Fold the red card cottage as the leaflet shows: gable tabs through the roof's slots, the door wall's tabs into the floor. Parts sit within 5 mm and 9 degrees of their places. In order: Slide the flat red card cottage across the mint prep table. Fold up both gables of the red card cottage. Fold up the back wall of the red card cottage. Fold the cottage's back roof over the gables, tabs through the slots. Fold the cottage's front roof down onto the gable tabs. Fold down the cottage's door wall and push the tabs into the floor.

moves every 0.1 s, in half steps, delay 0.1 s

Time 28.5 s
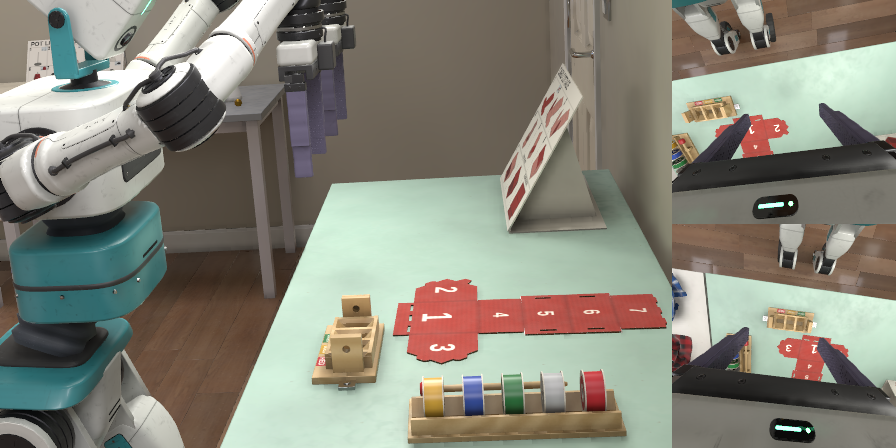C516 R485587636500600500512500599128e450553578 L492592726500600500511500599128e442532781

hold
B502500506
B506500521
R501500501 B510500537
L502502504 B513501546
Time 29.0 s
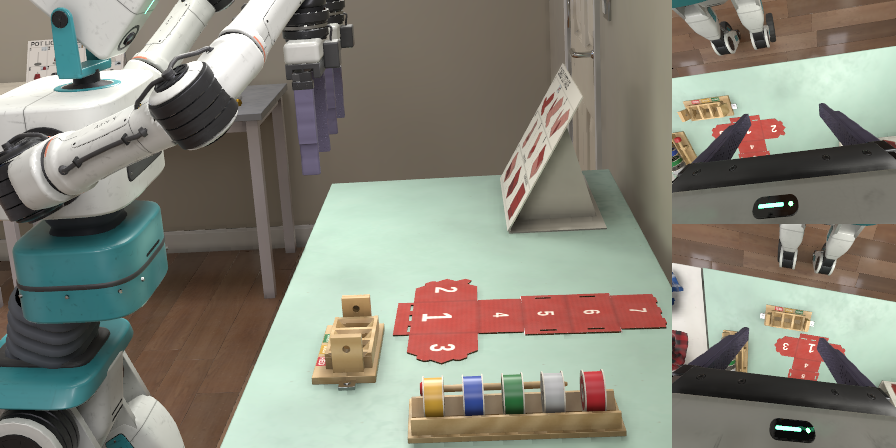C516 R491587644500600500504500600128e458553582 L491592734500600500503500600128e438532784

B512501543
B509500531
hold
L500498494
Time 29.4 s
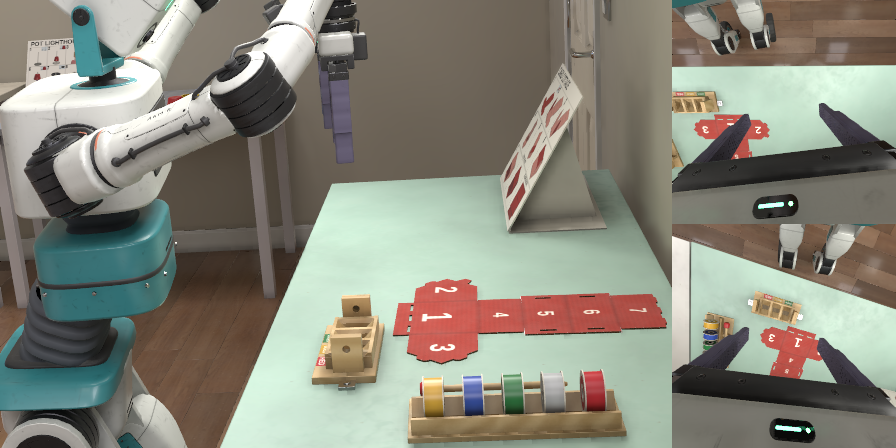C516 R496587652500600500496500600128e471553589 L490592742500600500496500600128e431532789

hold
L500500500
hold
hold
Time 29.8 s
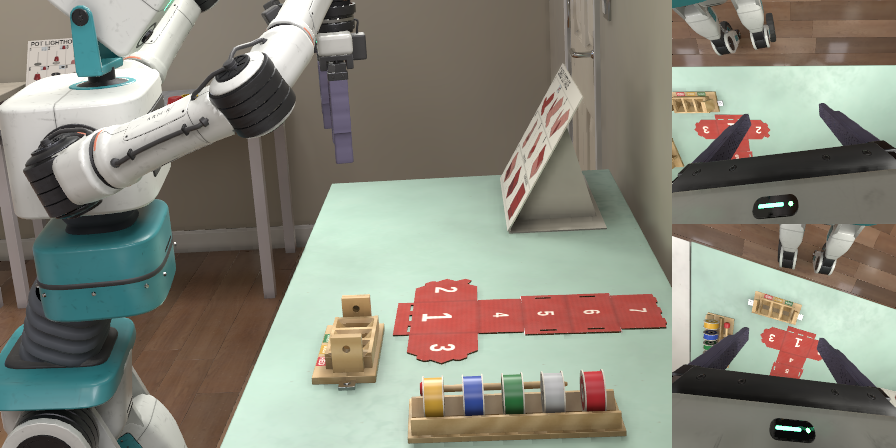C516 R496587651500600500497500600128e470553589 L490592741500600500496500600128e432532788

hold
R499500477510510501460e481496459 L492494509493500496460
R500500450523520502460e454494415 L485486522484498490460
R502502428540534502460e433518381 L471476536476496482460
R512508418552546503500e416554365 L463468548465494475500
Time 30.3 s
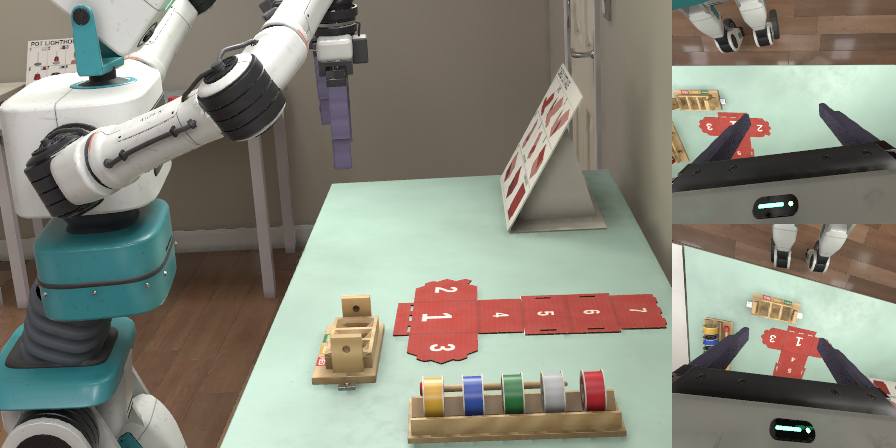C516 R496587642501599517512483598117e461554572 L487589746508599489495512599111e422538798

R525518422562558507460 L459470555461494471460
R538526431567564508460 L460476556458492468460
R550530445568566510460 L466488550457490467460
R557532458570568511476 L473498546458490468460
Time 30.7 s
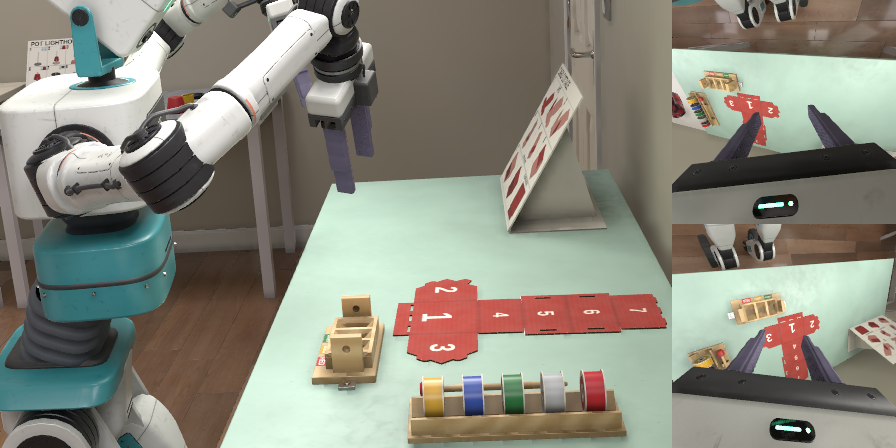C516 R504592627515578560554443562037e439572548 L478584758533585459496544590088e402570814

R566534466570568514500 L485506539457490470460
R571534469568568515500 L499514527455490471465
R574532471567568520500 L517522511453494474500e471634464
R574528471567568520500 L532524492453500477500e474604461
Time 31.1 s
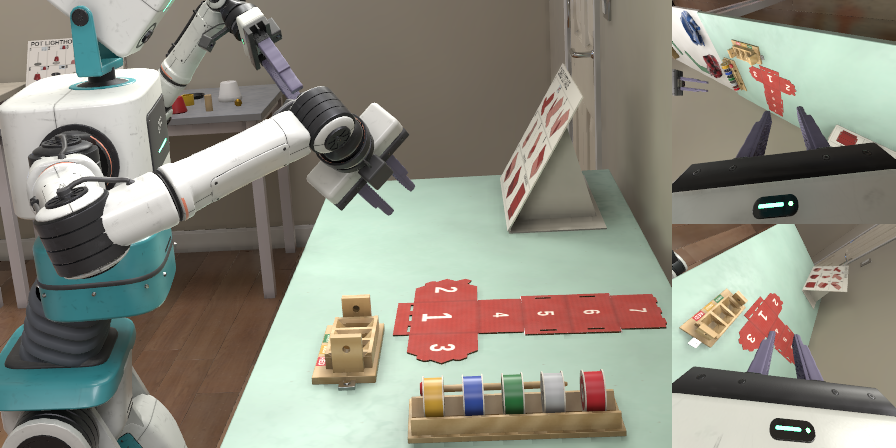C516 R517599620541548577576435501032e420580541 L477586764552560439503570572035e394606810

R574524468567568522500 L549526472457504484500
R570522464564566525500 L558522456463508487500
R554518469551554521500 L550514456474510492500
R538512478537540516500 L539510462486510498500
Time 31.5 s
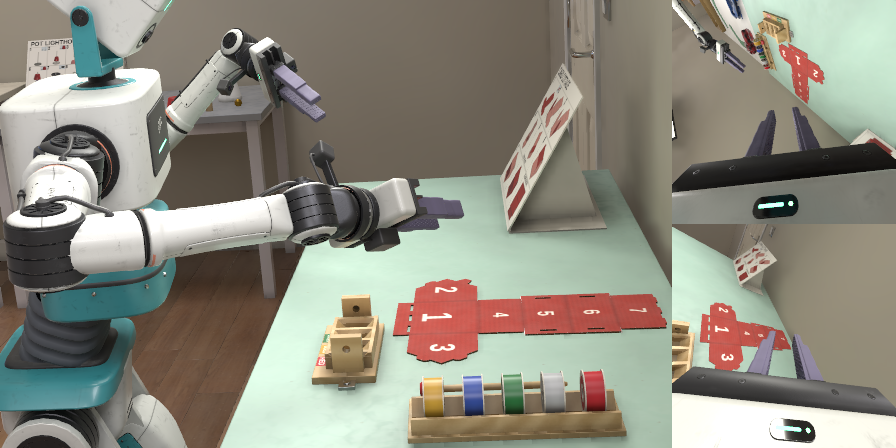C516 R533604612572522566569465437032e415582540 L488591756554532422515587546032e394617805

R531508482531534513500 L532506464490510499500
R528506482531532513500e511494503 L530504465490508499500e513498504
R524504484529528513500e514484502 L526504467493508499500e511498503
R519500485523524511500 L523502470497508500500
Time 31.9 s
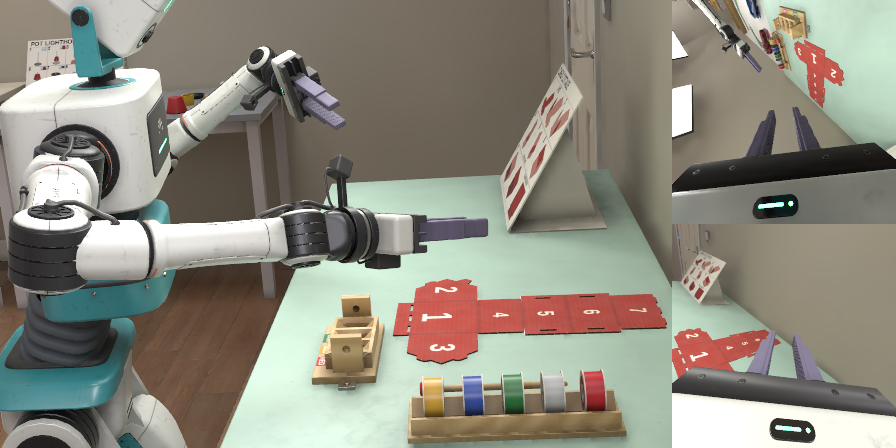C516 R540606608586516548550493414032e417581540 L495593747548524416520591537032e399615806

R517506483520522511500 L521502473499508501500
R515510484520522511500 L518502473499506501500
R517506485520524511500 L519502474497506500500
R517504483522524512500 L519502471497506500500
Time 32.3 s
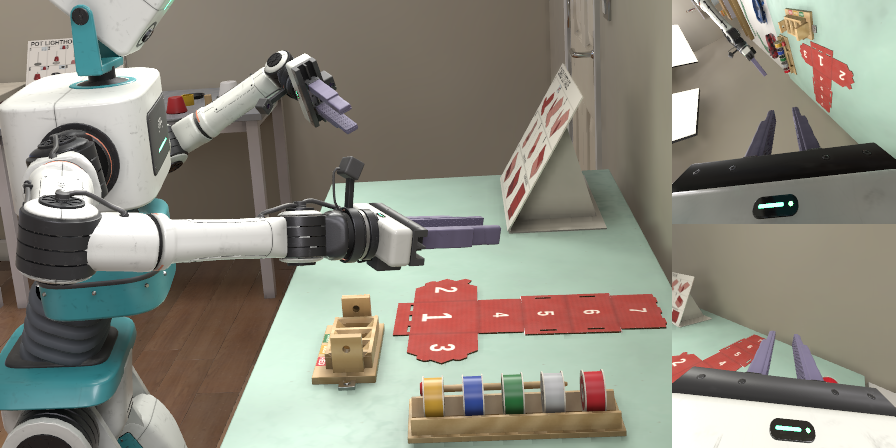C516 R543607604591517537536510407032e420579541 L499593742543523413521591535032e405612807

R521504475532536516500 L527504454499510501500
R525508465544552523500 L537508435502516504500
R525510463553564526500 L542510424503518506500
R517512461554572527500 L542514413509520505500
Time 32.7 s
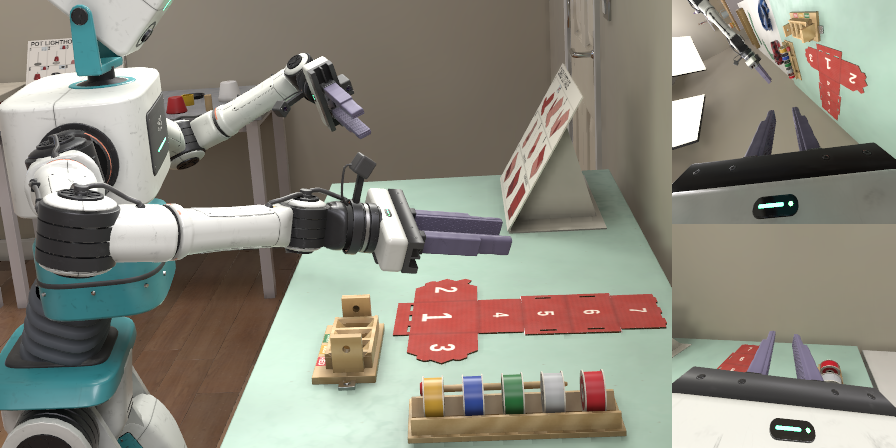C516 R548608598596524511501539408032e429577543 L506594730534524409522592533032e420611804

R509514464553578526500e590466542 L539518407514520505500
R501512470550580523500 L536524407519518507500
R492512479549584521500 L535534411524518509500
R484518490549586519500 L530544416531518511500
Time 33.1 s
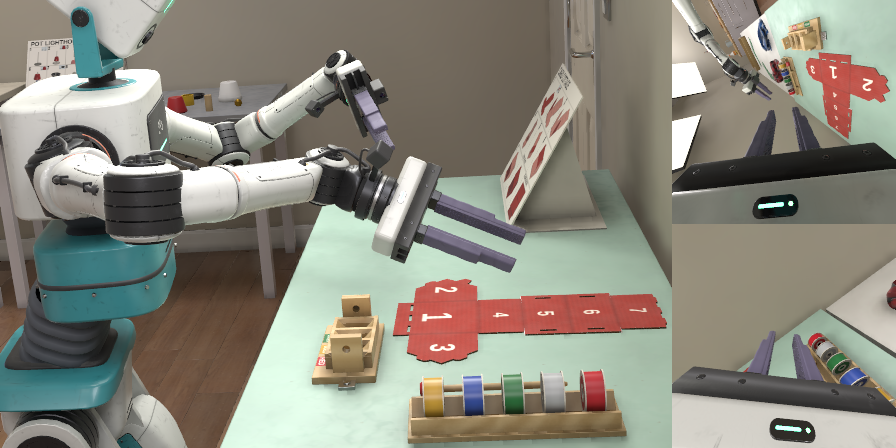C516 R549611591584545470446565447032e449571554 L515599710518536408523589540032e444611792

R476524505546586516500e588476584 L531558427538514509500
R468528516546588516500e577484584 L533570443544510509500
R463530531548586513500e566496582 L533576465550508509500
R459542546550584512500 L534582488553504509500
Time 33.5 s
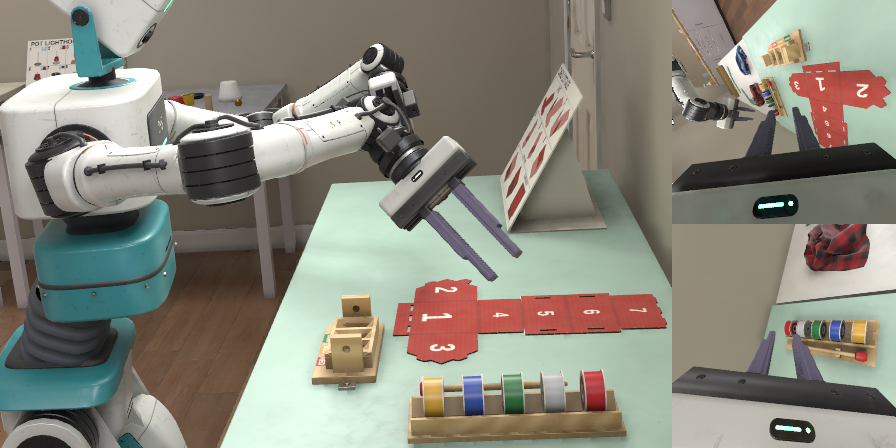C516 R542618594542573447426562527032e466568572 L523615695503567426522572566032e461602777

R458548559553582511500e540512560 L533580515553500509500
R457554572555580509500e525510540 L534574540552496506500
R460556580558578506500e513522518 L533568561551494504500
R463562586561576503500 L533560578551490504500
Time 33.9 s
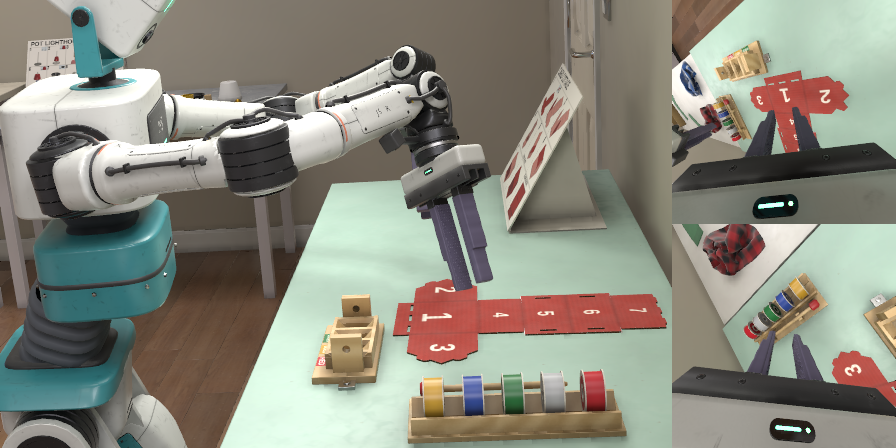C516 R534628607511592463453537580032e472572581 L529630701499589454519546587032e469594767

R468566586559570501500 L530556578545490502500
R474566580555562500500 L521558565535492501500
R480566567545546499500 L514562544524494501500
R487566548531530499500 L508566521513498501500
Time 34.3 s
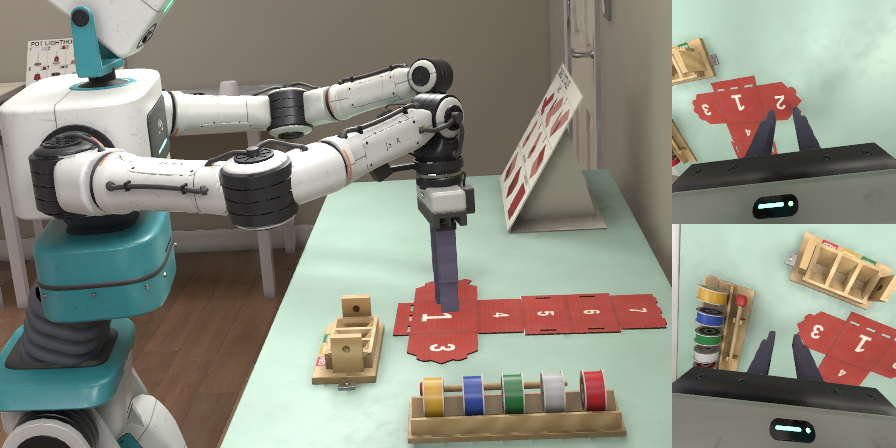C516 R527642626500600503501497600032e469584575 L535643716499598483512517598032e471592763

R494566527517516500500 L504564507
R499566510507506498500 L501558501
R499558501 L500550500e496516502
R500546500 L500542500
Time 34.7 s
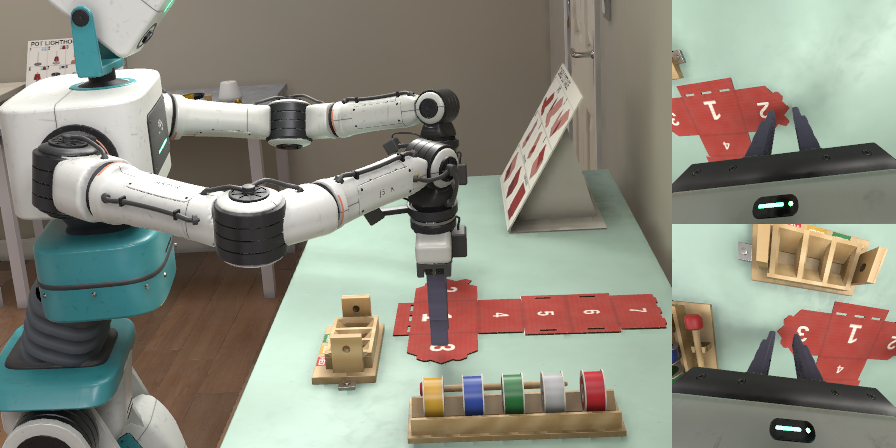C516 R526657631501599514512486598032e467592573 L535657718498599486511514598032e470597762

R501532499 L500528500
R500520500 L500520500
R500510500 L500510500
hold
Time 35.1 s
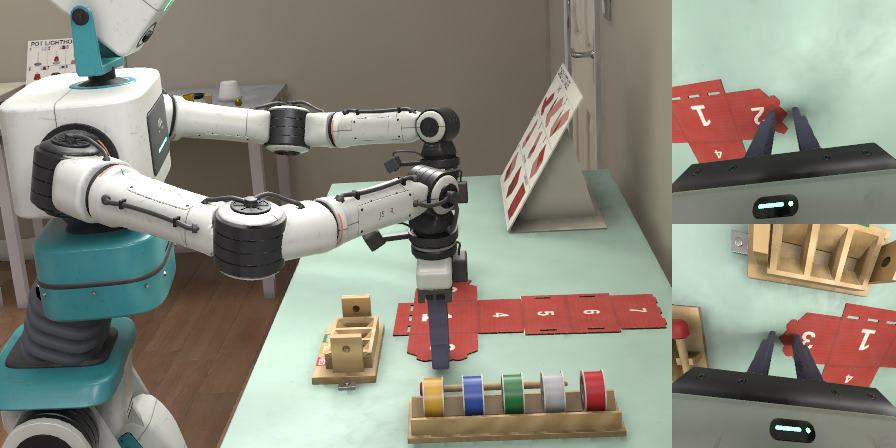C516 R526662631502599514511486598032e467594574 L535663718498599486511514598032e470599762

hold
R500506503496500502500 L500504494504500498500
R500506508493500502500 L500504489508500500500
R500504514494500500500 L498504484506500500500
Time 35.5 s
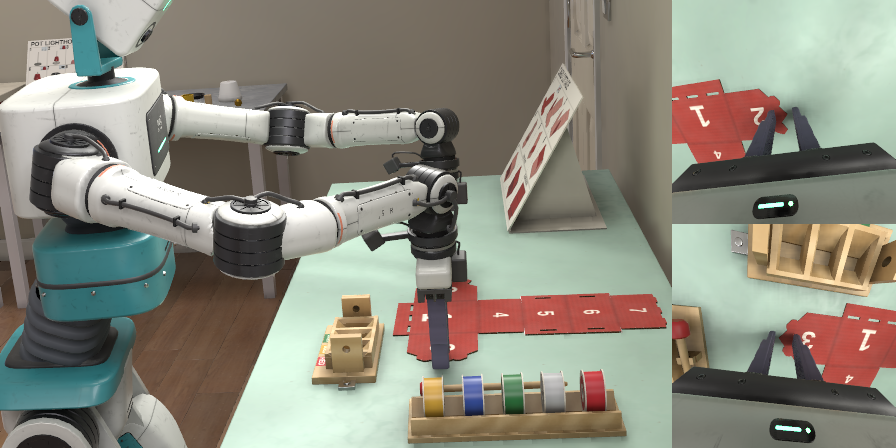C516 R526663631501599510512490599033e468593576 L535663718499599490511510599032e470599760

R502504518497500500500 L497502483503500500500
R502502518500498500500 L497502492
R502502521 L497502506500498500500
R504502537503496500500 L492502523499496501500
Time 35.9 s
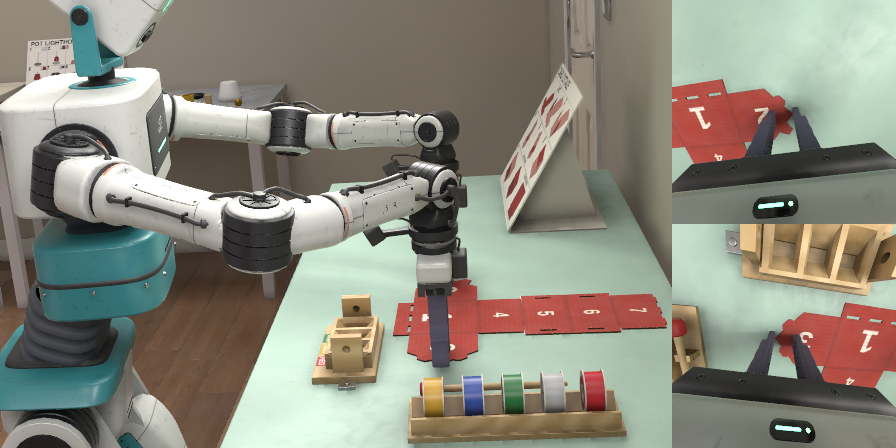C516 R526663633501600508511492599033e469593578 L535663716499600492511508599032e471599760

R504502551503492500500 L488502538499494501500
R504502565503490500500 L483502553497492500500
R505502573504490498500 L477502561497492500500
R503502578504488498500 L475502564499490501500
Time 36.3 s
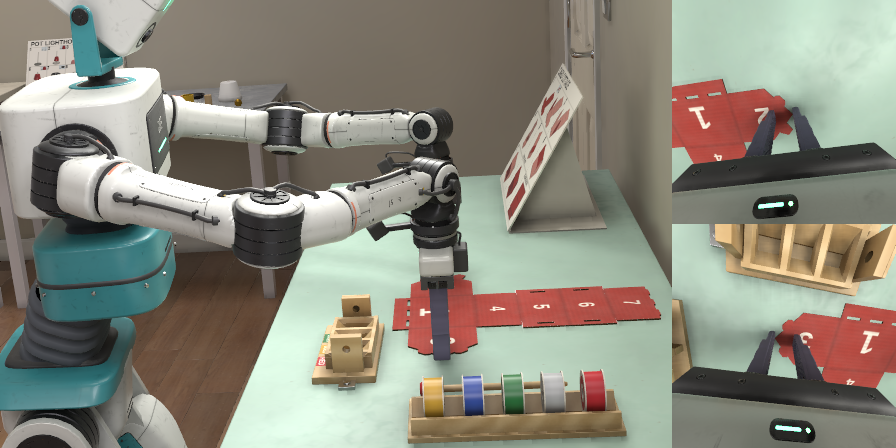C516 R527663642500600507507493600034e473594587 L532663726500600492506508599032e466600770

R500502575503488500500 L472502562499490501500
R498502575506490500500 L468502560499490501500
R492502572506488500500 L463502559499490501500e459500558
R489502572506488500500 L462502558499490501500e458496556
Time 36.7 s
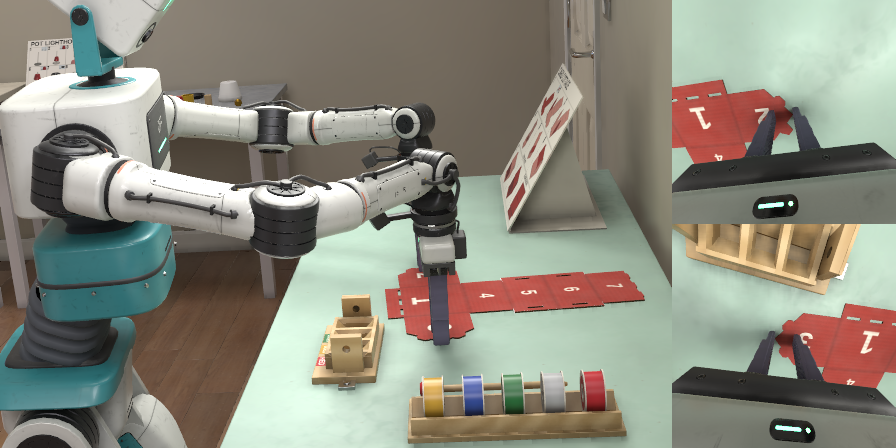C516 R527663656500600507499493600033e477594597 L525663740500600492498508600032e458601783

R486502572504488498500 L460502556499490501500e455496553
R482502571503488500500 L456502555499490501500
R479502568504488501500e507498539 L453502552500490500500
R478502564506488500500e505498532 L452502548499492501500
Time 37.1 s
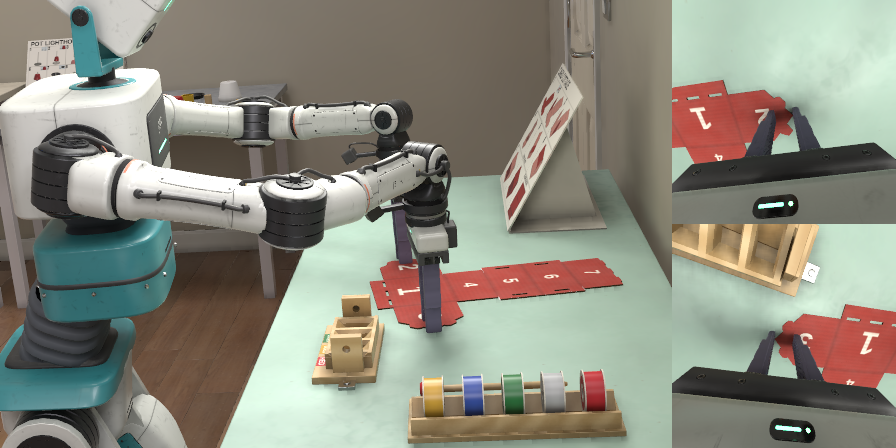C516 R524663670499600506491493599033e479594607 L516663753502600492490508599032e447600794

R475502561506490500500 L449502545499492501500
R473502557504490501500 L453502541499492501500
R474502553504492501500 L458502535499492501500
R481502537504494501500 L471502522
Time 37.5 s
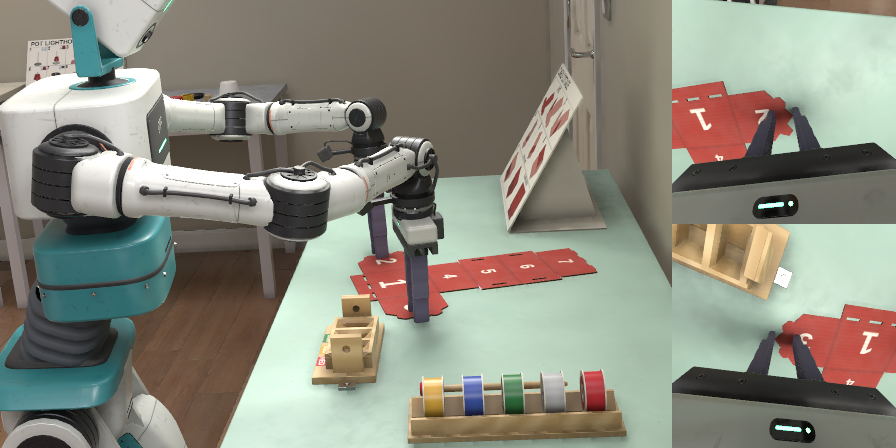C516 R519663681499600507484493598033e479594613 L505663763502600492483508598032e436598803

R486502526 L483502512499498501500
R491502519 L493502504
hold
hold
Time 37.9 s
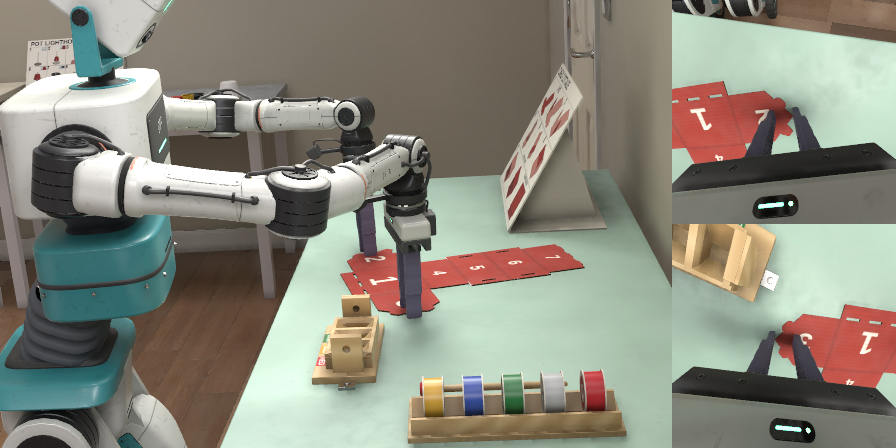C516 R518663683499600507483493598033e479594614 L502663765502600492482508598032e434598804

hold
R496502513 L503504494
R495502514 L503502491
R495502517 L503498489
R493500519 L502490486
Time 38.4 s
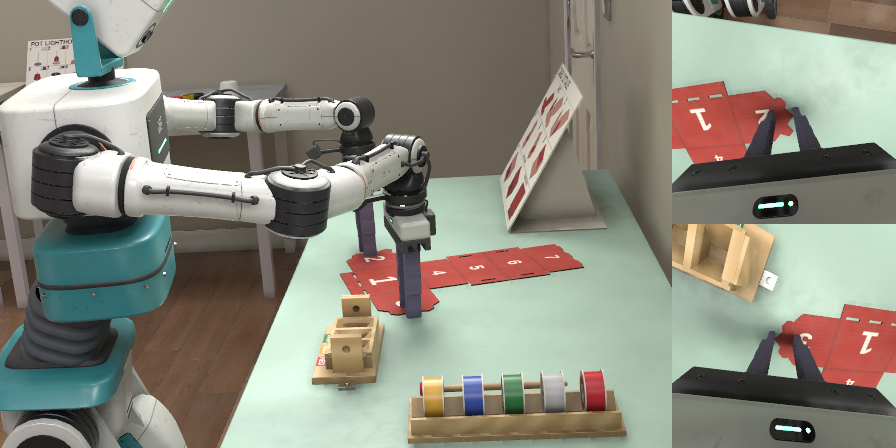C516 R518663683499600507483493598034e479594615 L502663765501600493481507598033e434598804

R493492521 L507476481
R492478526 L508464474
R491456533 L509456467
R490444540 L509454462
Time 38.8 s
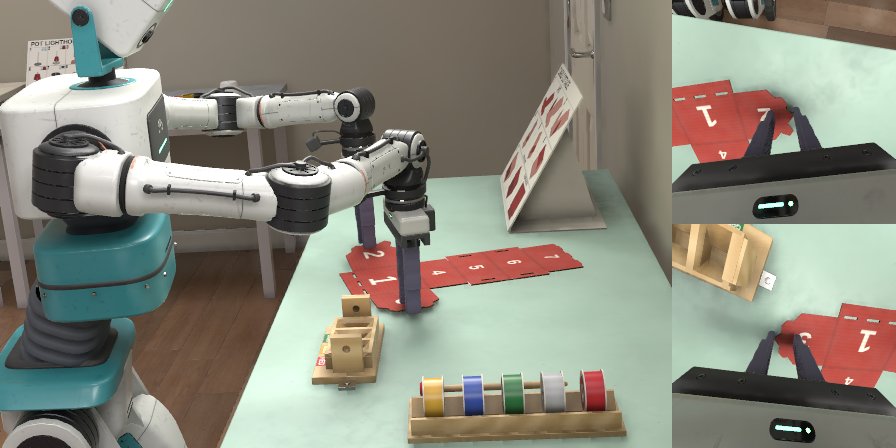C516 R518657684499600505484495599035e480592616 L502655764501600495480505598034e436596803

R488446544 L508462460
R488464541 L508478463
R492498526 L505510480
R503530489504498501500 L502534516
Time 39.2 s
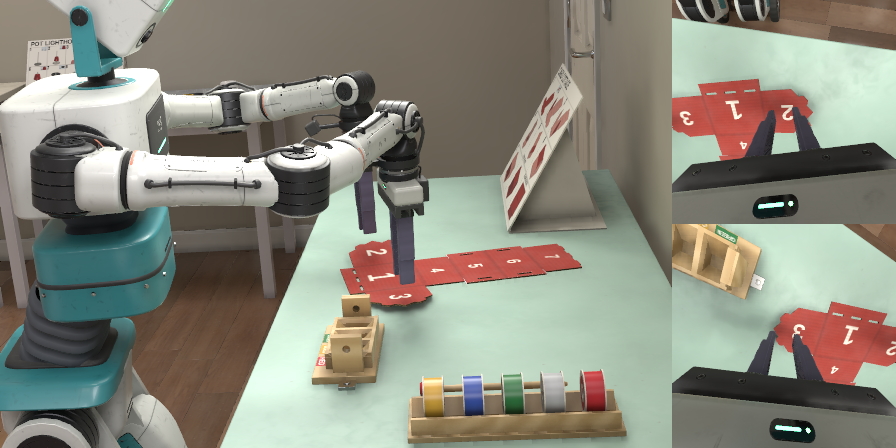C516 R516651689499600508482492598032e480589619 L503652760501600492482508598032e438595802

R506542467507498501500e496520455 L497542533493500499500
R509544462510500501500 L495544537489500497500
R508536474517500502500 L499536527484500496500
R508524491521500504500 L505524513480500495500
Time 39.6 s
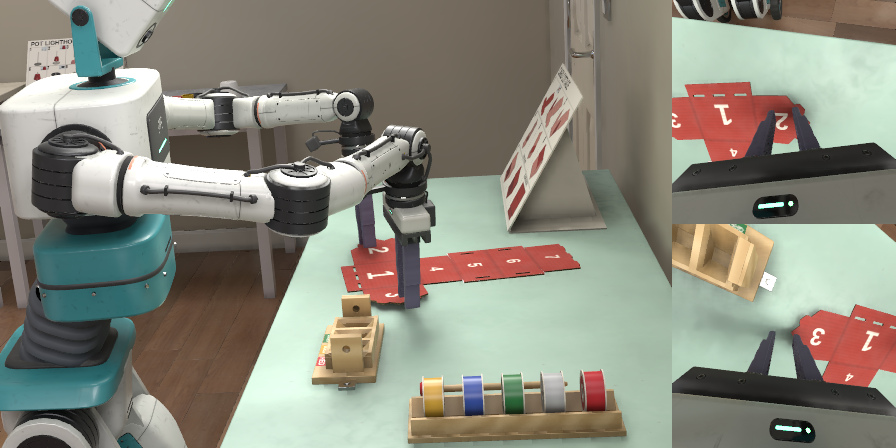C516 R518660683497599516482484597032e479595609 L502661766502599484482516597032e431597805

R506512503514500502500 L506510500486500498500
R502502510507500501500 L504502493494500497500
R499488513507500498500 L503494489493500499500
R499476510513502495500 L503482489487500499500
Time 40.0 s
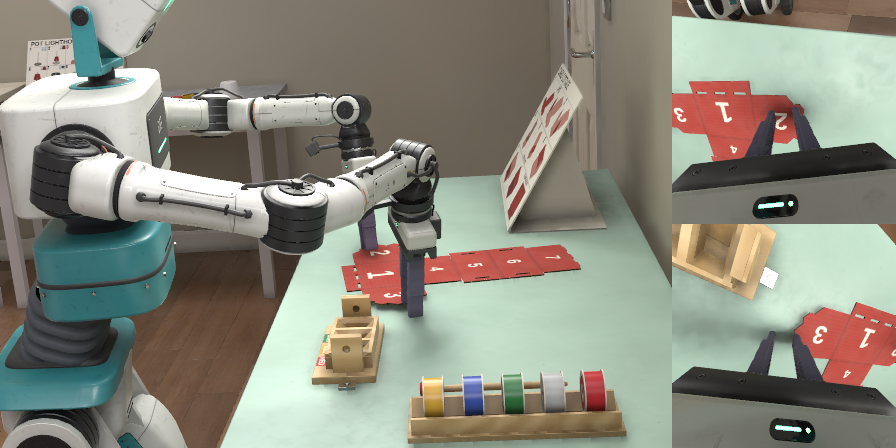C516 R518661684496597524482475595032e478597606 L503661765504597476482524595032e429597806

R499464507520506491500 L503464489482500496500
R499458510525508485500 L503456489480500495500
R499460513525508480500 L501458487482500496500
R500464514521510475500 L501462484482500496500
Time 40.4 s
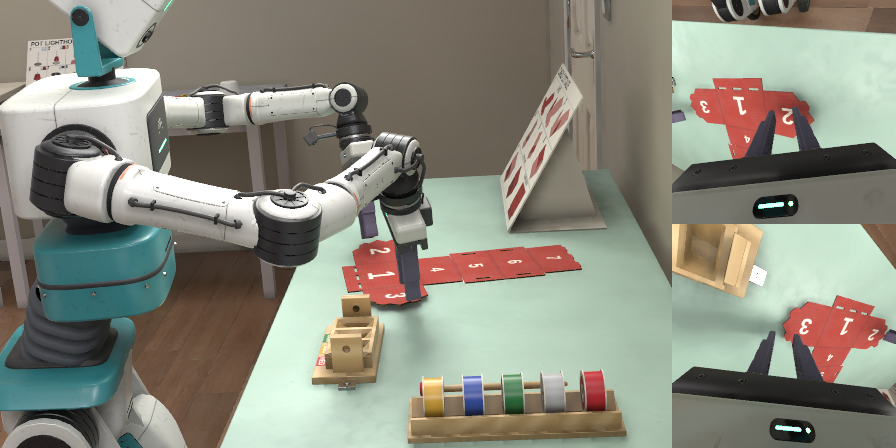C516 R518651687512590542483460590032e475599594 L504651762508592461483540590032e426595808

R500468517513514471500 L502468483484500499500
R500472520509514470500 L504472482490500499500
R502476521508514469500 L505476477493500499500
R502478524506516467500e499502499 L504478476e506492500
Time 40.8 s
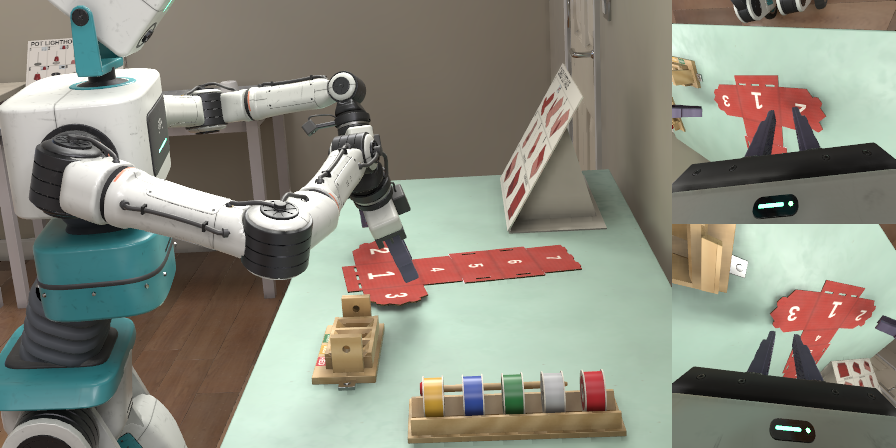C516 R518646691534582545483458589032e473600589 L504646758509589455484546587032e426595808

R502480527506516467500 L505482474
R504482528506516467500 L506484473
R503490525506516467500 L505490474
R499502524505516466500 L504494479
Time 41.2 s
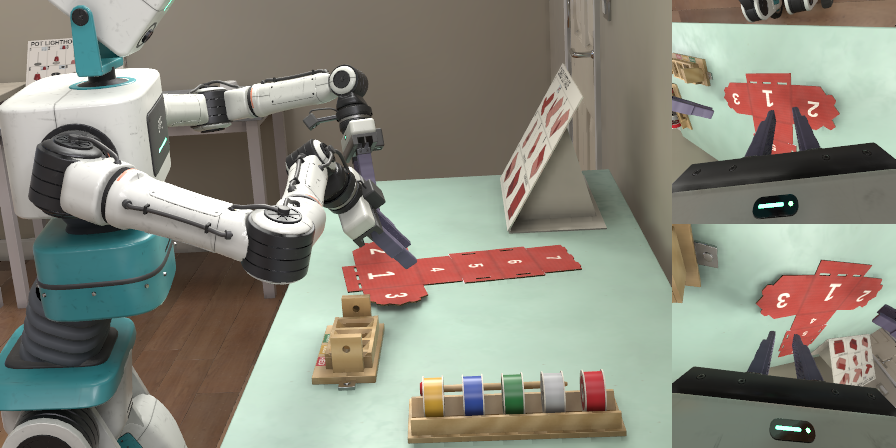C516 R519642697562566543484458589032e473603593 L506642752509589454484546587032e429594807

R484528523505516466500 L501498487
R471548522506514467500
R468548519506512470500 L501500499
R472538515505510477500e480550533
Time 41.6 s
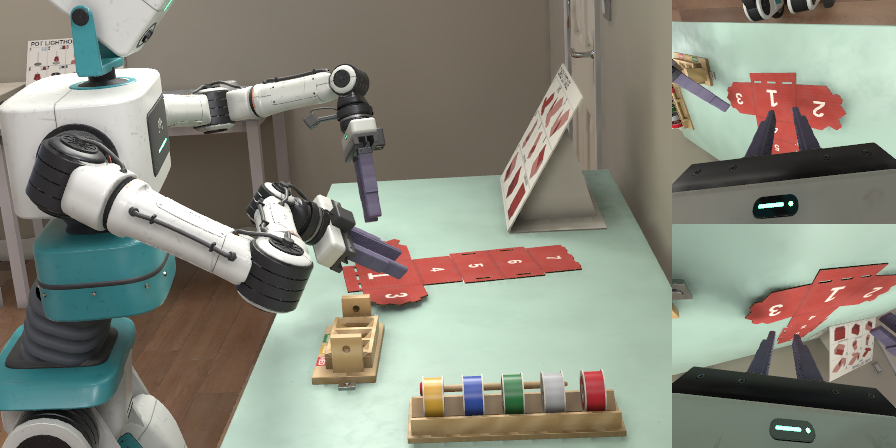C516 R513650702578550538483458589032e469618601 L506642751509589454484546587032e430595806

R485522507503506489500
R497506503501502496500
hold
hold
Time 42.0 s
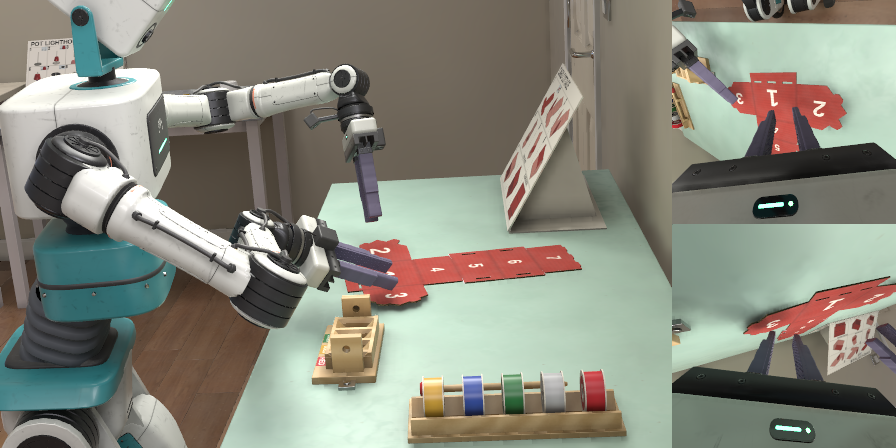C516 R511653703581545537483457589032e468621603 L506642751509589454484547587032e430595806

R503500497495498511500 L500506511500502500500
R505496491489496526500 L501512523504504501500
R505494489484494540500 L501520534507504501500
R504492484480490550500e531438496 L502524544510506501500
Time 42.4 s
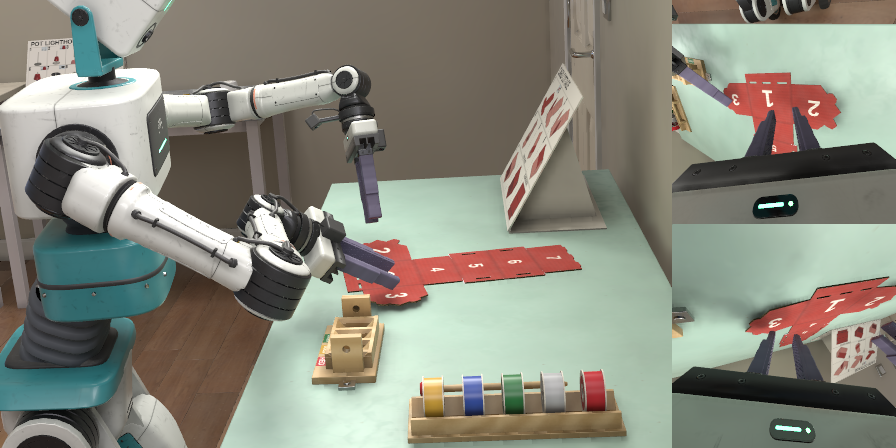C516 R512653701571561535488461592032e471615603 L506645755507590457485544589032e430595806

R502492480482488554500e528436496 L503526549513506501500
R502498474483488556500 L504526548513506501500
R501508470487484557500 L503526549511506503500
R501514465492482558500 L503526549510506501500
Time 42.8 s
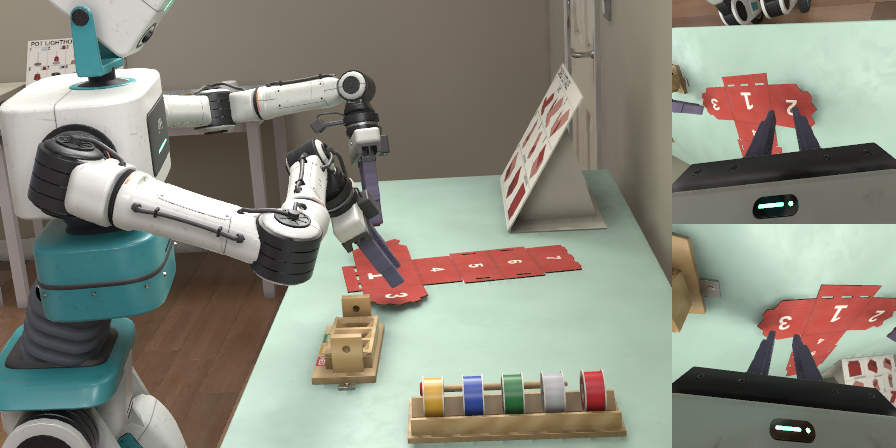C516 R513652695535588531493470595032e476604602 L507650767504593464489536593032e431595806

R501518465494484555500 L504526545511506500500
R499520469497486547500 L502528541511506500500
R498526482498490531500 L501532525
R498530490498494514500 L502534510504500501500
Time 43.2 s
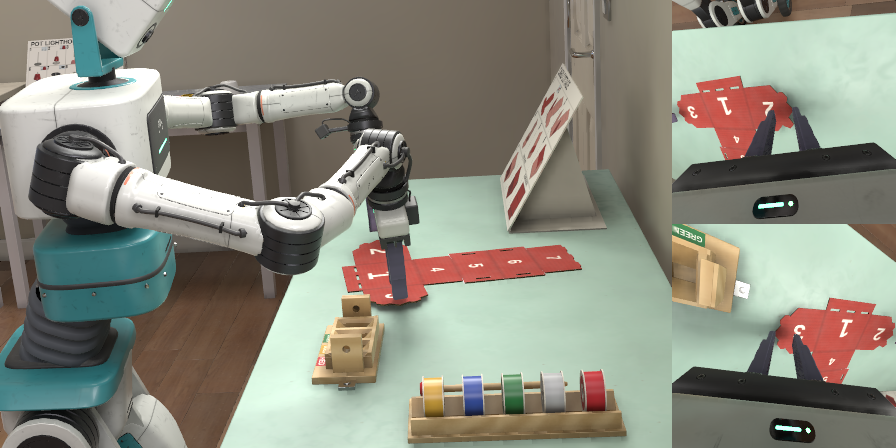C516 R514657689500595530494470595032e476603604 L507657775503595470493530595032e431596806

R497528497 L501528501
R500522500500500500500 L500520500500500500500
R500512500 L500510500
hold
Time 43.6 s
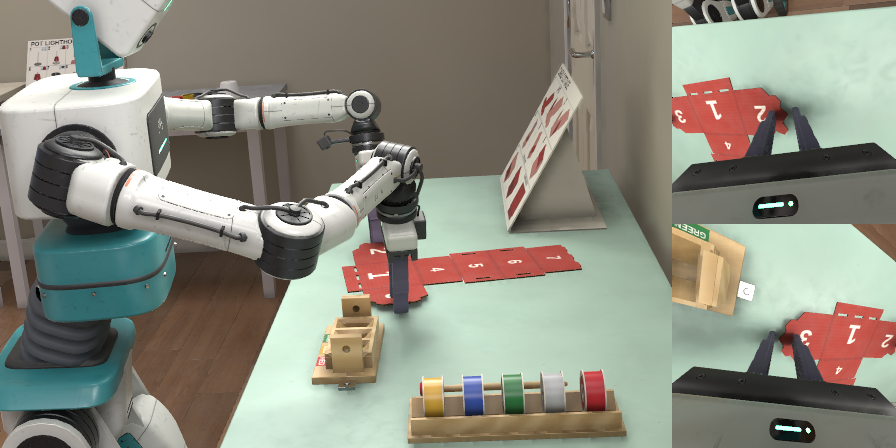C516 R513661689498596529493471595032e476605605 L507662775502596471493529595032e431598805

hold
hold
R502500504 L501500496
R502500510 L501500490
R500498514501500499500 L501498487
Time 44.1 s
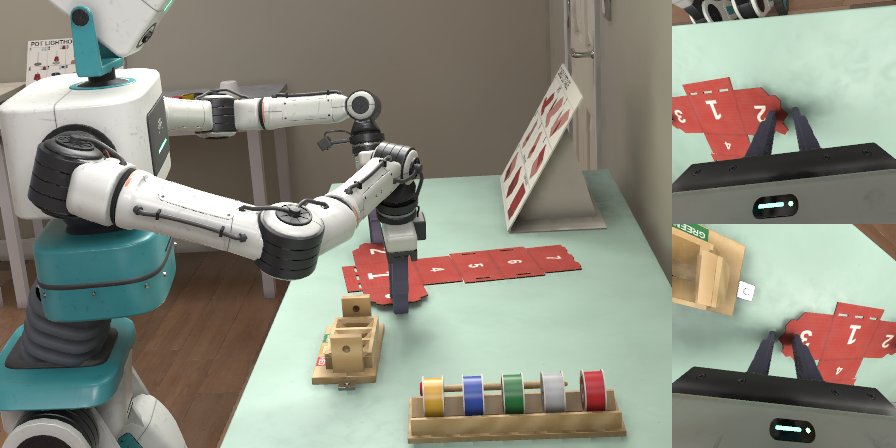C516 R514661689498596529493471595032e476605606 L507661774502596471493529595032e432598805

R498492514503502497500 L501494487497500500500
R497480511508502494500 L500480489493500499500
R499466513515504490500 L500468486487500499500
R500460517517506483500 L501462482484502499500
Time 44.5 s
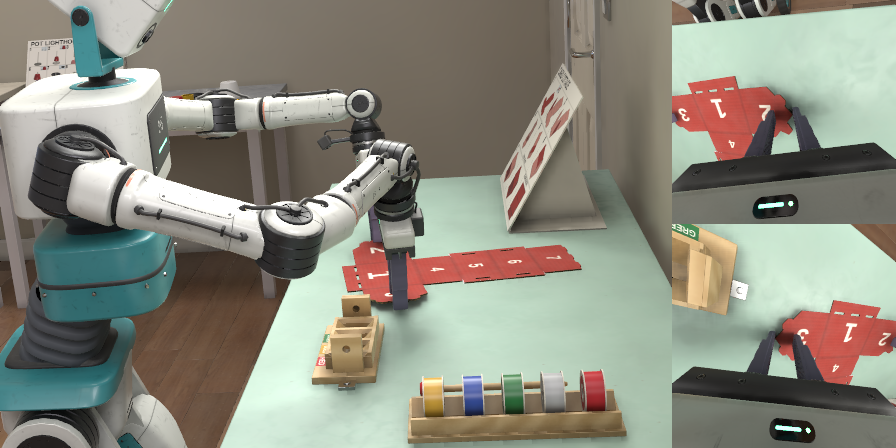C516 R514657691503594534494466594033e475605603 L507657773503594467493533594033e431597805

R500460520516510477500e492500465 L501460479482502499500
R499464524515512473500e494498469 L502464477484500499500
R501468523511512471500 L501470479487500499500e500490503
R502470524508512469500 L502472477489502500500
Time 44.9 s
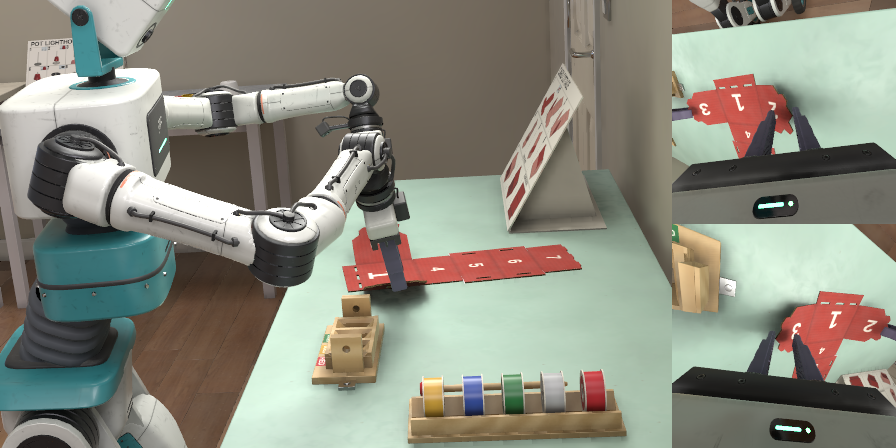C516 R514650694522589541494460591033e474604597 L508650769503591458493542591032e431595806

R503474523505514469500 L501476479492502500500
R503476525505514469500 L501478476494500500500
R504476528505514469500 L501480473
R505478527503514467500 L502482472
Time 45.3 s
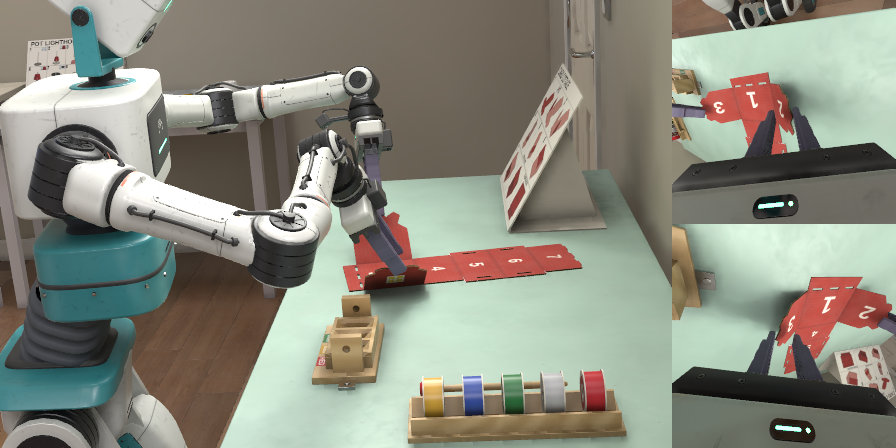C516 R515645699546579540494458591032e475606600 L508645765503589454493546588032e432595806

R506484525502514469500 L502486474499500499500
R502494524502514469500 L502492477
R494506524503514467500 L502496483
R482530524503514467500 L501498490
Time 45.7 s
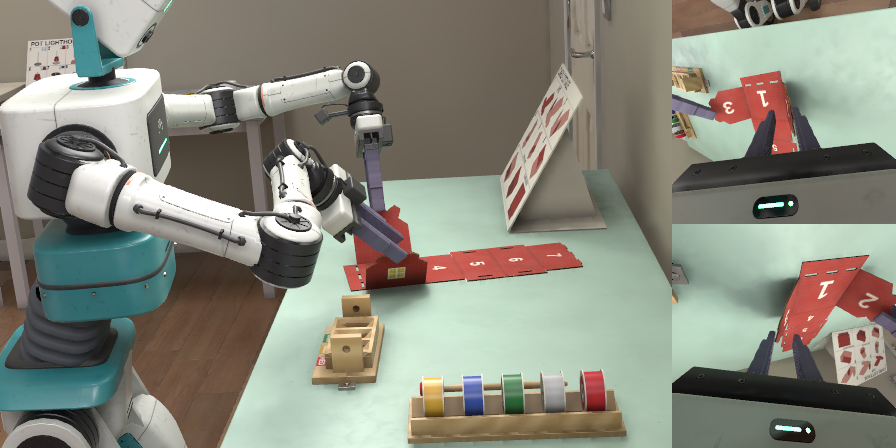C516 R515642704568565534494459591032e474610608 L508642759504589454494546588032e433595805

R471550525504514470500e480548550
R469548523502512474500e480542547
R475536518502508480500e480536539
R486522509503504489500e488520522
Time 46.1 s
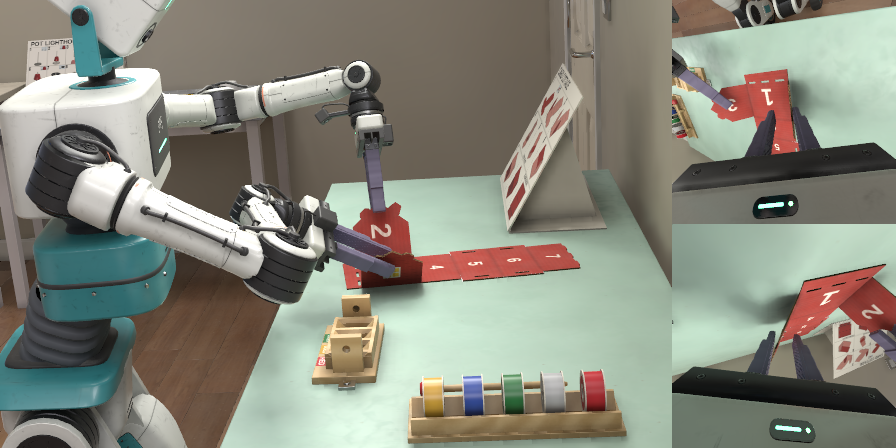C516 R510651709583548528494458591032e470620617 L508642759504589454494547588032e433595805

hold
hold
hold
R501496499499500501467
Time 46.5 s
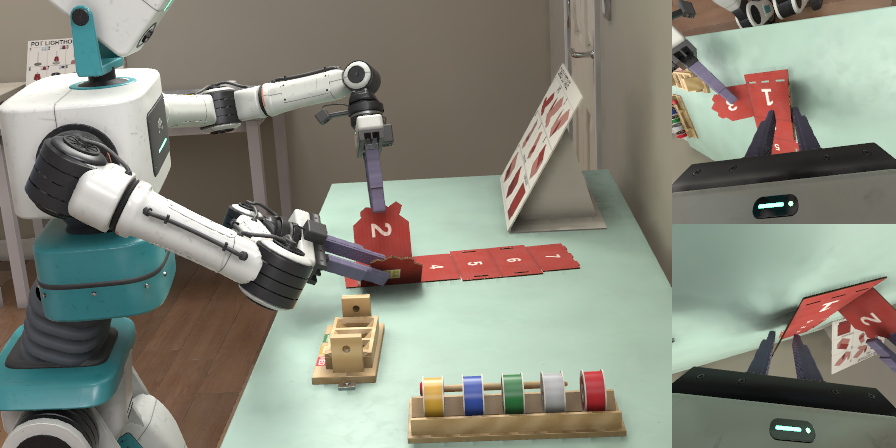C516 R509653710585545528493457590032e469620618 L508642759504588454494547588032e433595805

R501492496 L501498496
R500492494500500500500 L501492482
R500492497 L502488463501500501500
L504486443
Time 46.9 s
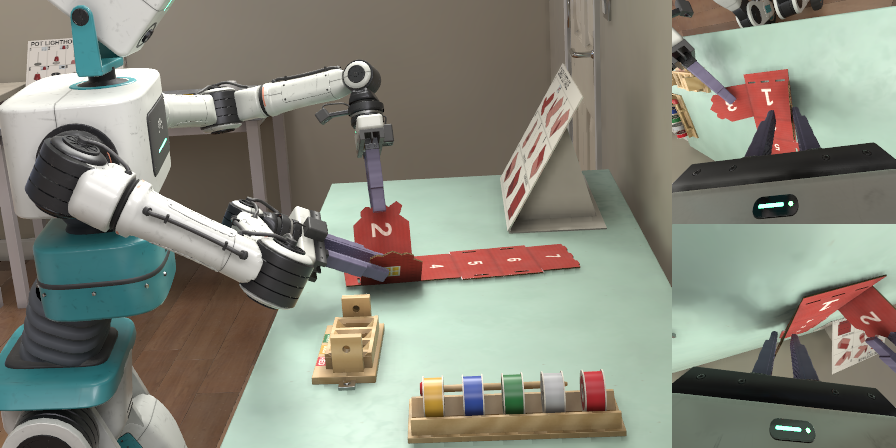C516 R509652709585545528493457590005e470620617 L509641756504589454494546588032e435595804

L507488426
L505502416501500499500
L506518415
L507536423
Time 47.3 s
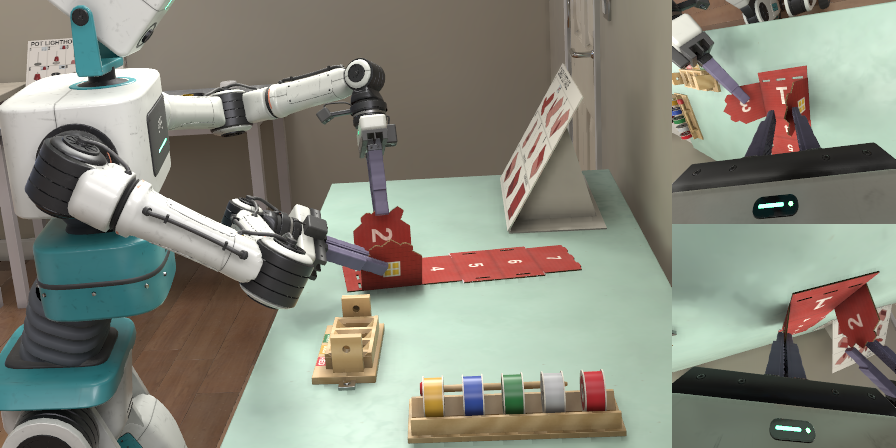C516 R509651709585545527494457590002e470620618 L510641737504589455494545589032e442597799

L505550433
L503560448
L502560460e508522486
R500500500499500499500 L501546476e505512491
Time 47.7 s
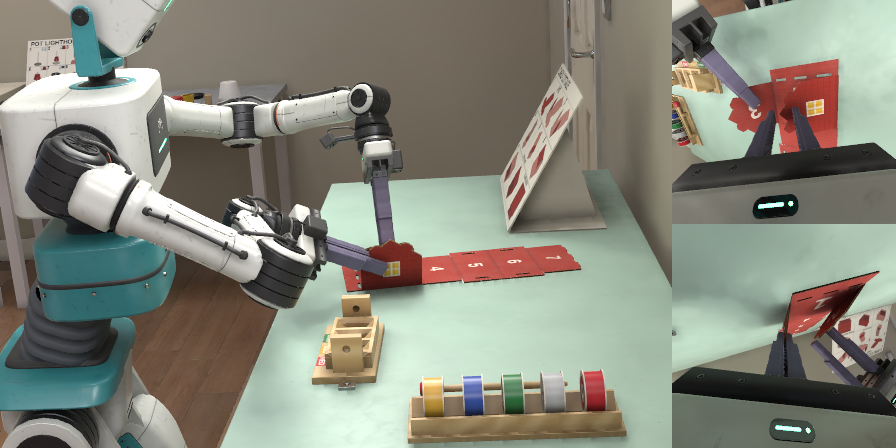C516 R509651709585545527494457590002e470620617 L511652726503589455494545589032e445603795

R500500500496500499500 L501530487
R500500503493500499500 L501516496
R500500503493500499500
R500500503494500497500 L500504500
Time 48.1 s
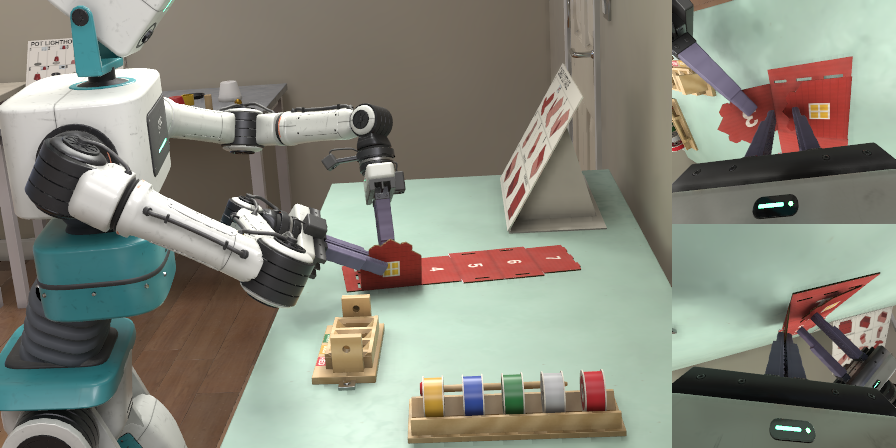C516 R509651709585547526494460592002e470619619 L511657723504589455494545589032e446604794

R500500503494500497500
R502500504493500499500
R502500504491500497500
R502500504493498496500
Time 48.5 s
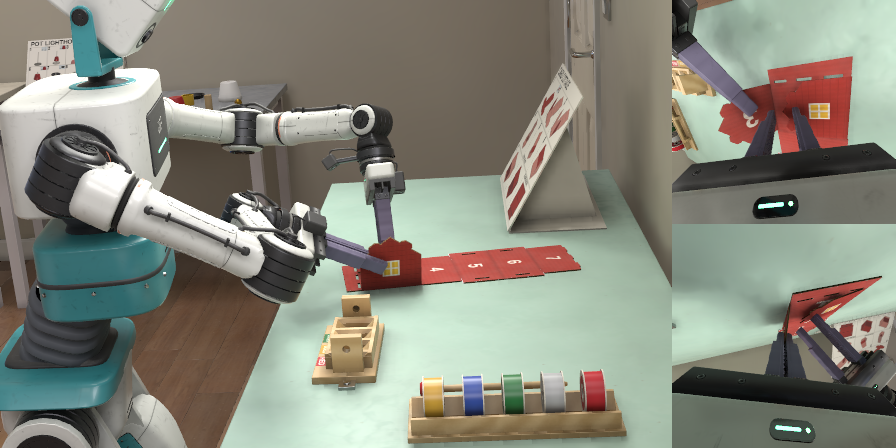C516 R509651710585548523494465593002e470618622 L511657723504589455494545589032e446604794

R500500503494498497500
R502500504493500499500
R502500504491500497500
R502500504493498496500
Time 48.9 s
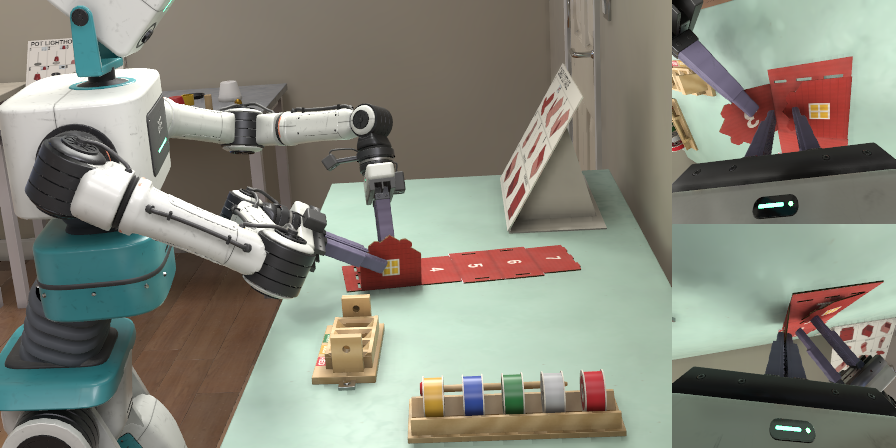C516 R509651710585549521494470595002e471618624 L511657723504589455494545589032e446604794

R502500504494498497500
R502500504494500497500
R502498504493500496500
R502498504493498496500 L500498500
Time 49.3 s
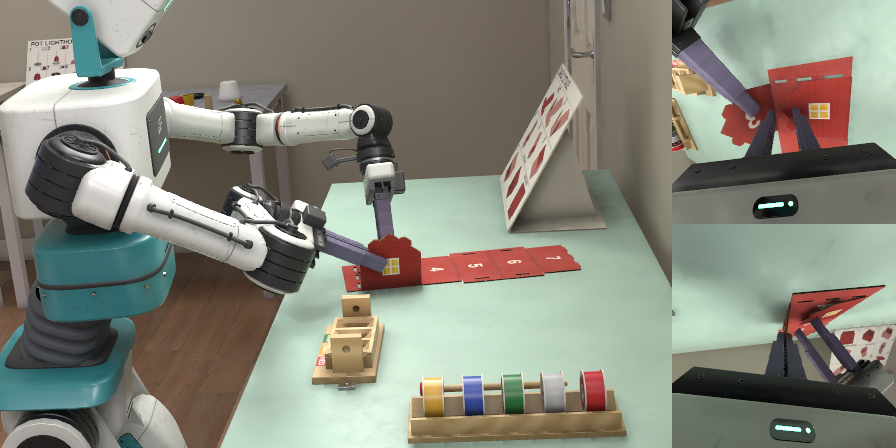C516 R509651711585549518494475597002e471617627 L511657723504589455494545589032e446604794

R503498503494498497500 L499490504
R501500501496500499500 L499468513
L498448526
L498442542504500501500
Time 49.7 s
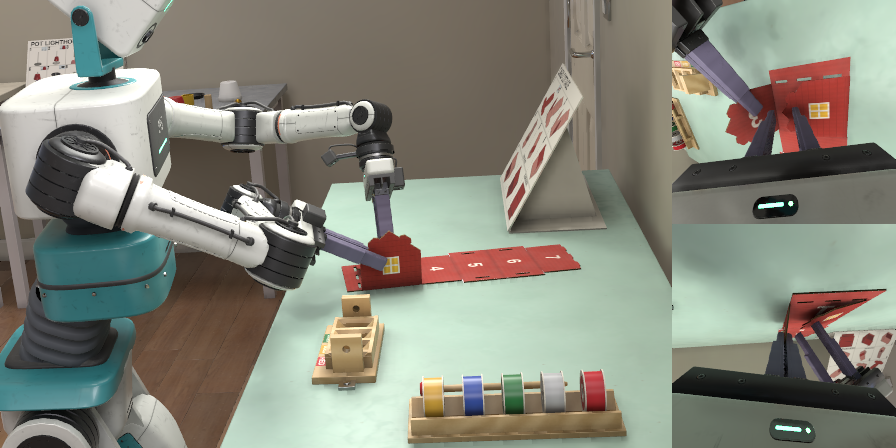C516 R509650712585549517493479597002e471616628 L511651726504589455494545589032e445601796

L497444552509500503500
L496456557513500501500
L496470557516500501500
L497484552513500501500
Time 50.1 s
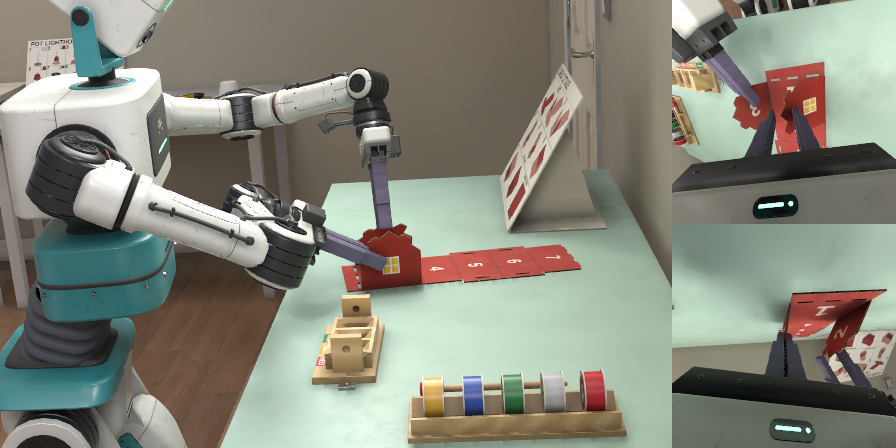C516 R509650712585549517493479597002e471616628 L510641737503592462493538592032e444595798

R500500500496500499500 L498496548
R500500503489500497500e502488518 L498500540
R500498508482500499500 L498500531
R500498511477500498500 L498500523
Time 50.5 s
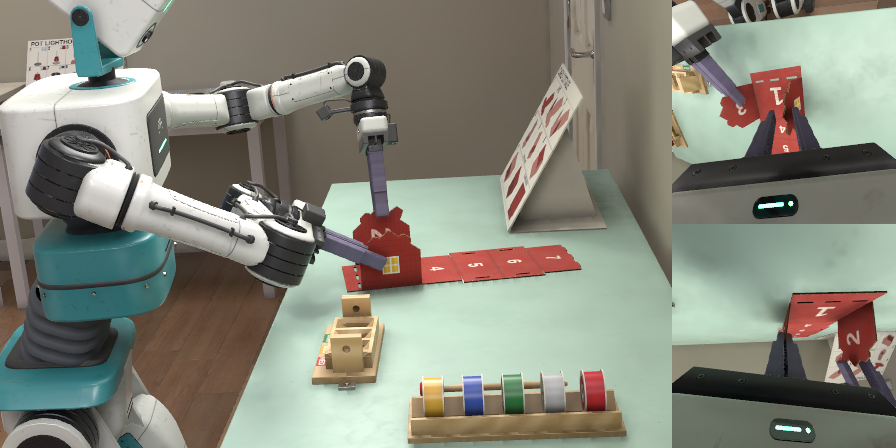C516 R509650712586549514493484598002e471614631 L509640747503594465493535594032e441594801

R499498513474500498500 L498500517
R499498507482500499500 L499500513
R500500503492500500500 L499500510
hold
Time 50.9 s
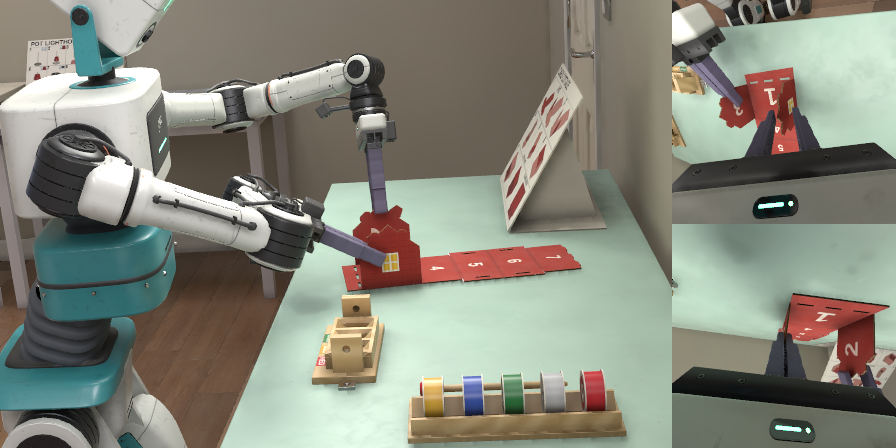C516 R509650714586550506493499600002e470613638 L509640750503594465493535594032e439594802

R500500500499500499500
hold
hold
L500500503
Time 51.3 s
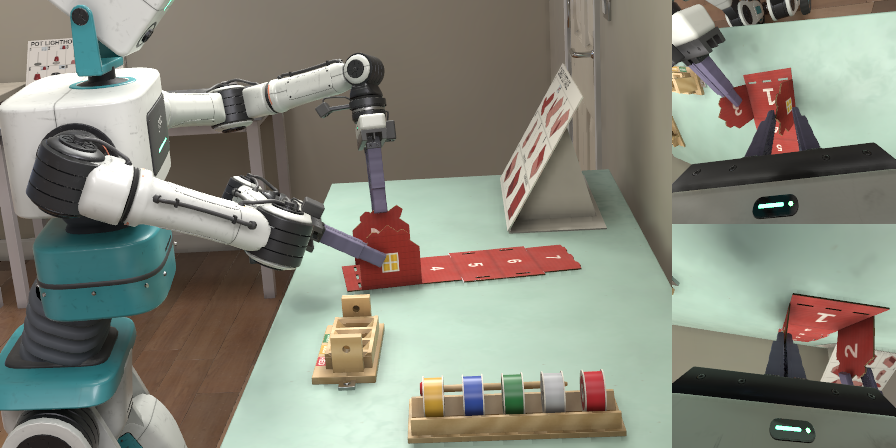C516 R509650714586550506493500600002e470613638 L509640751503594465493535594032e439594802

L500500506
L500500506
L500500503
hold
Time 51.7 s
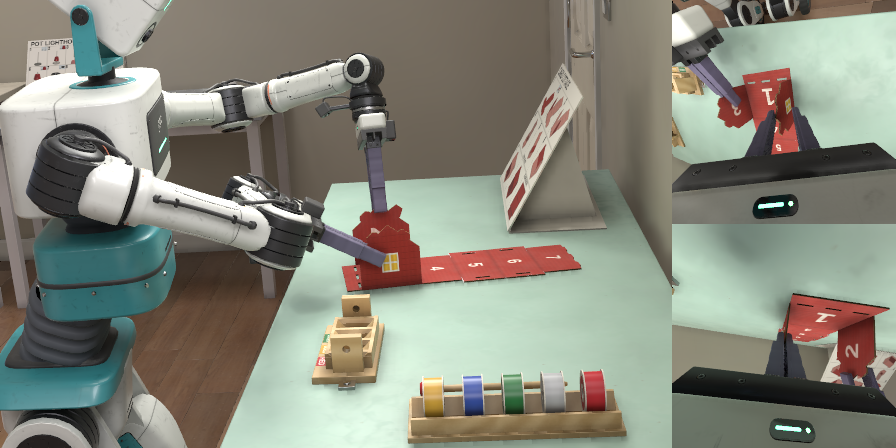C516 R509650714586550506493500600002e470613638 L509640752503594465493535594032e439593802

L500498500
L501488496497500500500
L501474490494500500500
L500464492493502499500
L500462494490502499500
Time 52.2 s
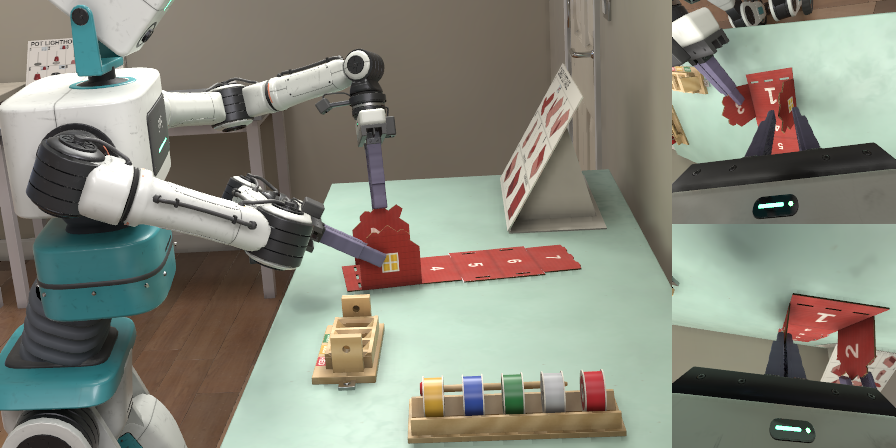C516 R509650714586550506493500600002e470613638 L509635750503592462494538592032e440593802

L500476497
L501492499
hold
L500500500
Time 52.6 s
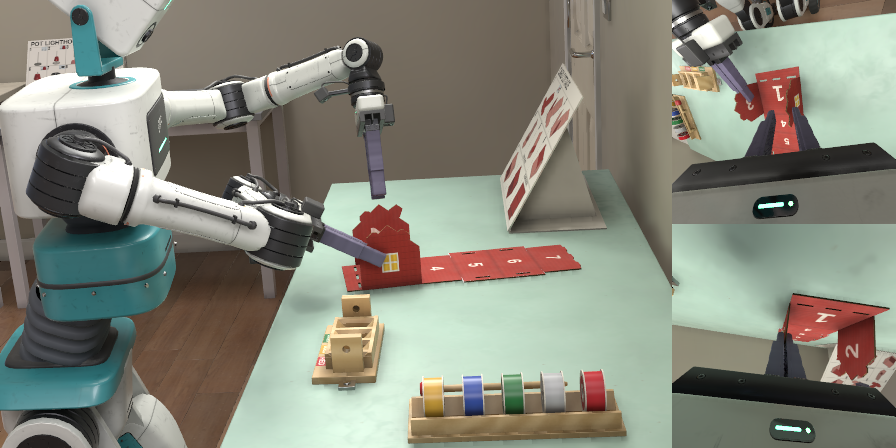C516 R509650714586550506493500600002e470613638 L509631750503591459494541591032e440592802

L501500501499498501540
R501500499500496500500 L510494512494488503540
R503500497499494499500 L520490528490474507540
R506500494499490499500 L536484546481456515540
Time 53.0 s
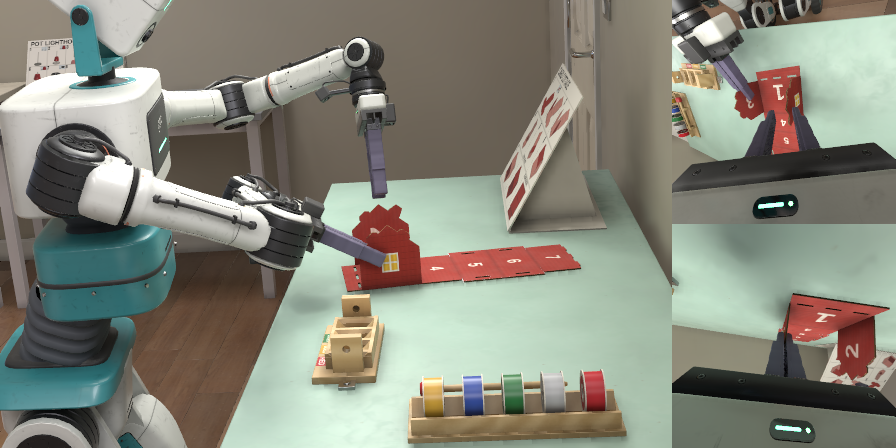C516 R509650714586550508491500600002e471612636 L511630753504590456484544588053e439592802

R507500493500488497500 L550482558474440519522
R507498490501486496500 L551498557471434522500e493498504
R504496490501484493500 L548520546468434525500
R504494490501484490500e513486463 L545542534467434523500
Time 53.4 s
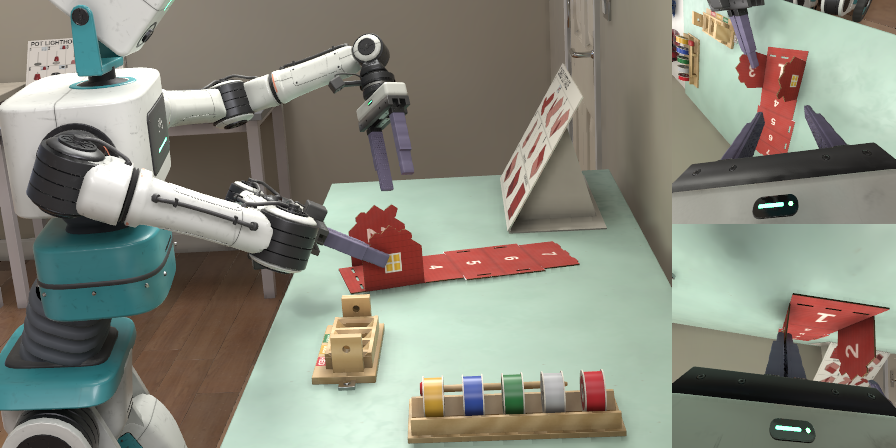C516 R510649712586548517481499598002e473611628 L521629764513581443444553563075e439592802

R504494490503484489500 L542558526465436525500
R501494490503484489500 L540564524464436526500
R503496489503484489500 L540564522462436525500
R503496489503482489500 L541560517461440526500
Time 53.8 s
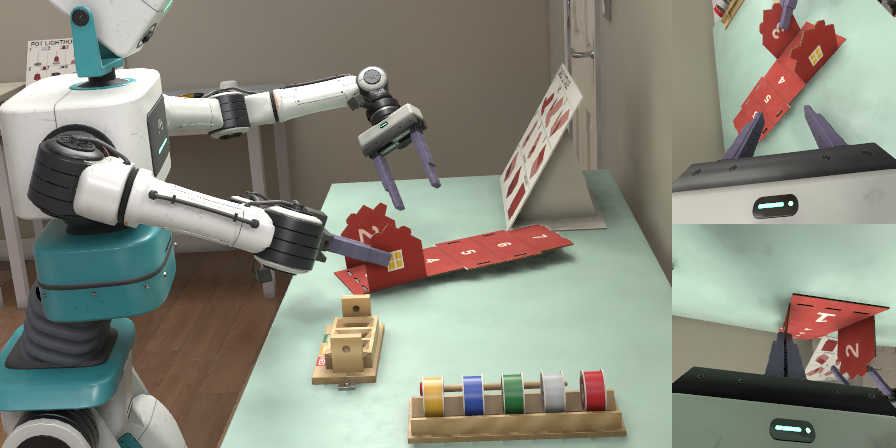C516 R510648710587540529469499595002e475609619 L530642769529568433413549511075e436600802

R503494489503482489500 L540556510457446528500
R504494490503486489500 L542550496454454525500
R501496493501488490500 L542542485455462518500
R500498494498492493500 L542524468465476502500
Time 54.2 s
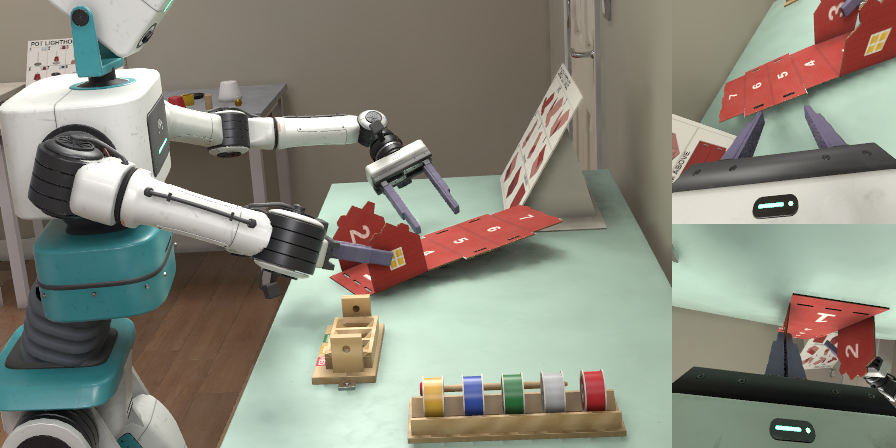C516 R511647708586532540457500590002e475607610 L540654770545551426411525463075e439609797

R501498499 L538510454477486489500
R500500503496500499500 L536500448485494481500e505528480
R499500504494500497500 L530492451492500473500
R499502504491502497500 L516478463506506467500
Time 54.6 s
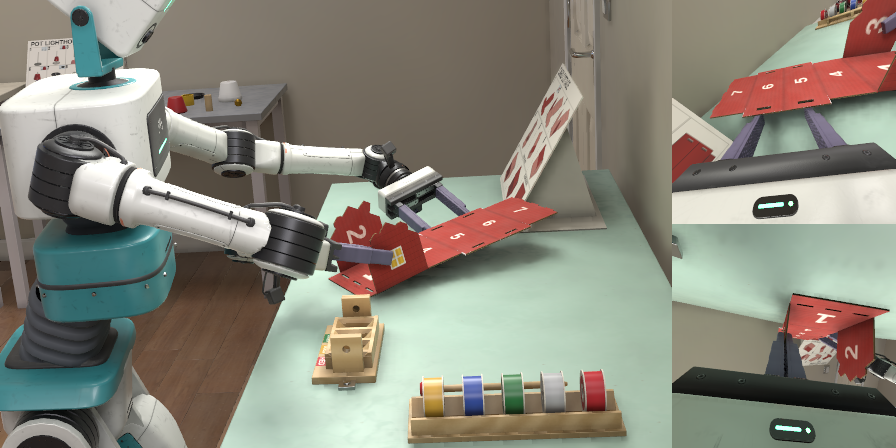C516 R511647708586531541456503590002e476607611 L548655760555533423417525451075e441616791

R499502504489502497500e505490524 L501462476519512463500
R497502509486500498500 L486454486527516460500
R500504511483498500500 L477454489530518457500
R502504513484498502500 L470458485532520458500
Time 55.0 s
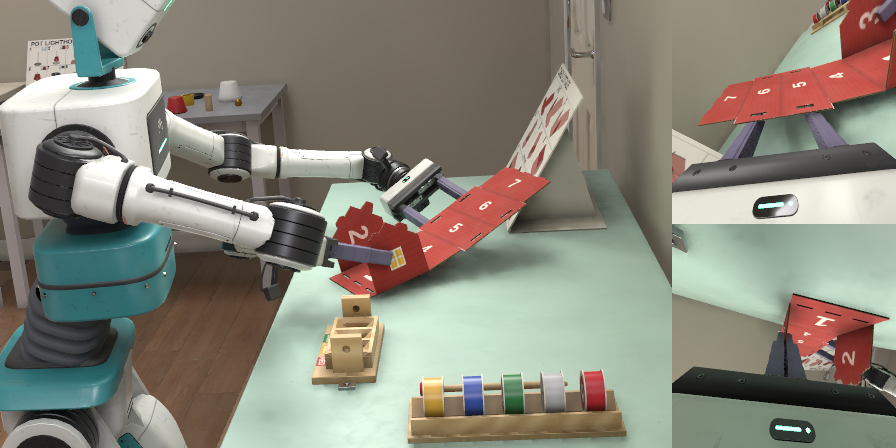C516 R511647708587534536458512590002e477605616 L547647756557529423425556465075e435616795

R503504511486500503500 L466462484532520458500
R504504507489500506500 L463470481530522460500
R507506504493500510500 L461478480530522462500
R509506503499500513500 L458482477529522464500
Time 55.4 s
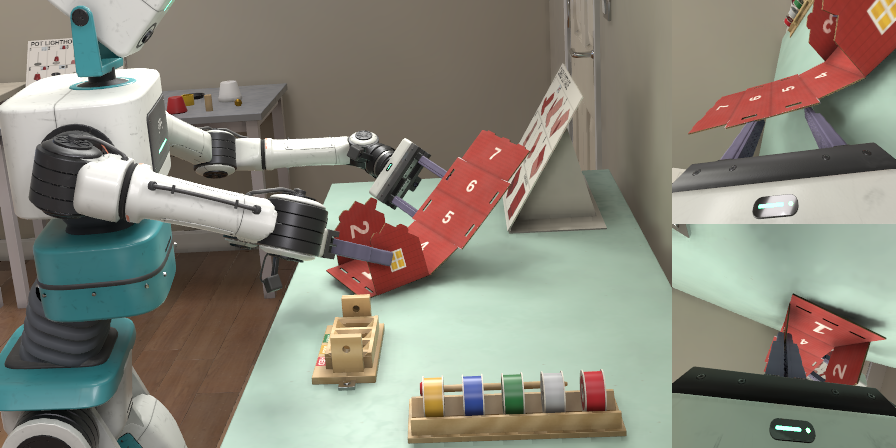C516 R512649710585542532458519588002e477604619 L539639752554530421446584496075e427615800

R508506500502498516500 L458486474526522464500e474490516
R507504498507498515500 L458492474525522465500
R507502496513500512500 L457496473526520467500
R504500496513500510500 L455498471526520470500
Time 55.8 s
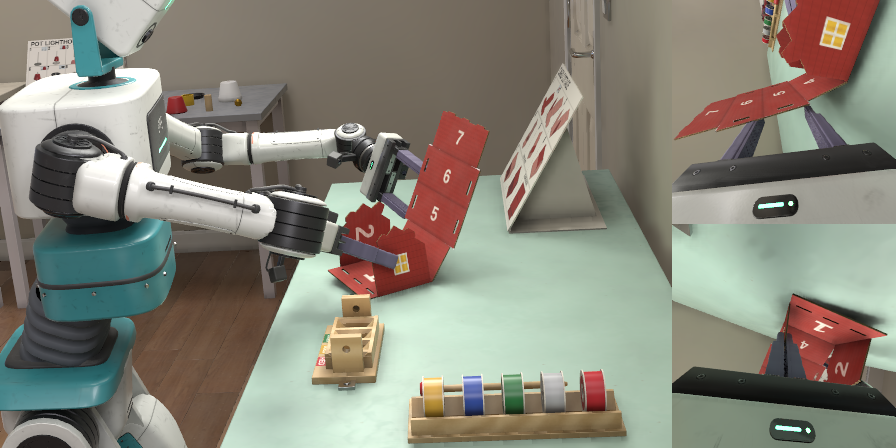C516 R513650710580550534455510589002e477603615 L529636746550532419472594520075e421613804

R504500496512498508500 L457500473526520472500
R504498498510498504500e501494482 L463508475525516477500
R501498499509500503500 L467512480522512480500
L474512484517510485500
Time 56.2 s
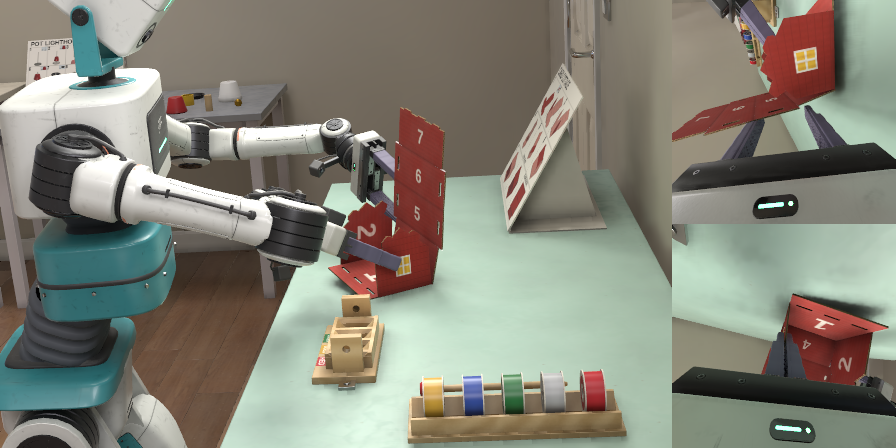C516 R514650709577551538455502589002e477603610 L521637741546537420492592538075e415610806

L486510489511506491500
hold
R500498503 L498508496504500501500
L501502499501500501500
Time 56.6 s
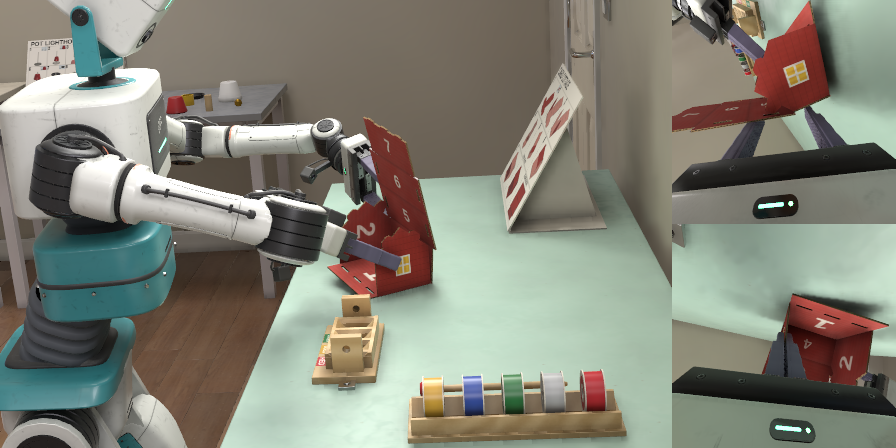C516 R514650709577551539454501589002e477603610 L519638740546540421499589545075e414610807

hold
hold
L497504503501500499500
R500500500501500501500 L496508507501500496500
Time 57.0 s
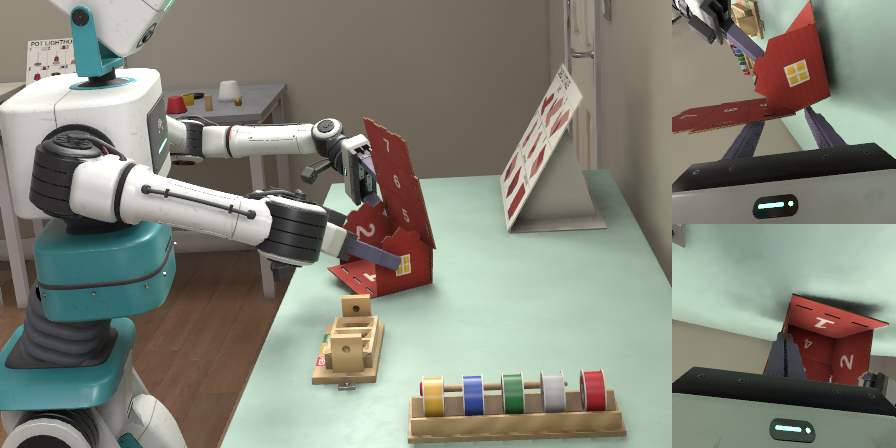C516 R514650709577551539454501589002e477603610 L519639740546540421499589545075e414610807

L493512513501500493500
R501500501 L492514514503500491500
L490512513510500493500
L492508512520500494500
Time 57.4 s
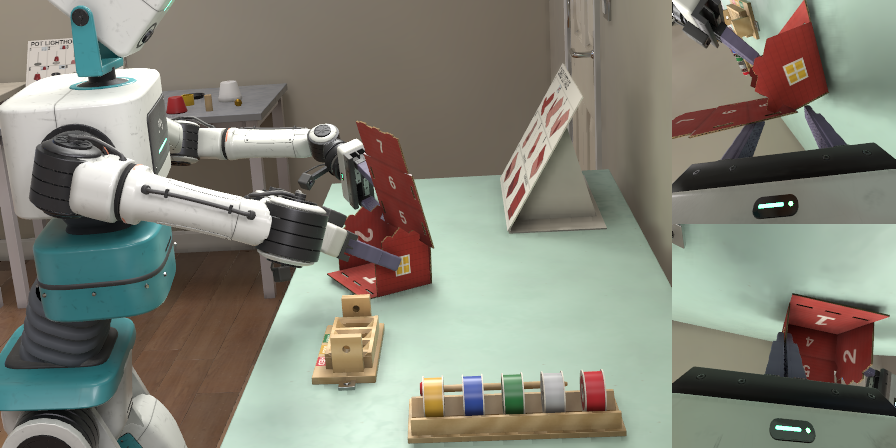C516 R514650709576551540454500589002e477603609 L517641743548539422504588547075e410609808

L493502510530500495500
L493498510532498495500
L495498509527498498500
L496498507520498500500
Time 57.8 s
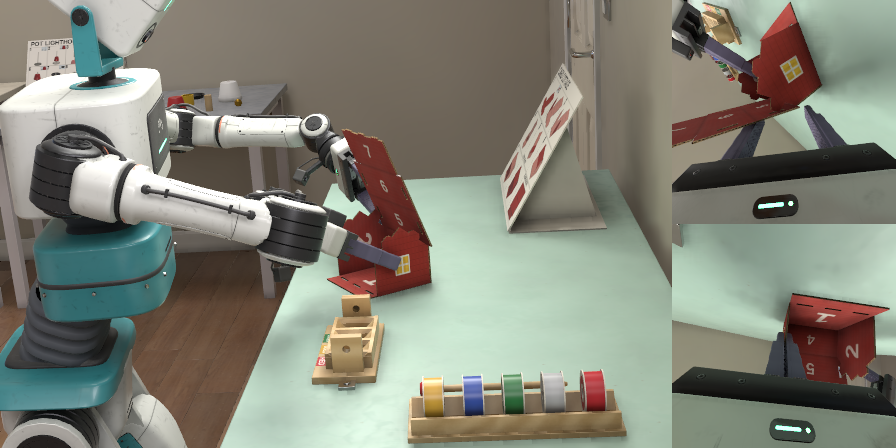C516 R514650709576551540454500589002e477603609 L516641745551553432506576564075e409601811

hold
L499500501503500500500
hold
hold
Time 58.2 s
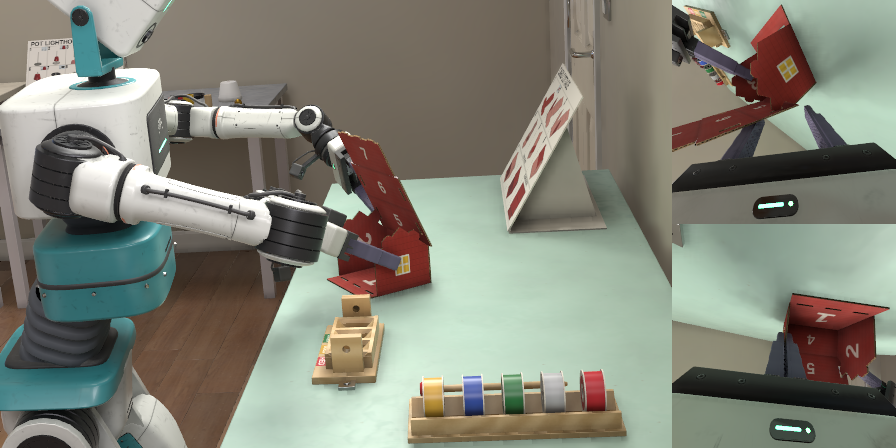C516 R514650709576551540454500589002e477603609 L516641745552557436506572569075e409599811

L497500497506504497500
R501500499499502499500 L497500497511506491500
L497500494515512487500
L497500494518518481500
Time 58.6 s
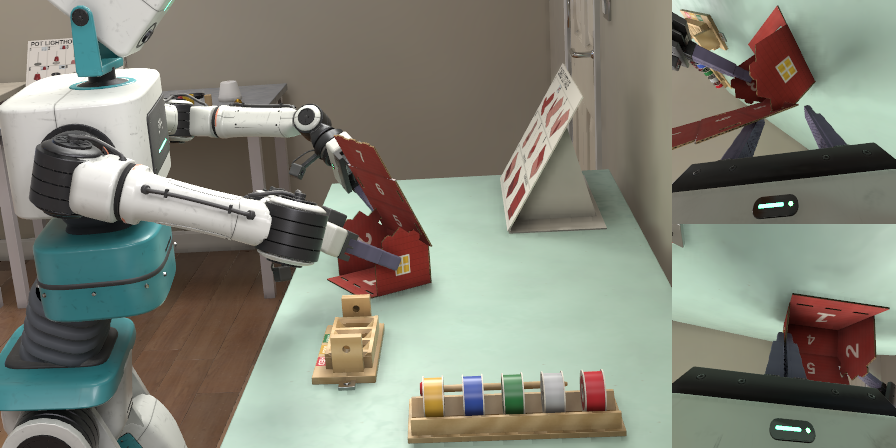C516 R514650709576551540454500589002e477603609 L515641745552558438511568573075e409599811

R501502501499502499500 L498500493518520478500
L498500493519520480500
L501500493519520480500
R503500500 L501498493518522478500
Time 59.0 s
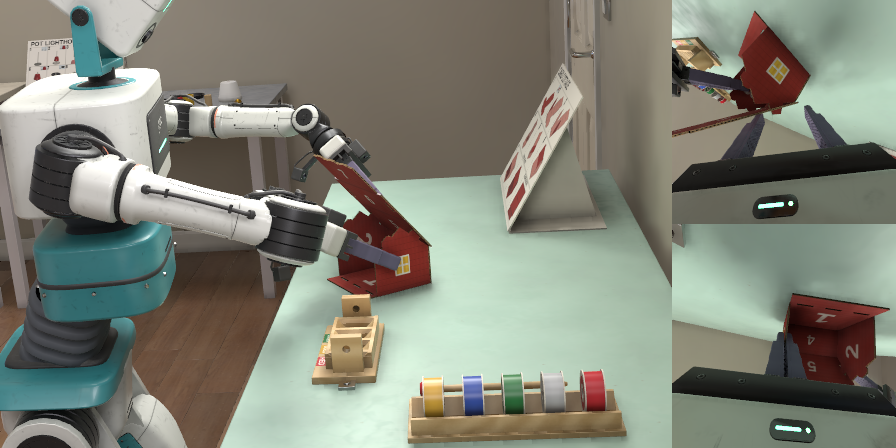C516 R514650709577551539454501589002e477603610 L515641744552559438532554578075e409600811

L498500493516522480500e503500500
L497504492517520483500
R503500500 L497504494512514487500
L496504496507510493500
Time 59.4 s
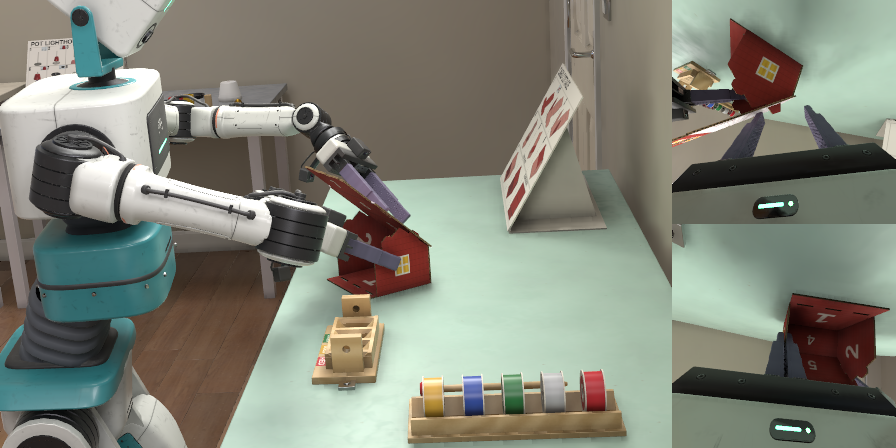C516 R514650709576551539454500589002e477603610 L516639743553558438550538578075e410600811

L497504497501502501500
L496500496497496506500
L494492489496496507500
L492484479497498506500
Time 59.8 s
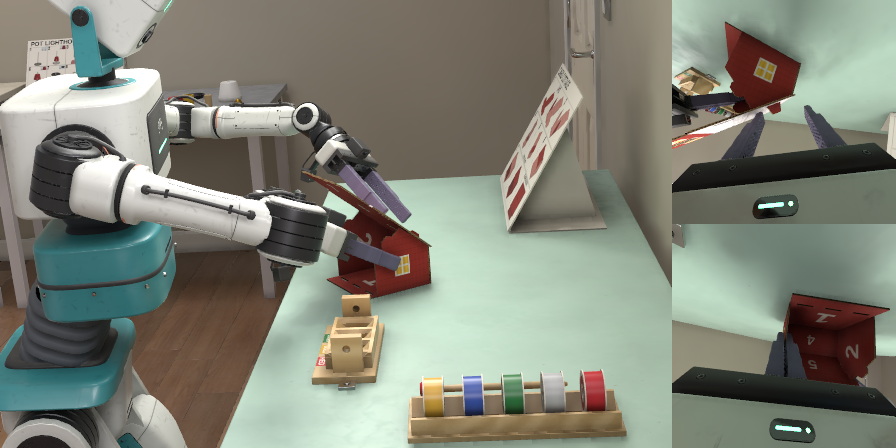C516 R514650709577551540454501589002e477603609 L516639742553558438550538578074e410600811

R504500501 L494476472499500501500
R509500503 L496472469503504497500
R521500507 L502466466
R531500508500498500500 L509464464501502499500
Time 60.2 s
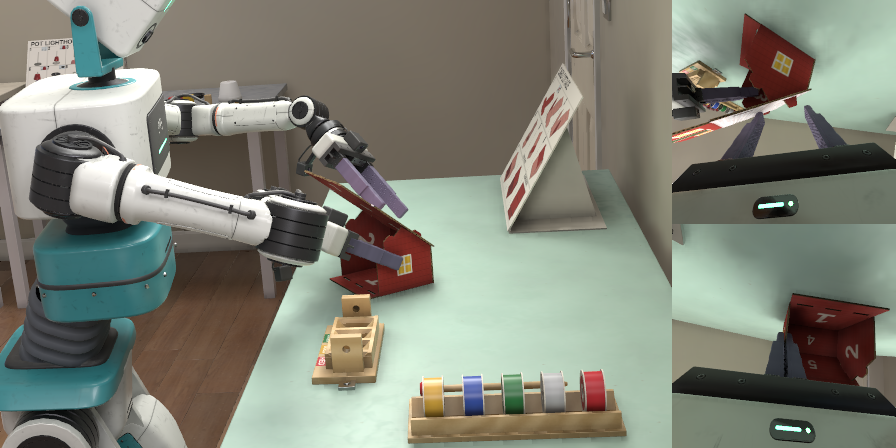C516 R516650709577551539455501589002e477603610 L515634736552559438550537578075e413601810

R533500506 L509474467503500497500
R528500505 L505486474506500497500
R517500502 L500496483507500496500
L497506492507502496500
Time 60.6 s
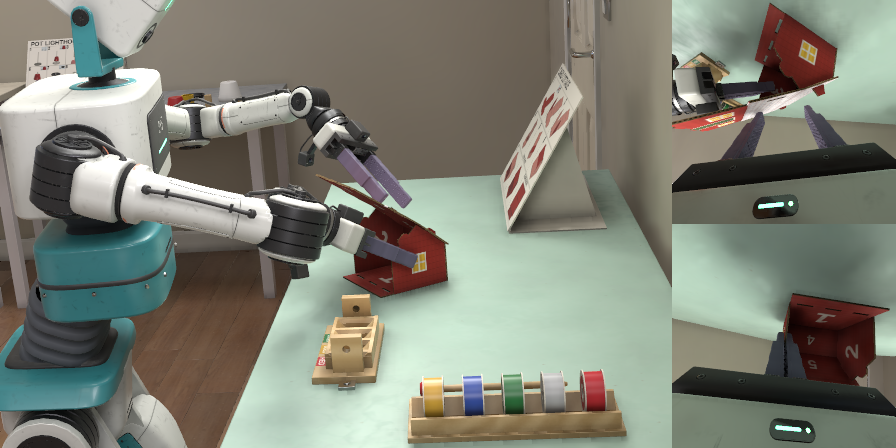C516 R522650710577551539454501589002e477602610 L516629730553560440551534579075e418603809

L496508496
hold
L499502499500500500500
hold
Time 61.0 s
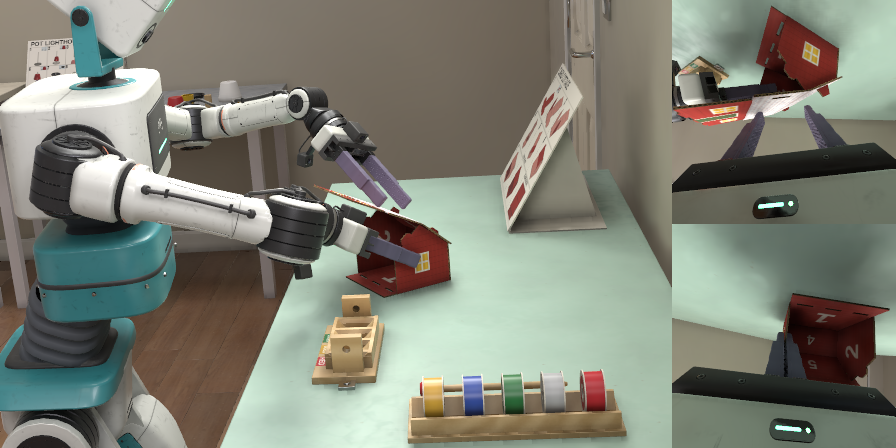C516 R522650710577550540454501589002e477602610 L516629729554560441552531579075e418603809

hold
R501500501499500501528
hold
hold
hold
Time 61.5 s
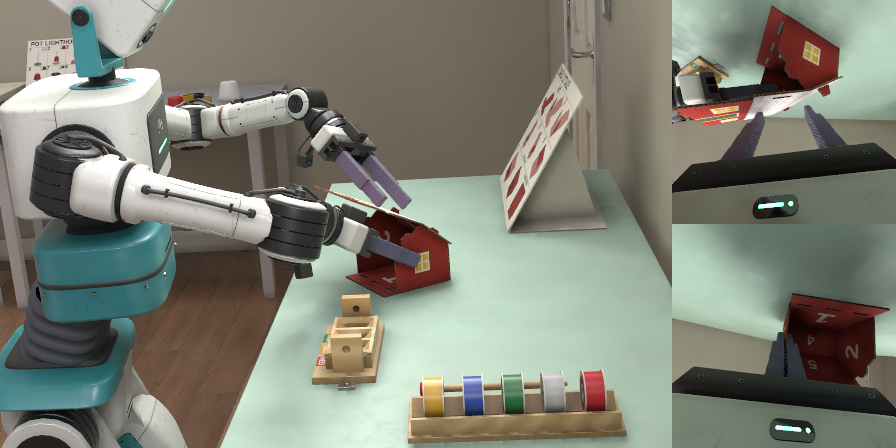C516 R522650710576551540453501588003e477602610 L516629729554560441552531579075e418603809

hold
hold
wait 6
R499502499
R489504495
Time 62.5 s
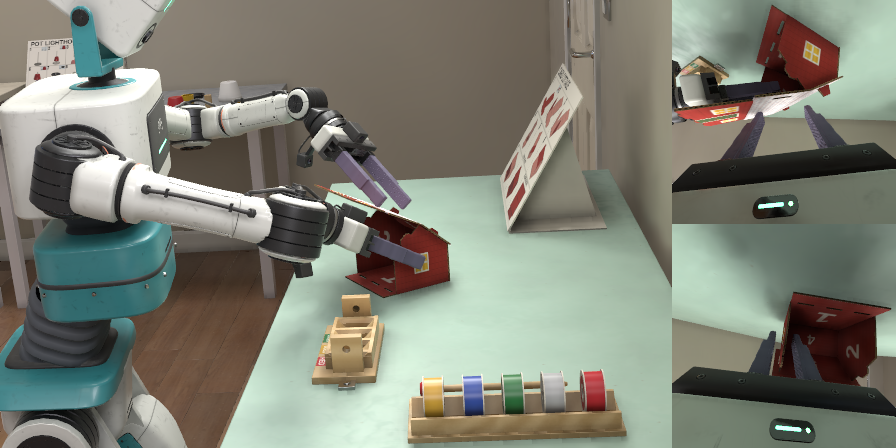C516 R522650710576551539454501589030e477602610 L516629729554560441552531579075e418603809

R477510489501500501500e498502490
R461516483500500503500
R448518476497500506500
R439516475495500511500 L499504501503500500500
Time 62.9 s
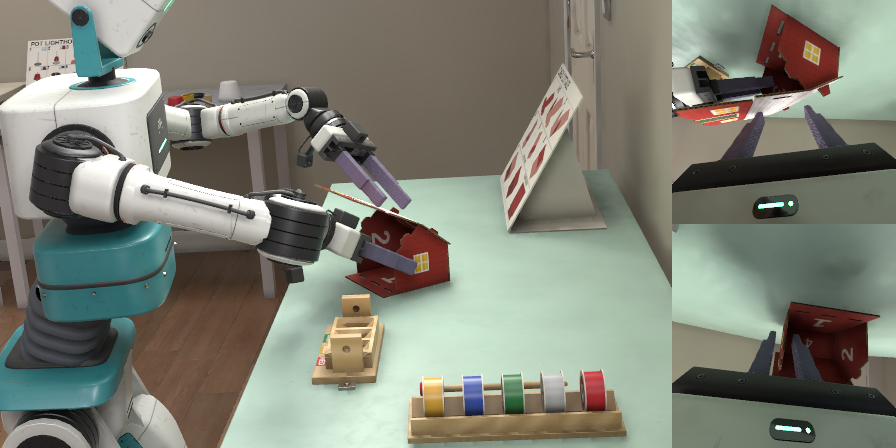C516 R516652707575552539454500589030e476604607 L516629729554560441552531579075e418603809

R437510479491500519500e503490497 L497508500504500498500
R436502486488500524500e507480510 L499514499508502497500
R438498493485500527500e508480518 L497518497513502495500
R441496499484500529500e508482527 L496518496515504493500
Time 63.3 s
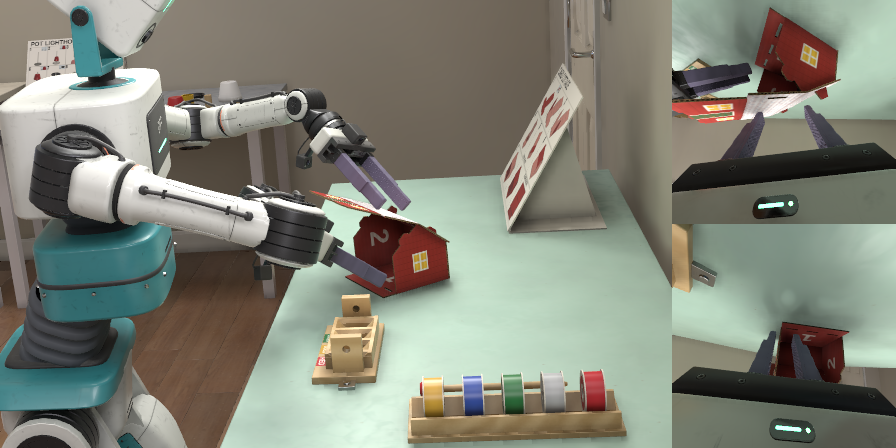C516 R502654703567566535454500589030e477601608 L516631729555561443553527580075e418603809

R442492503485500527500e508482532 L496520496517508491500
R446490507486500526500 L500516497517508491500
R452486510488500524500 L503512497517508491500
R459484511488500522500 L503512497517508491500
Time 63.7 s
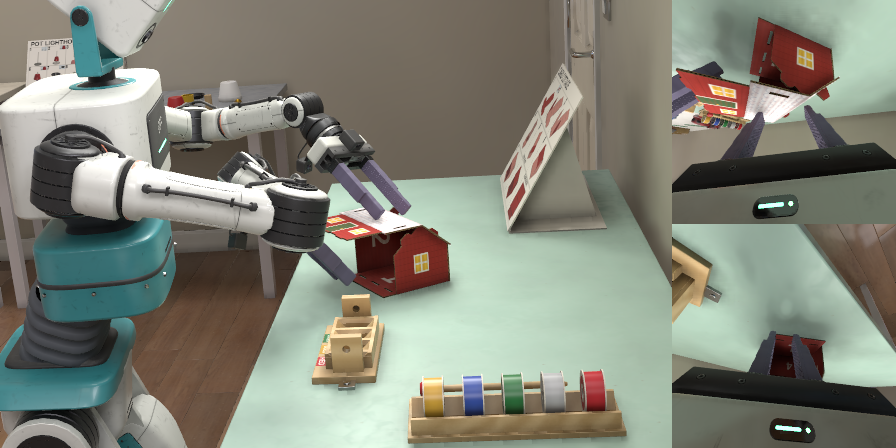C516 R488652704550583526454500589030e479598615 L515634728556564448559513579075e419604808

R466484512491500519500 L504514498517508491500
R478488515495500511500 L506514500515508493500
R488492513 L507512501515506493500
R493496510499500501500 L507510501514504494500
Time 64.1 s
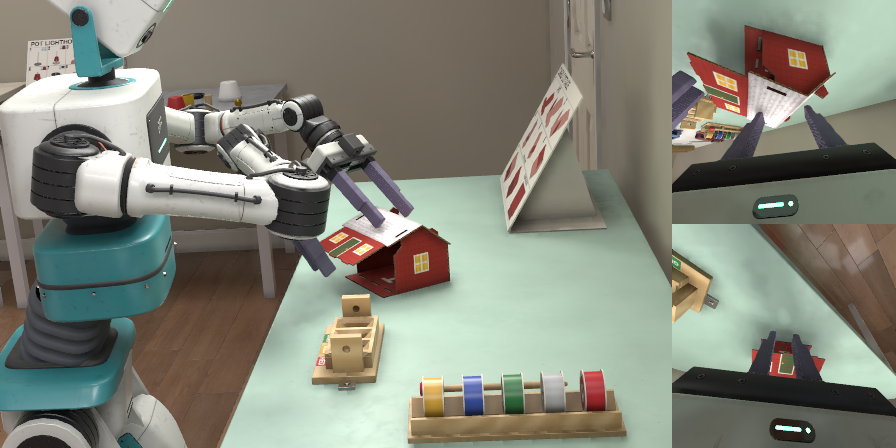C516 R482649707542588522453500588030e479596621 L516636727557567451564502577075e421605807

R497496506 L504508501510502496500
R500498503 L504506501
hold
hold
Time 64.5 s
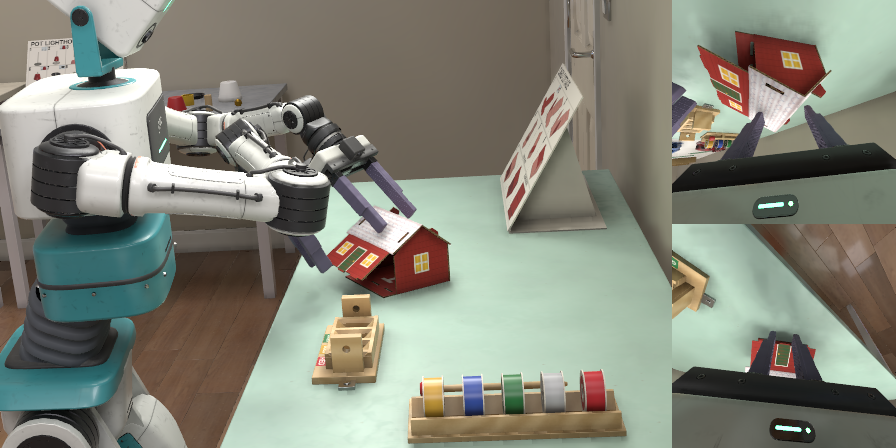C516 R482648708542588522453500588030e479596623 L517638728558568454565496576075e422606806

hold
R513500510503500497500
R525502521505500491500
R537510527507502487500 L500502500
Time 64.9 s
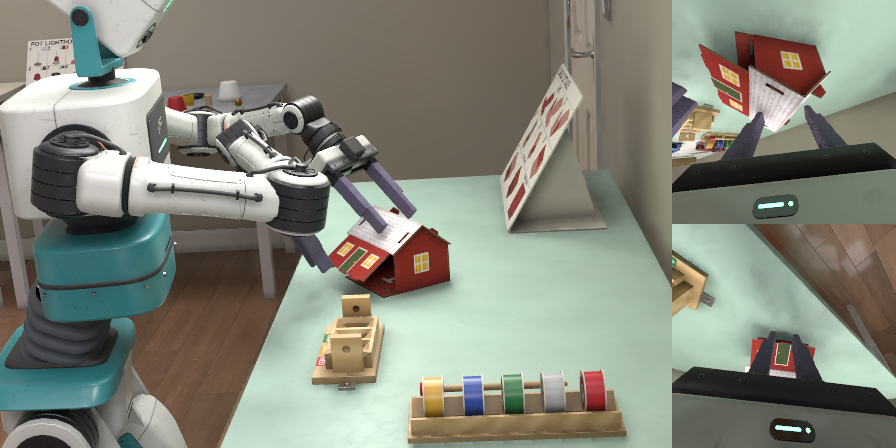C516 R484648709543587523453500589030e479596623 L517638728558568454565496576075e422606806

R545518531507502487500 L499502501499498501500
R542528526504500490500e497506509 L499504504496494504500
R533534520503498494500 L499504504493492507500
R532530516503500497500 L499504504494494506500
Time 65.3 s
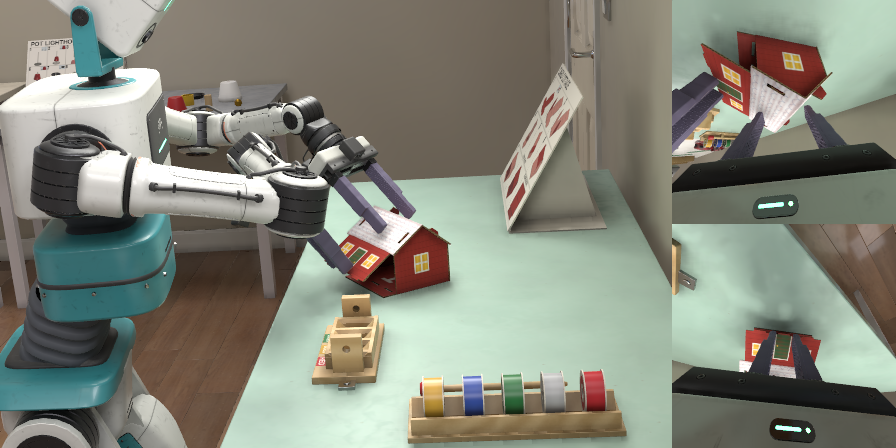C516 R493653715550582526454501589030e478598625 L516638728557568454563500578075e421606807

R532524516 L499502501497496503500
R534510516
R533498518
R527492515 L497504497
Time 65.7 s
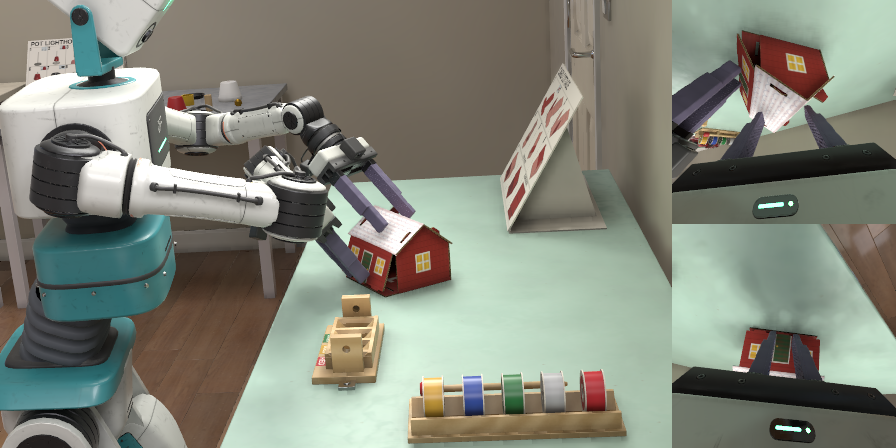C516 R500657719551582526454500589030e478599627 L516638729558568455560502580075e421605807

R522494512 L497506497500502500500
R516500507 L500512497501504499500
R510504504 L503518497503506500500
R509506503 L501524496504506501500
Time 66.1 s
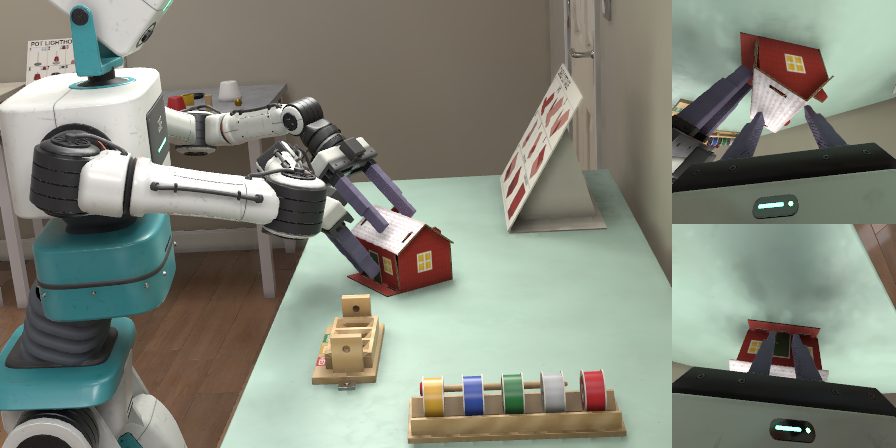C516 R503657721551582526454500589030e477599628 L517638729559567455562498578075e421606807

R506506503 L501528496504506501500
R504506501 L500530497504506501500
R504504501 L500530497
L500530497503502506500
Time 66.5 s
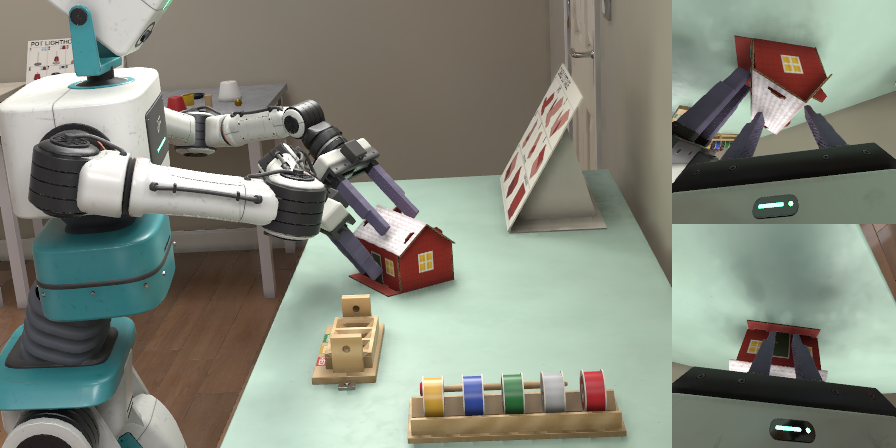C516 R503658721551582526454500589030e477599629 L518639729559566454565495576075e421606807

R504502501
L499530499
hold
R503500500500500500530 L499528499504502504515
R497496497 L497522497
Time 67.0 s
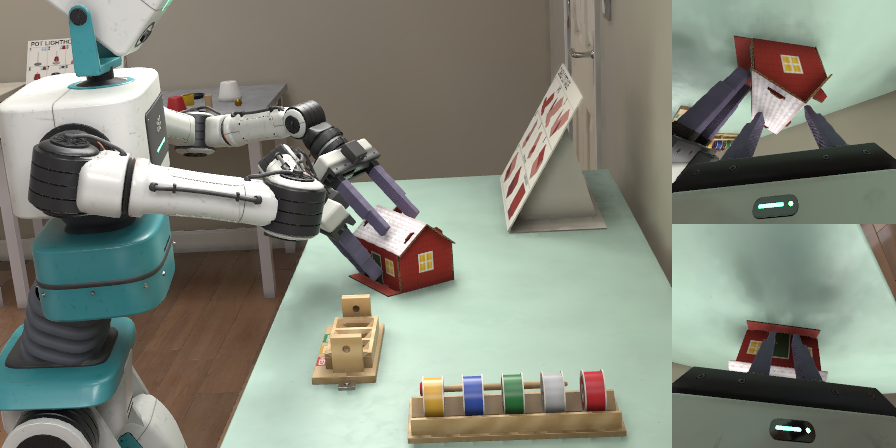C516 R503658721551582526454500589030e477599628 L518639729559566454565495576075e421606807

R490490493 L496514499
R480480486 L493494499
R473466479e508478483 L490464502
R472454471499500501500 L486442514497498500500
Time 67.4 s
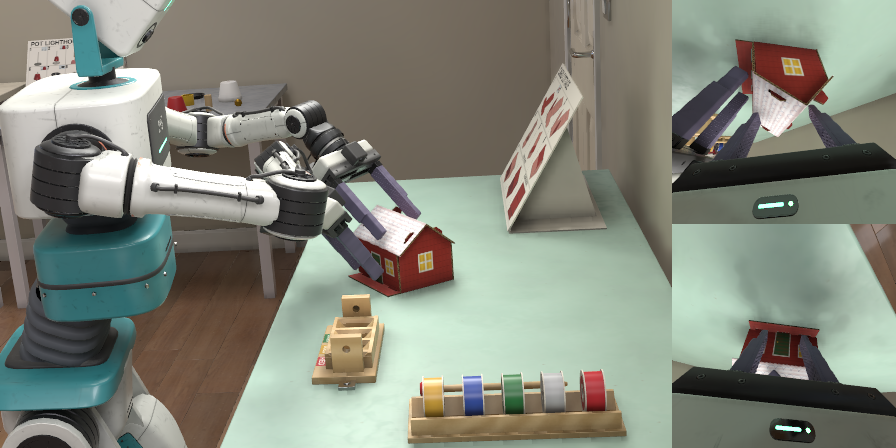C516 R500653718551582527454500589060e478597626 L516637729557568454566495575090e421605807

R479446467497500503500 L480434530494498503500
R484442465499500504500 L471428545492498506500
R484440462499500504500 L467428552490496504500
R485440464496500504500 L465430555487496505500
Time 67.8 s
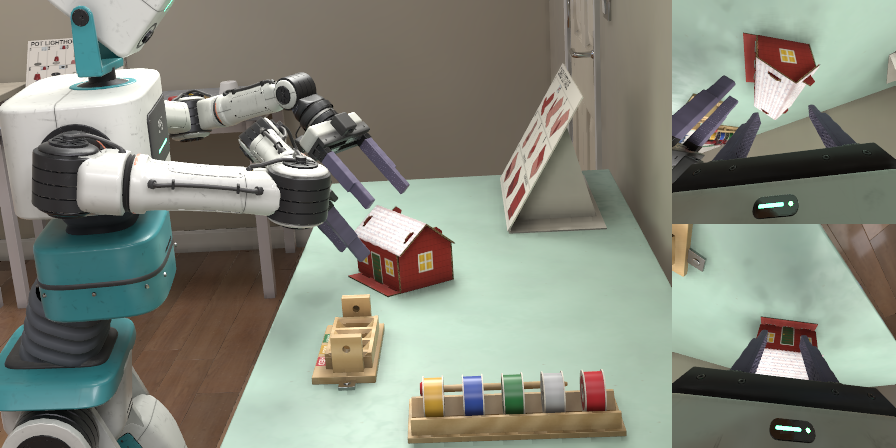C516 R496642711549583526454499589060e480591620 L511623736557567452564501577090e412593812

R486444468 L467434555489496506500
R491456475497500503500 L477450542493496504500
R495472482e502478486 L485468527494498503500
R497488492 L493484513
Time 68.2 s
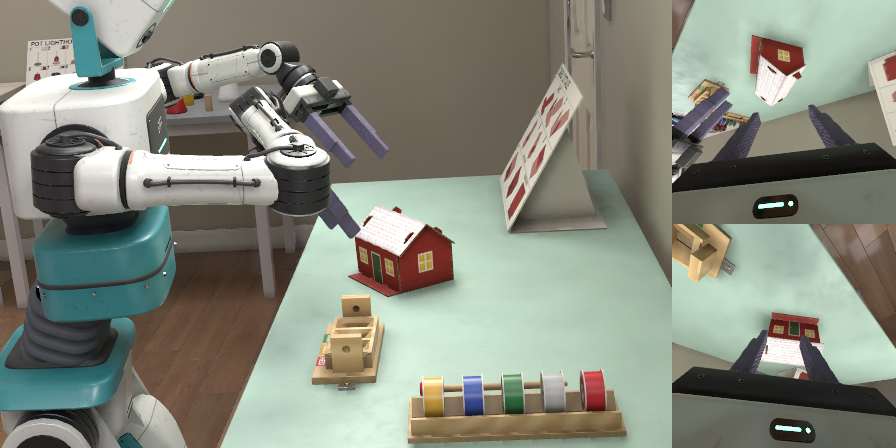C516 R493630705547584525453500588060e481585616 L505610746556566450561508579090e401578815

R499498499
hold
hold
R500500500
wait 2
L499502501
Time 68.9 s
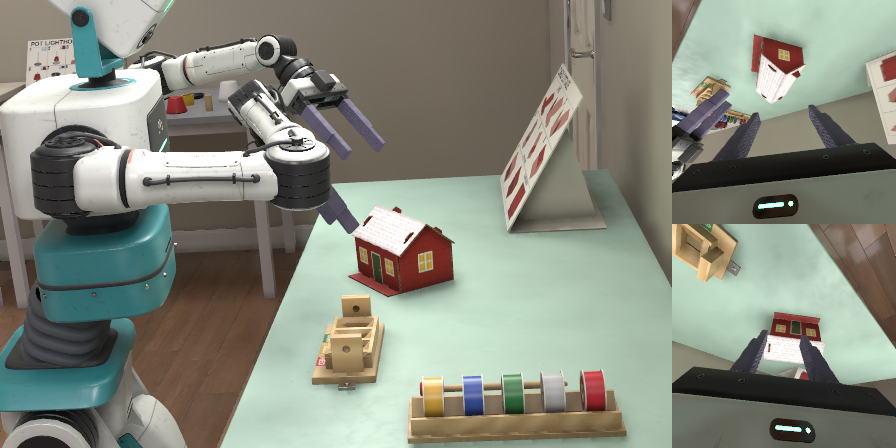C516 R493630704547585525454500589060e481585616 L504609747556565449561509579090e400578815

hold
hold
hold
hold
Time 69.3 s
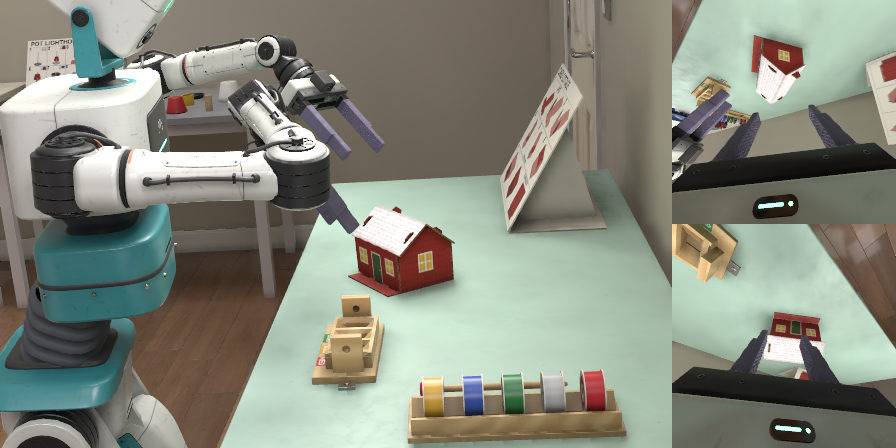C516 R493630704547585525454500589060e481585616 L504609748556565449561509579090e400578815

hold
hold
hold
hold
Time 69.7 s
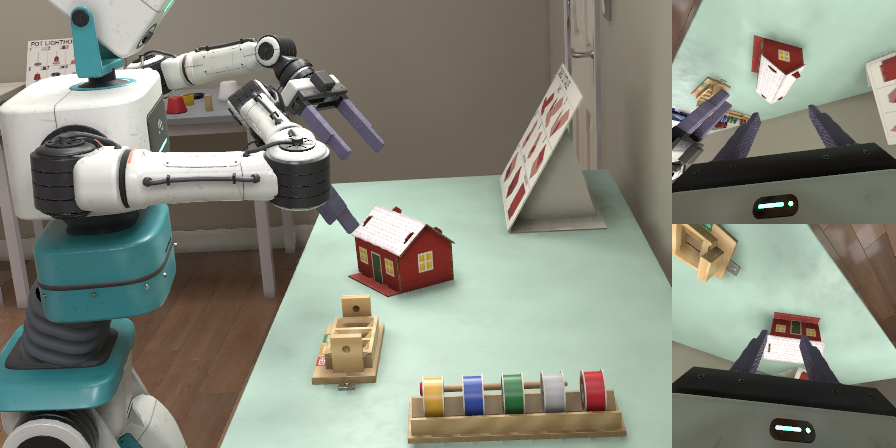C516 R493630704547585525454500589060e481585616 L504609748556565449561509579090e400578815

hold
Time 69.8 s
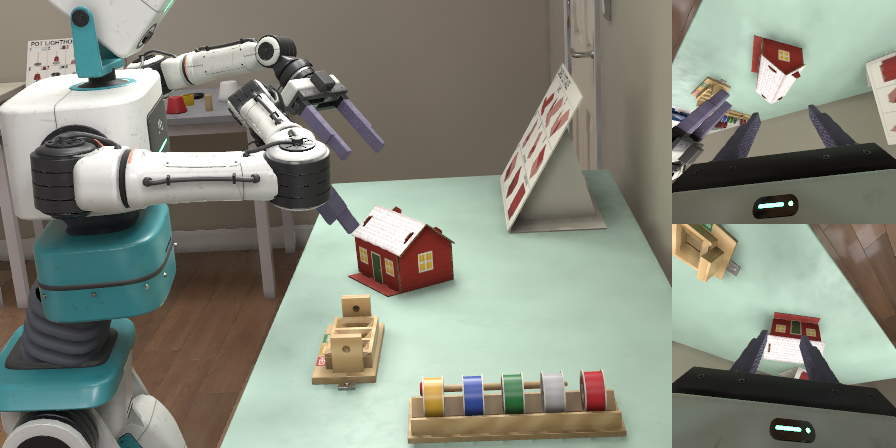C516 R493630704547585525454500589060e481585616 L504609748556565449561509579090e400578815

hold
hold
hold
hold
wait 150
done
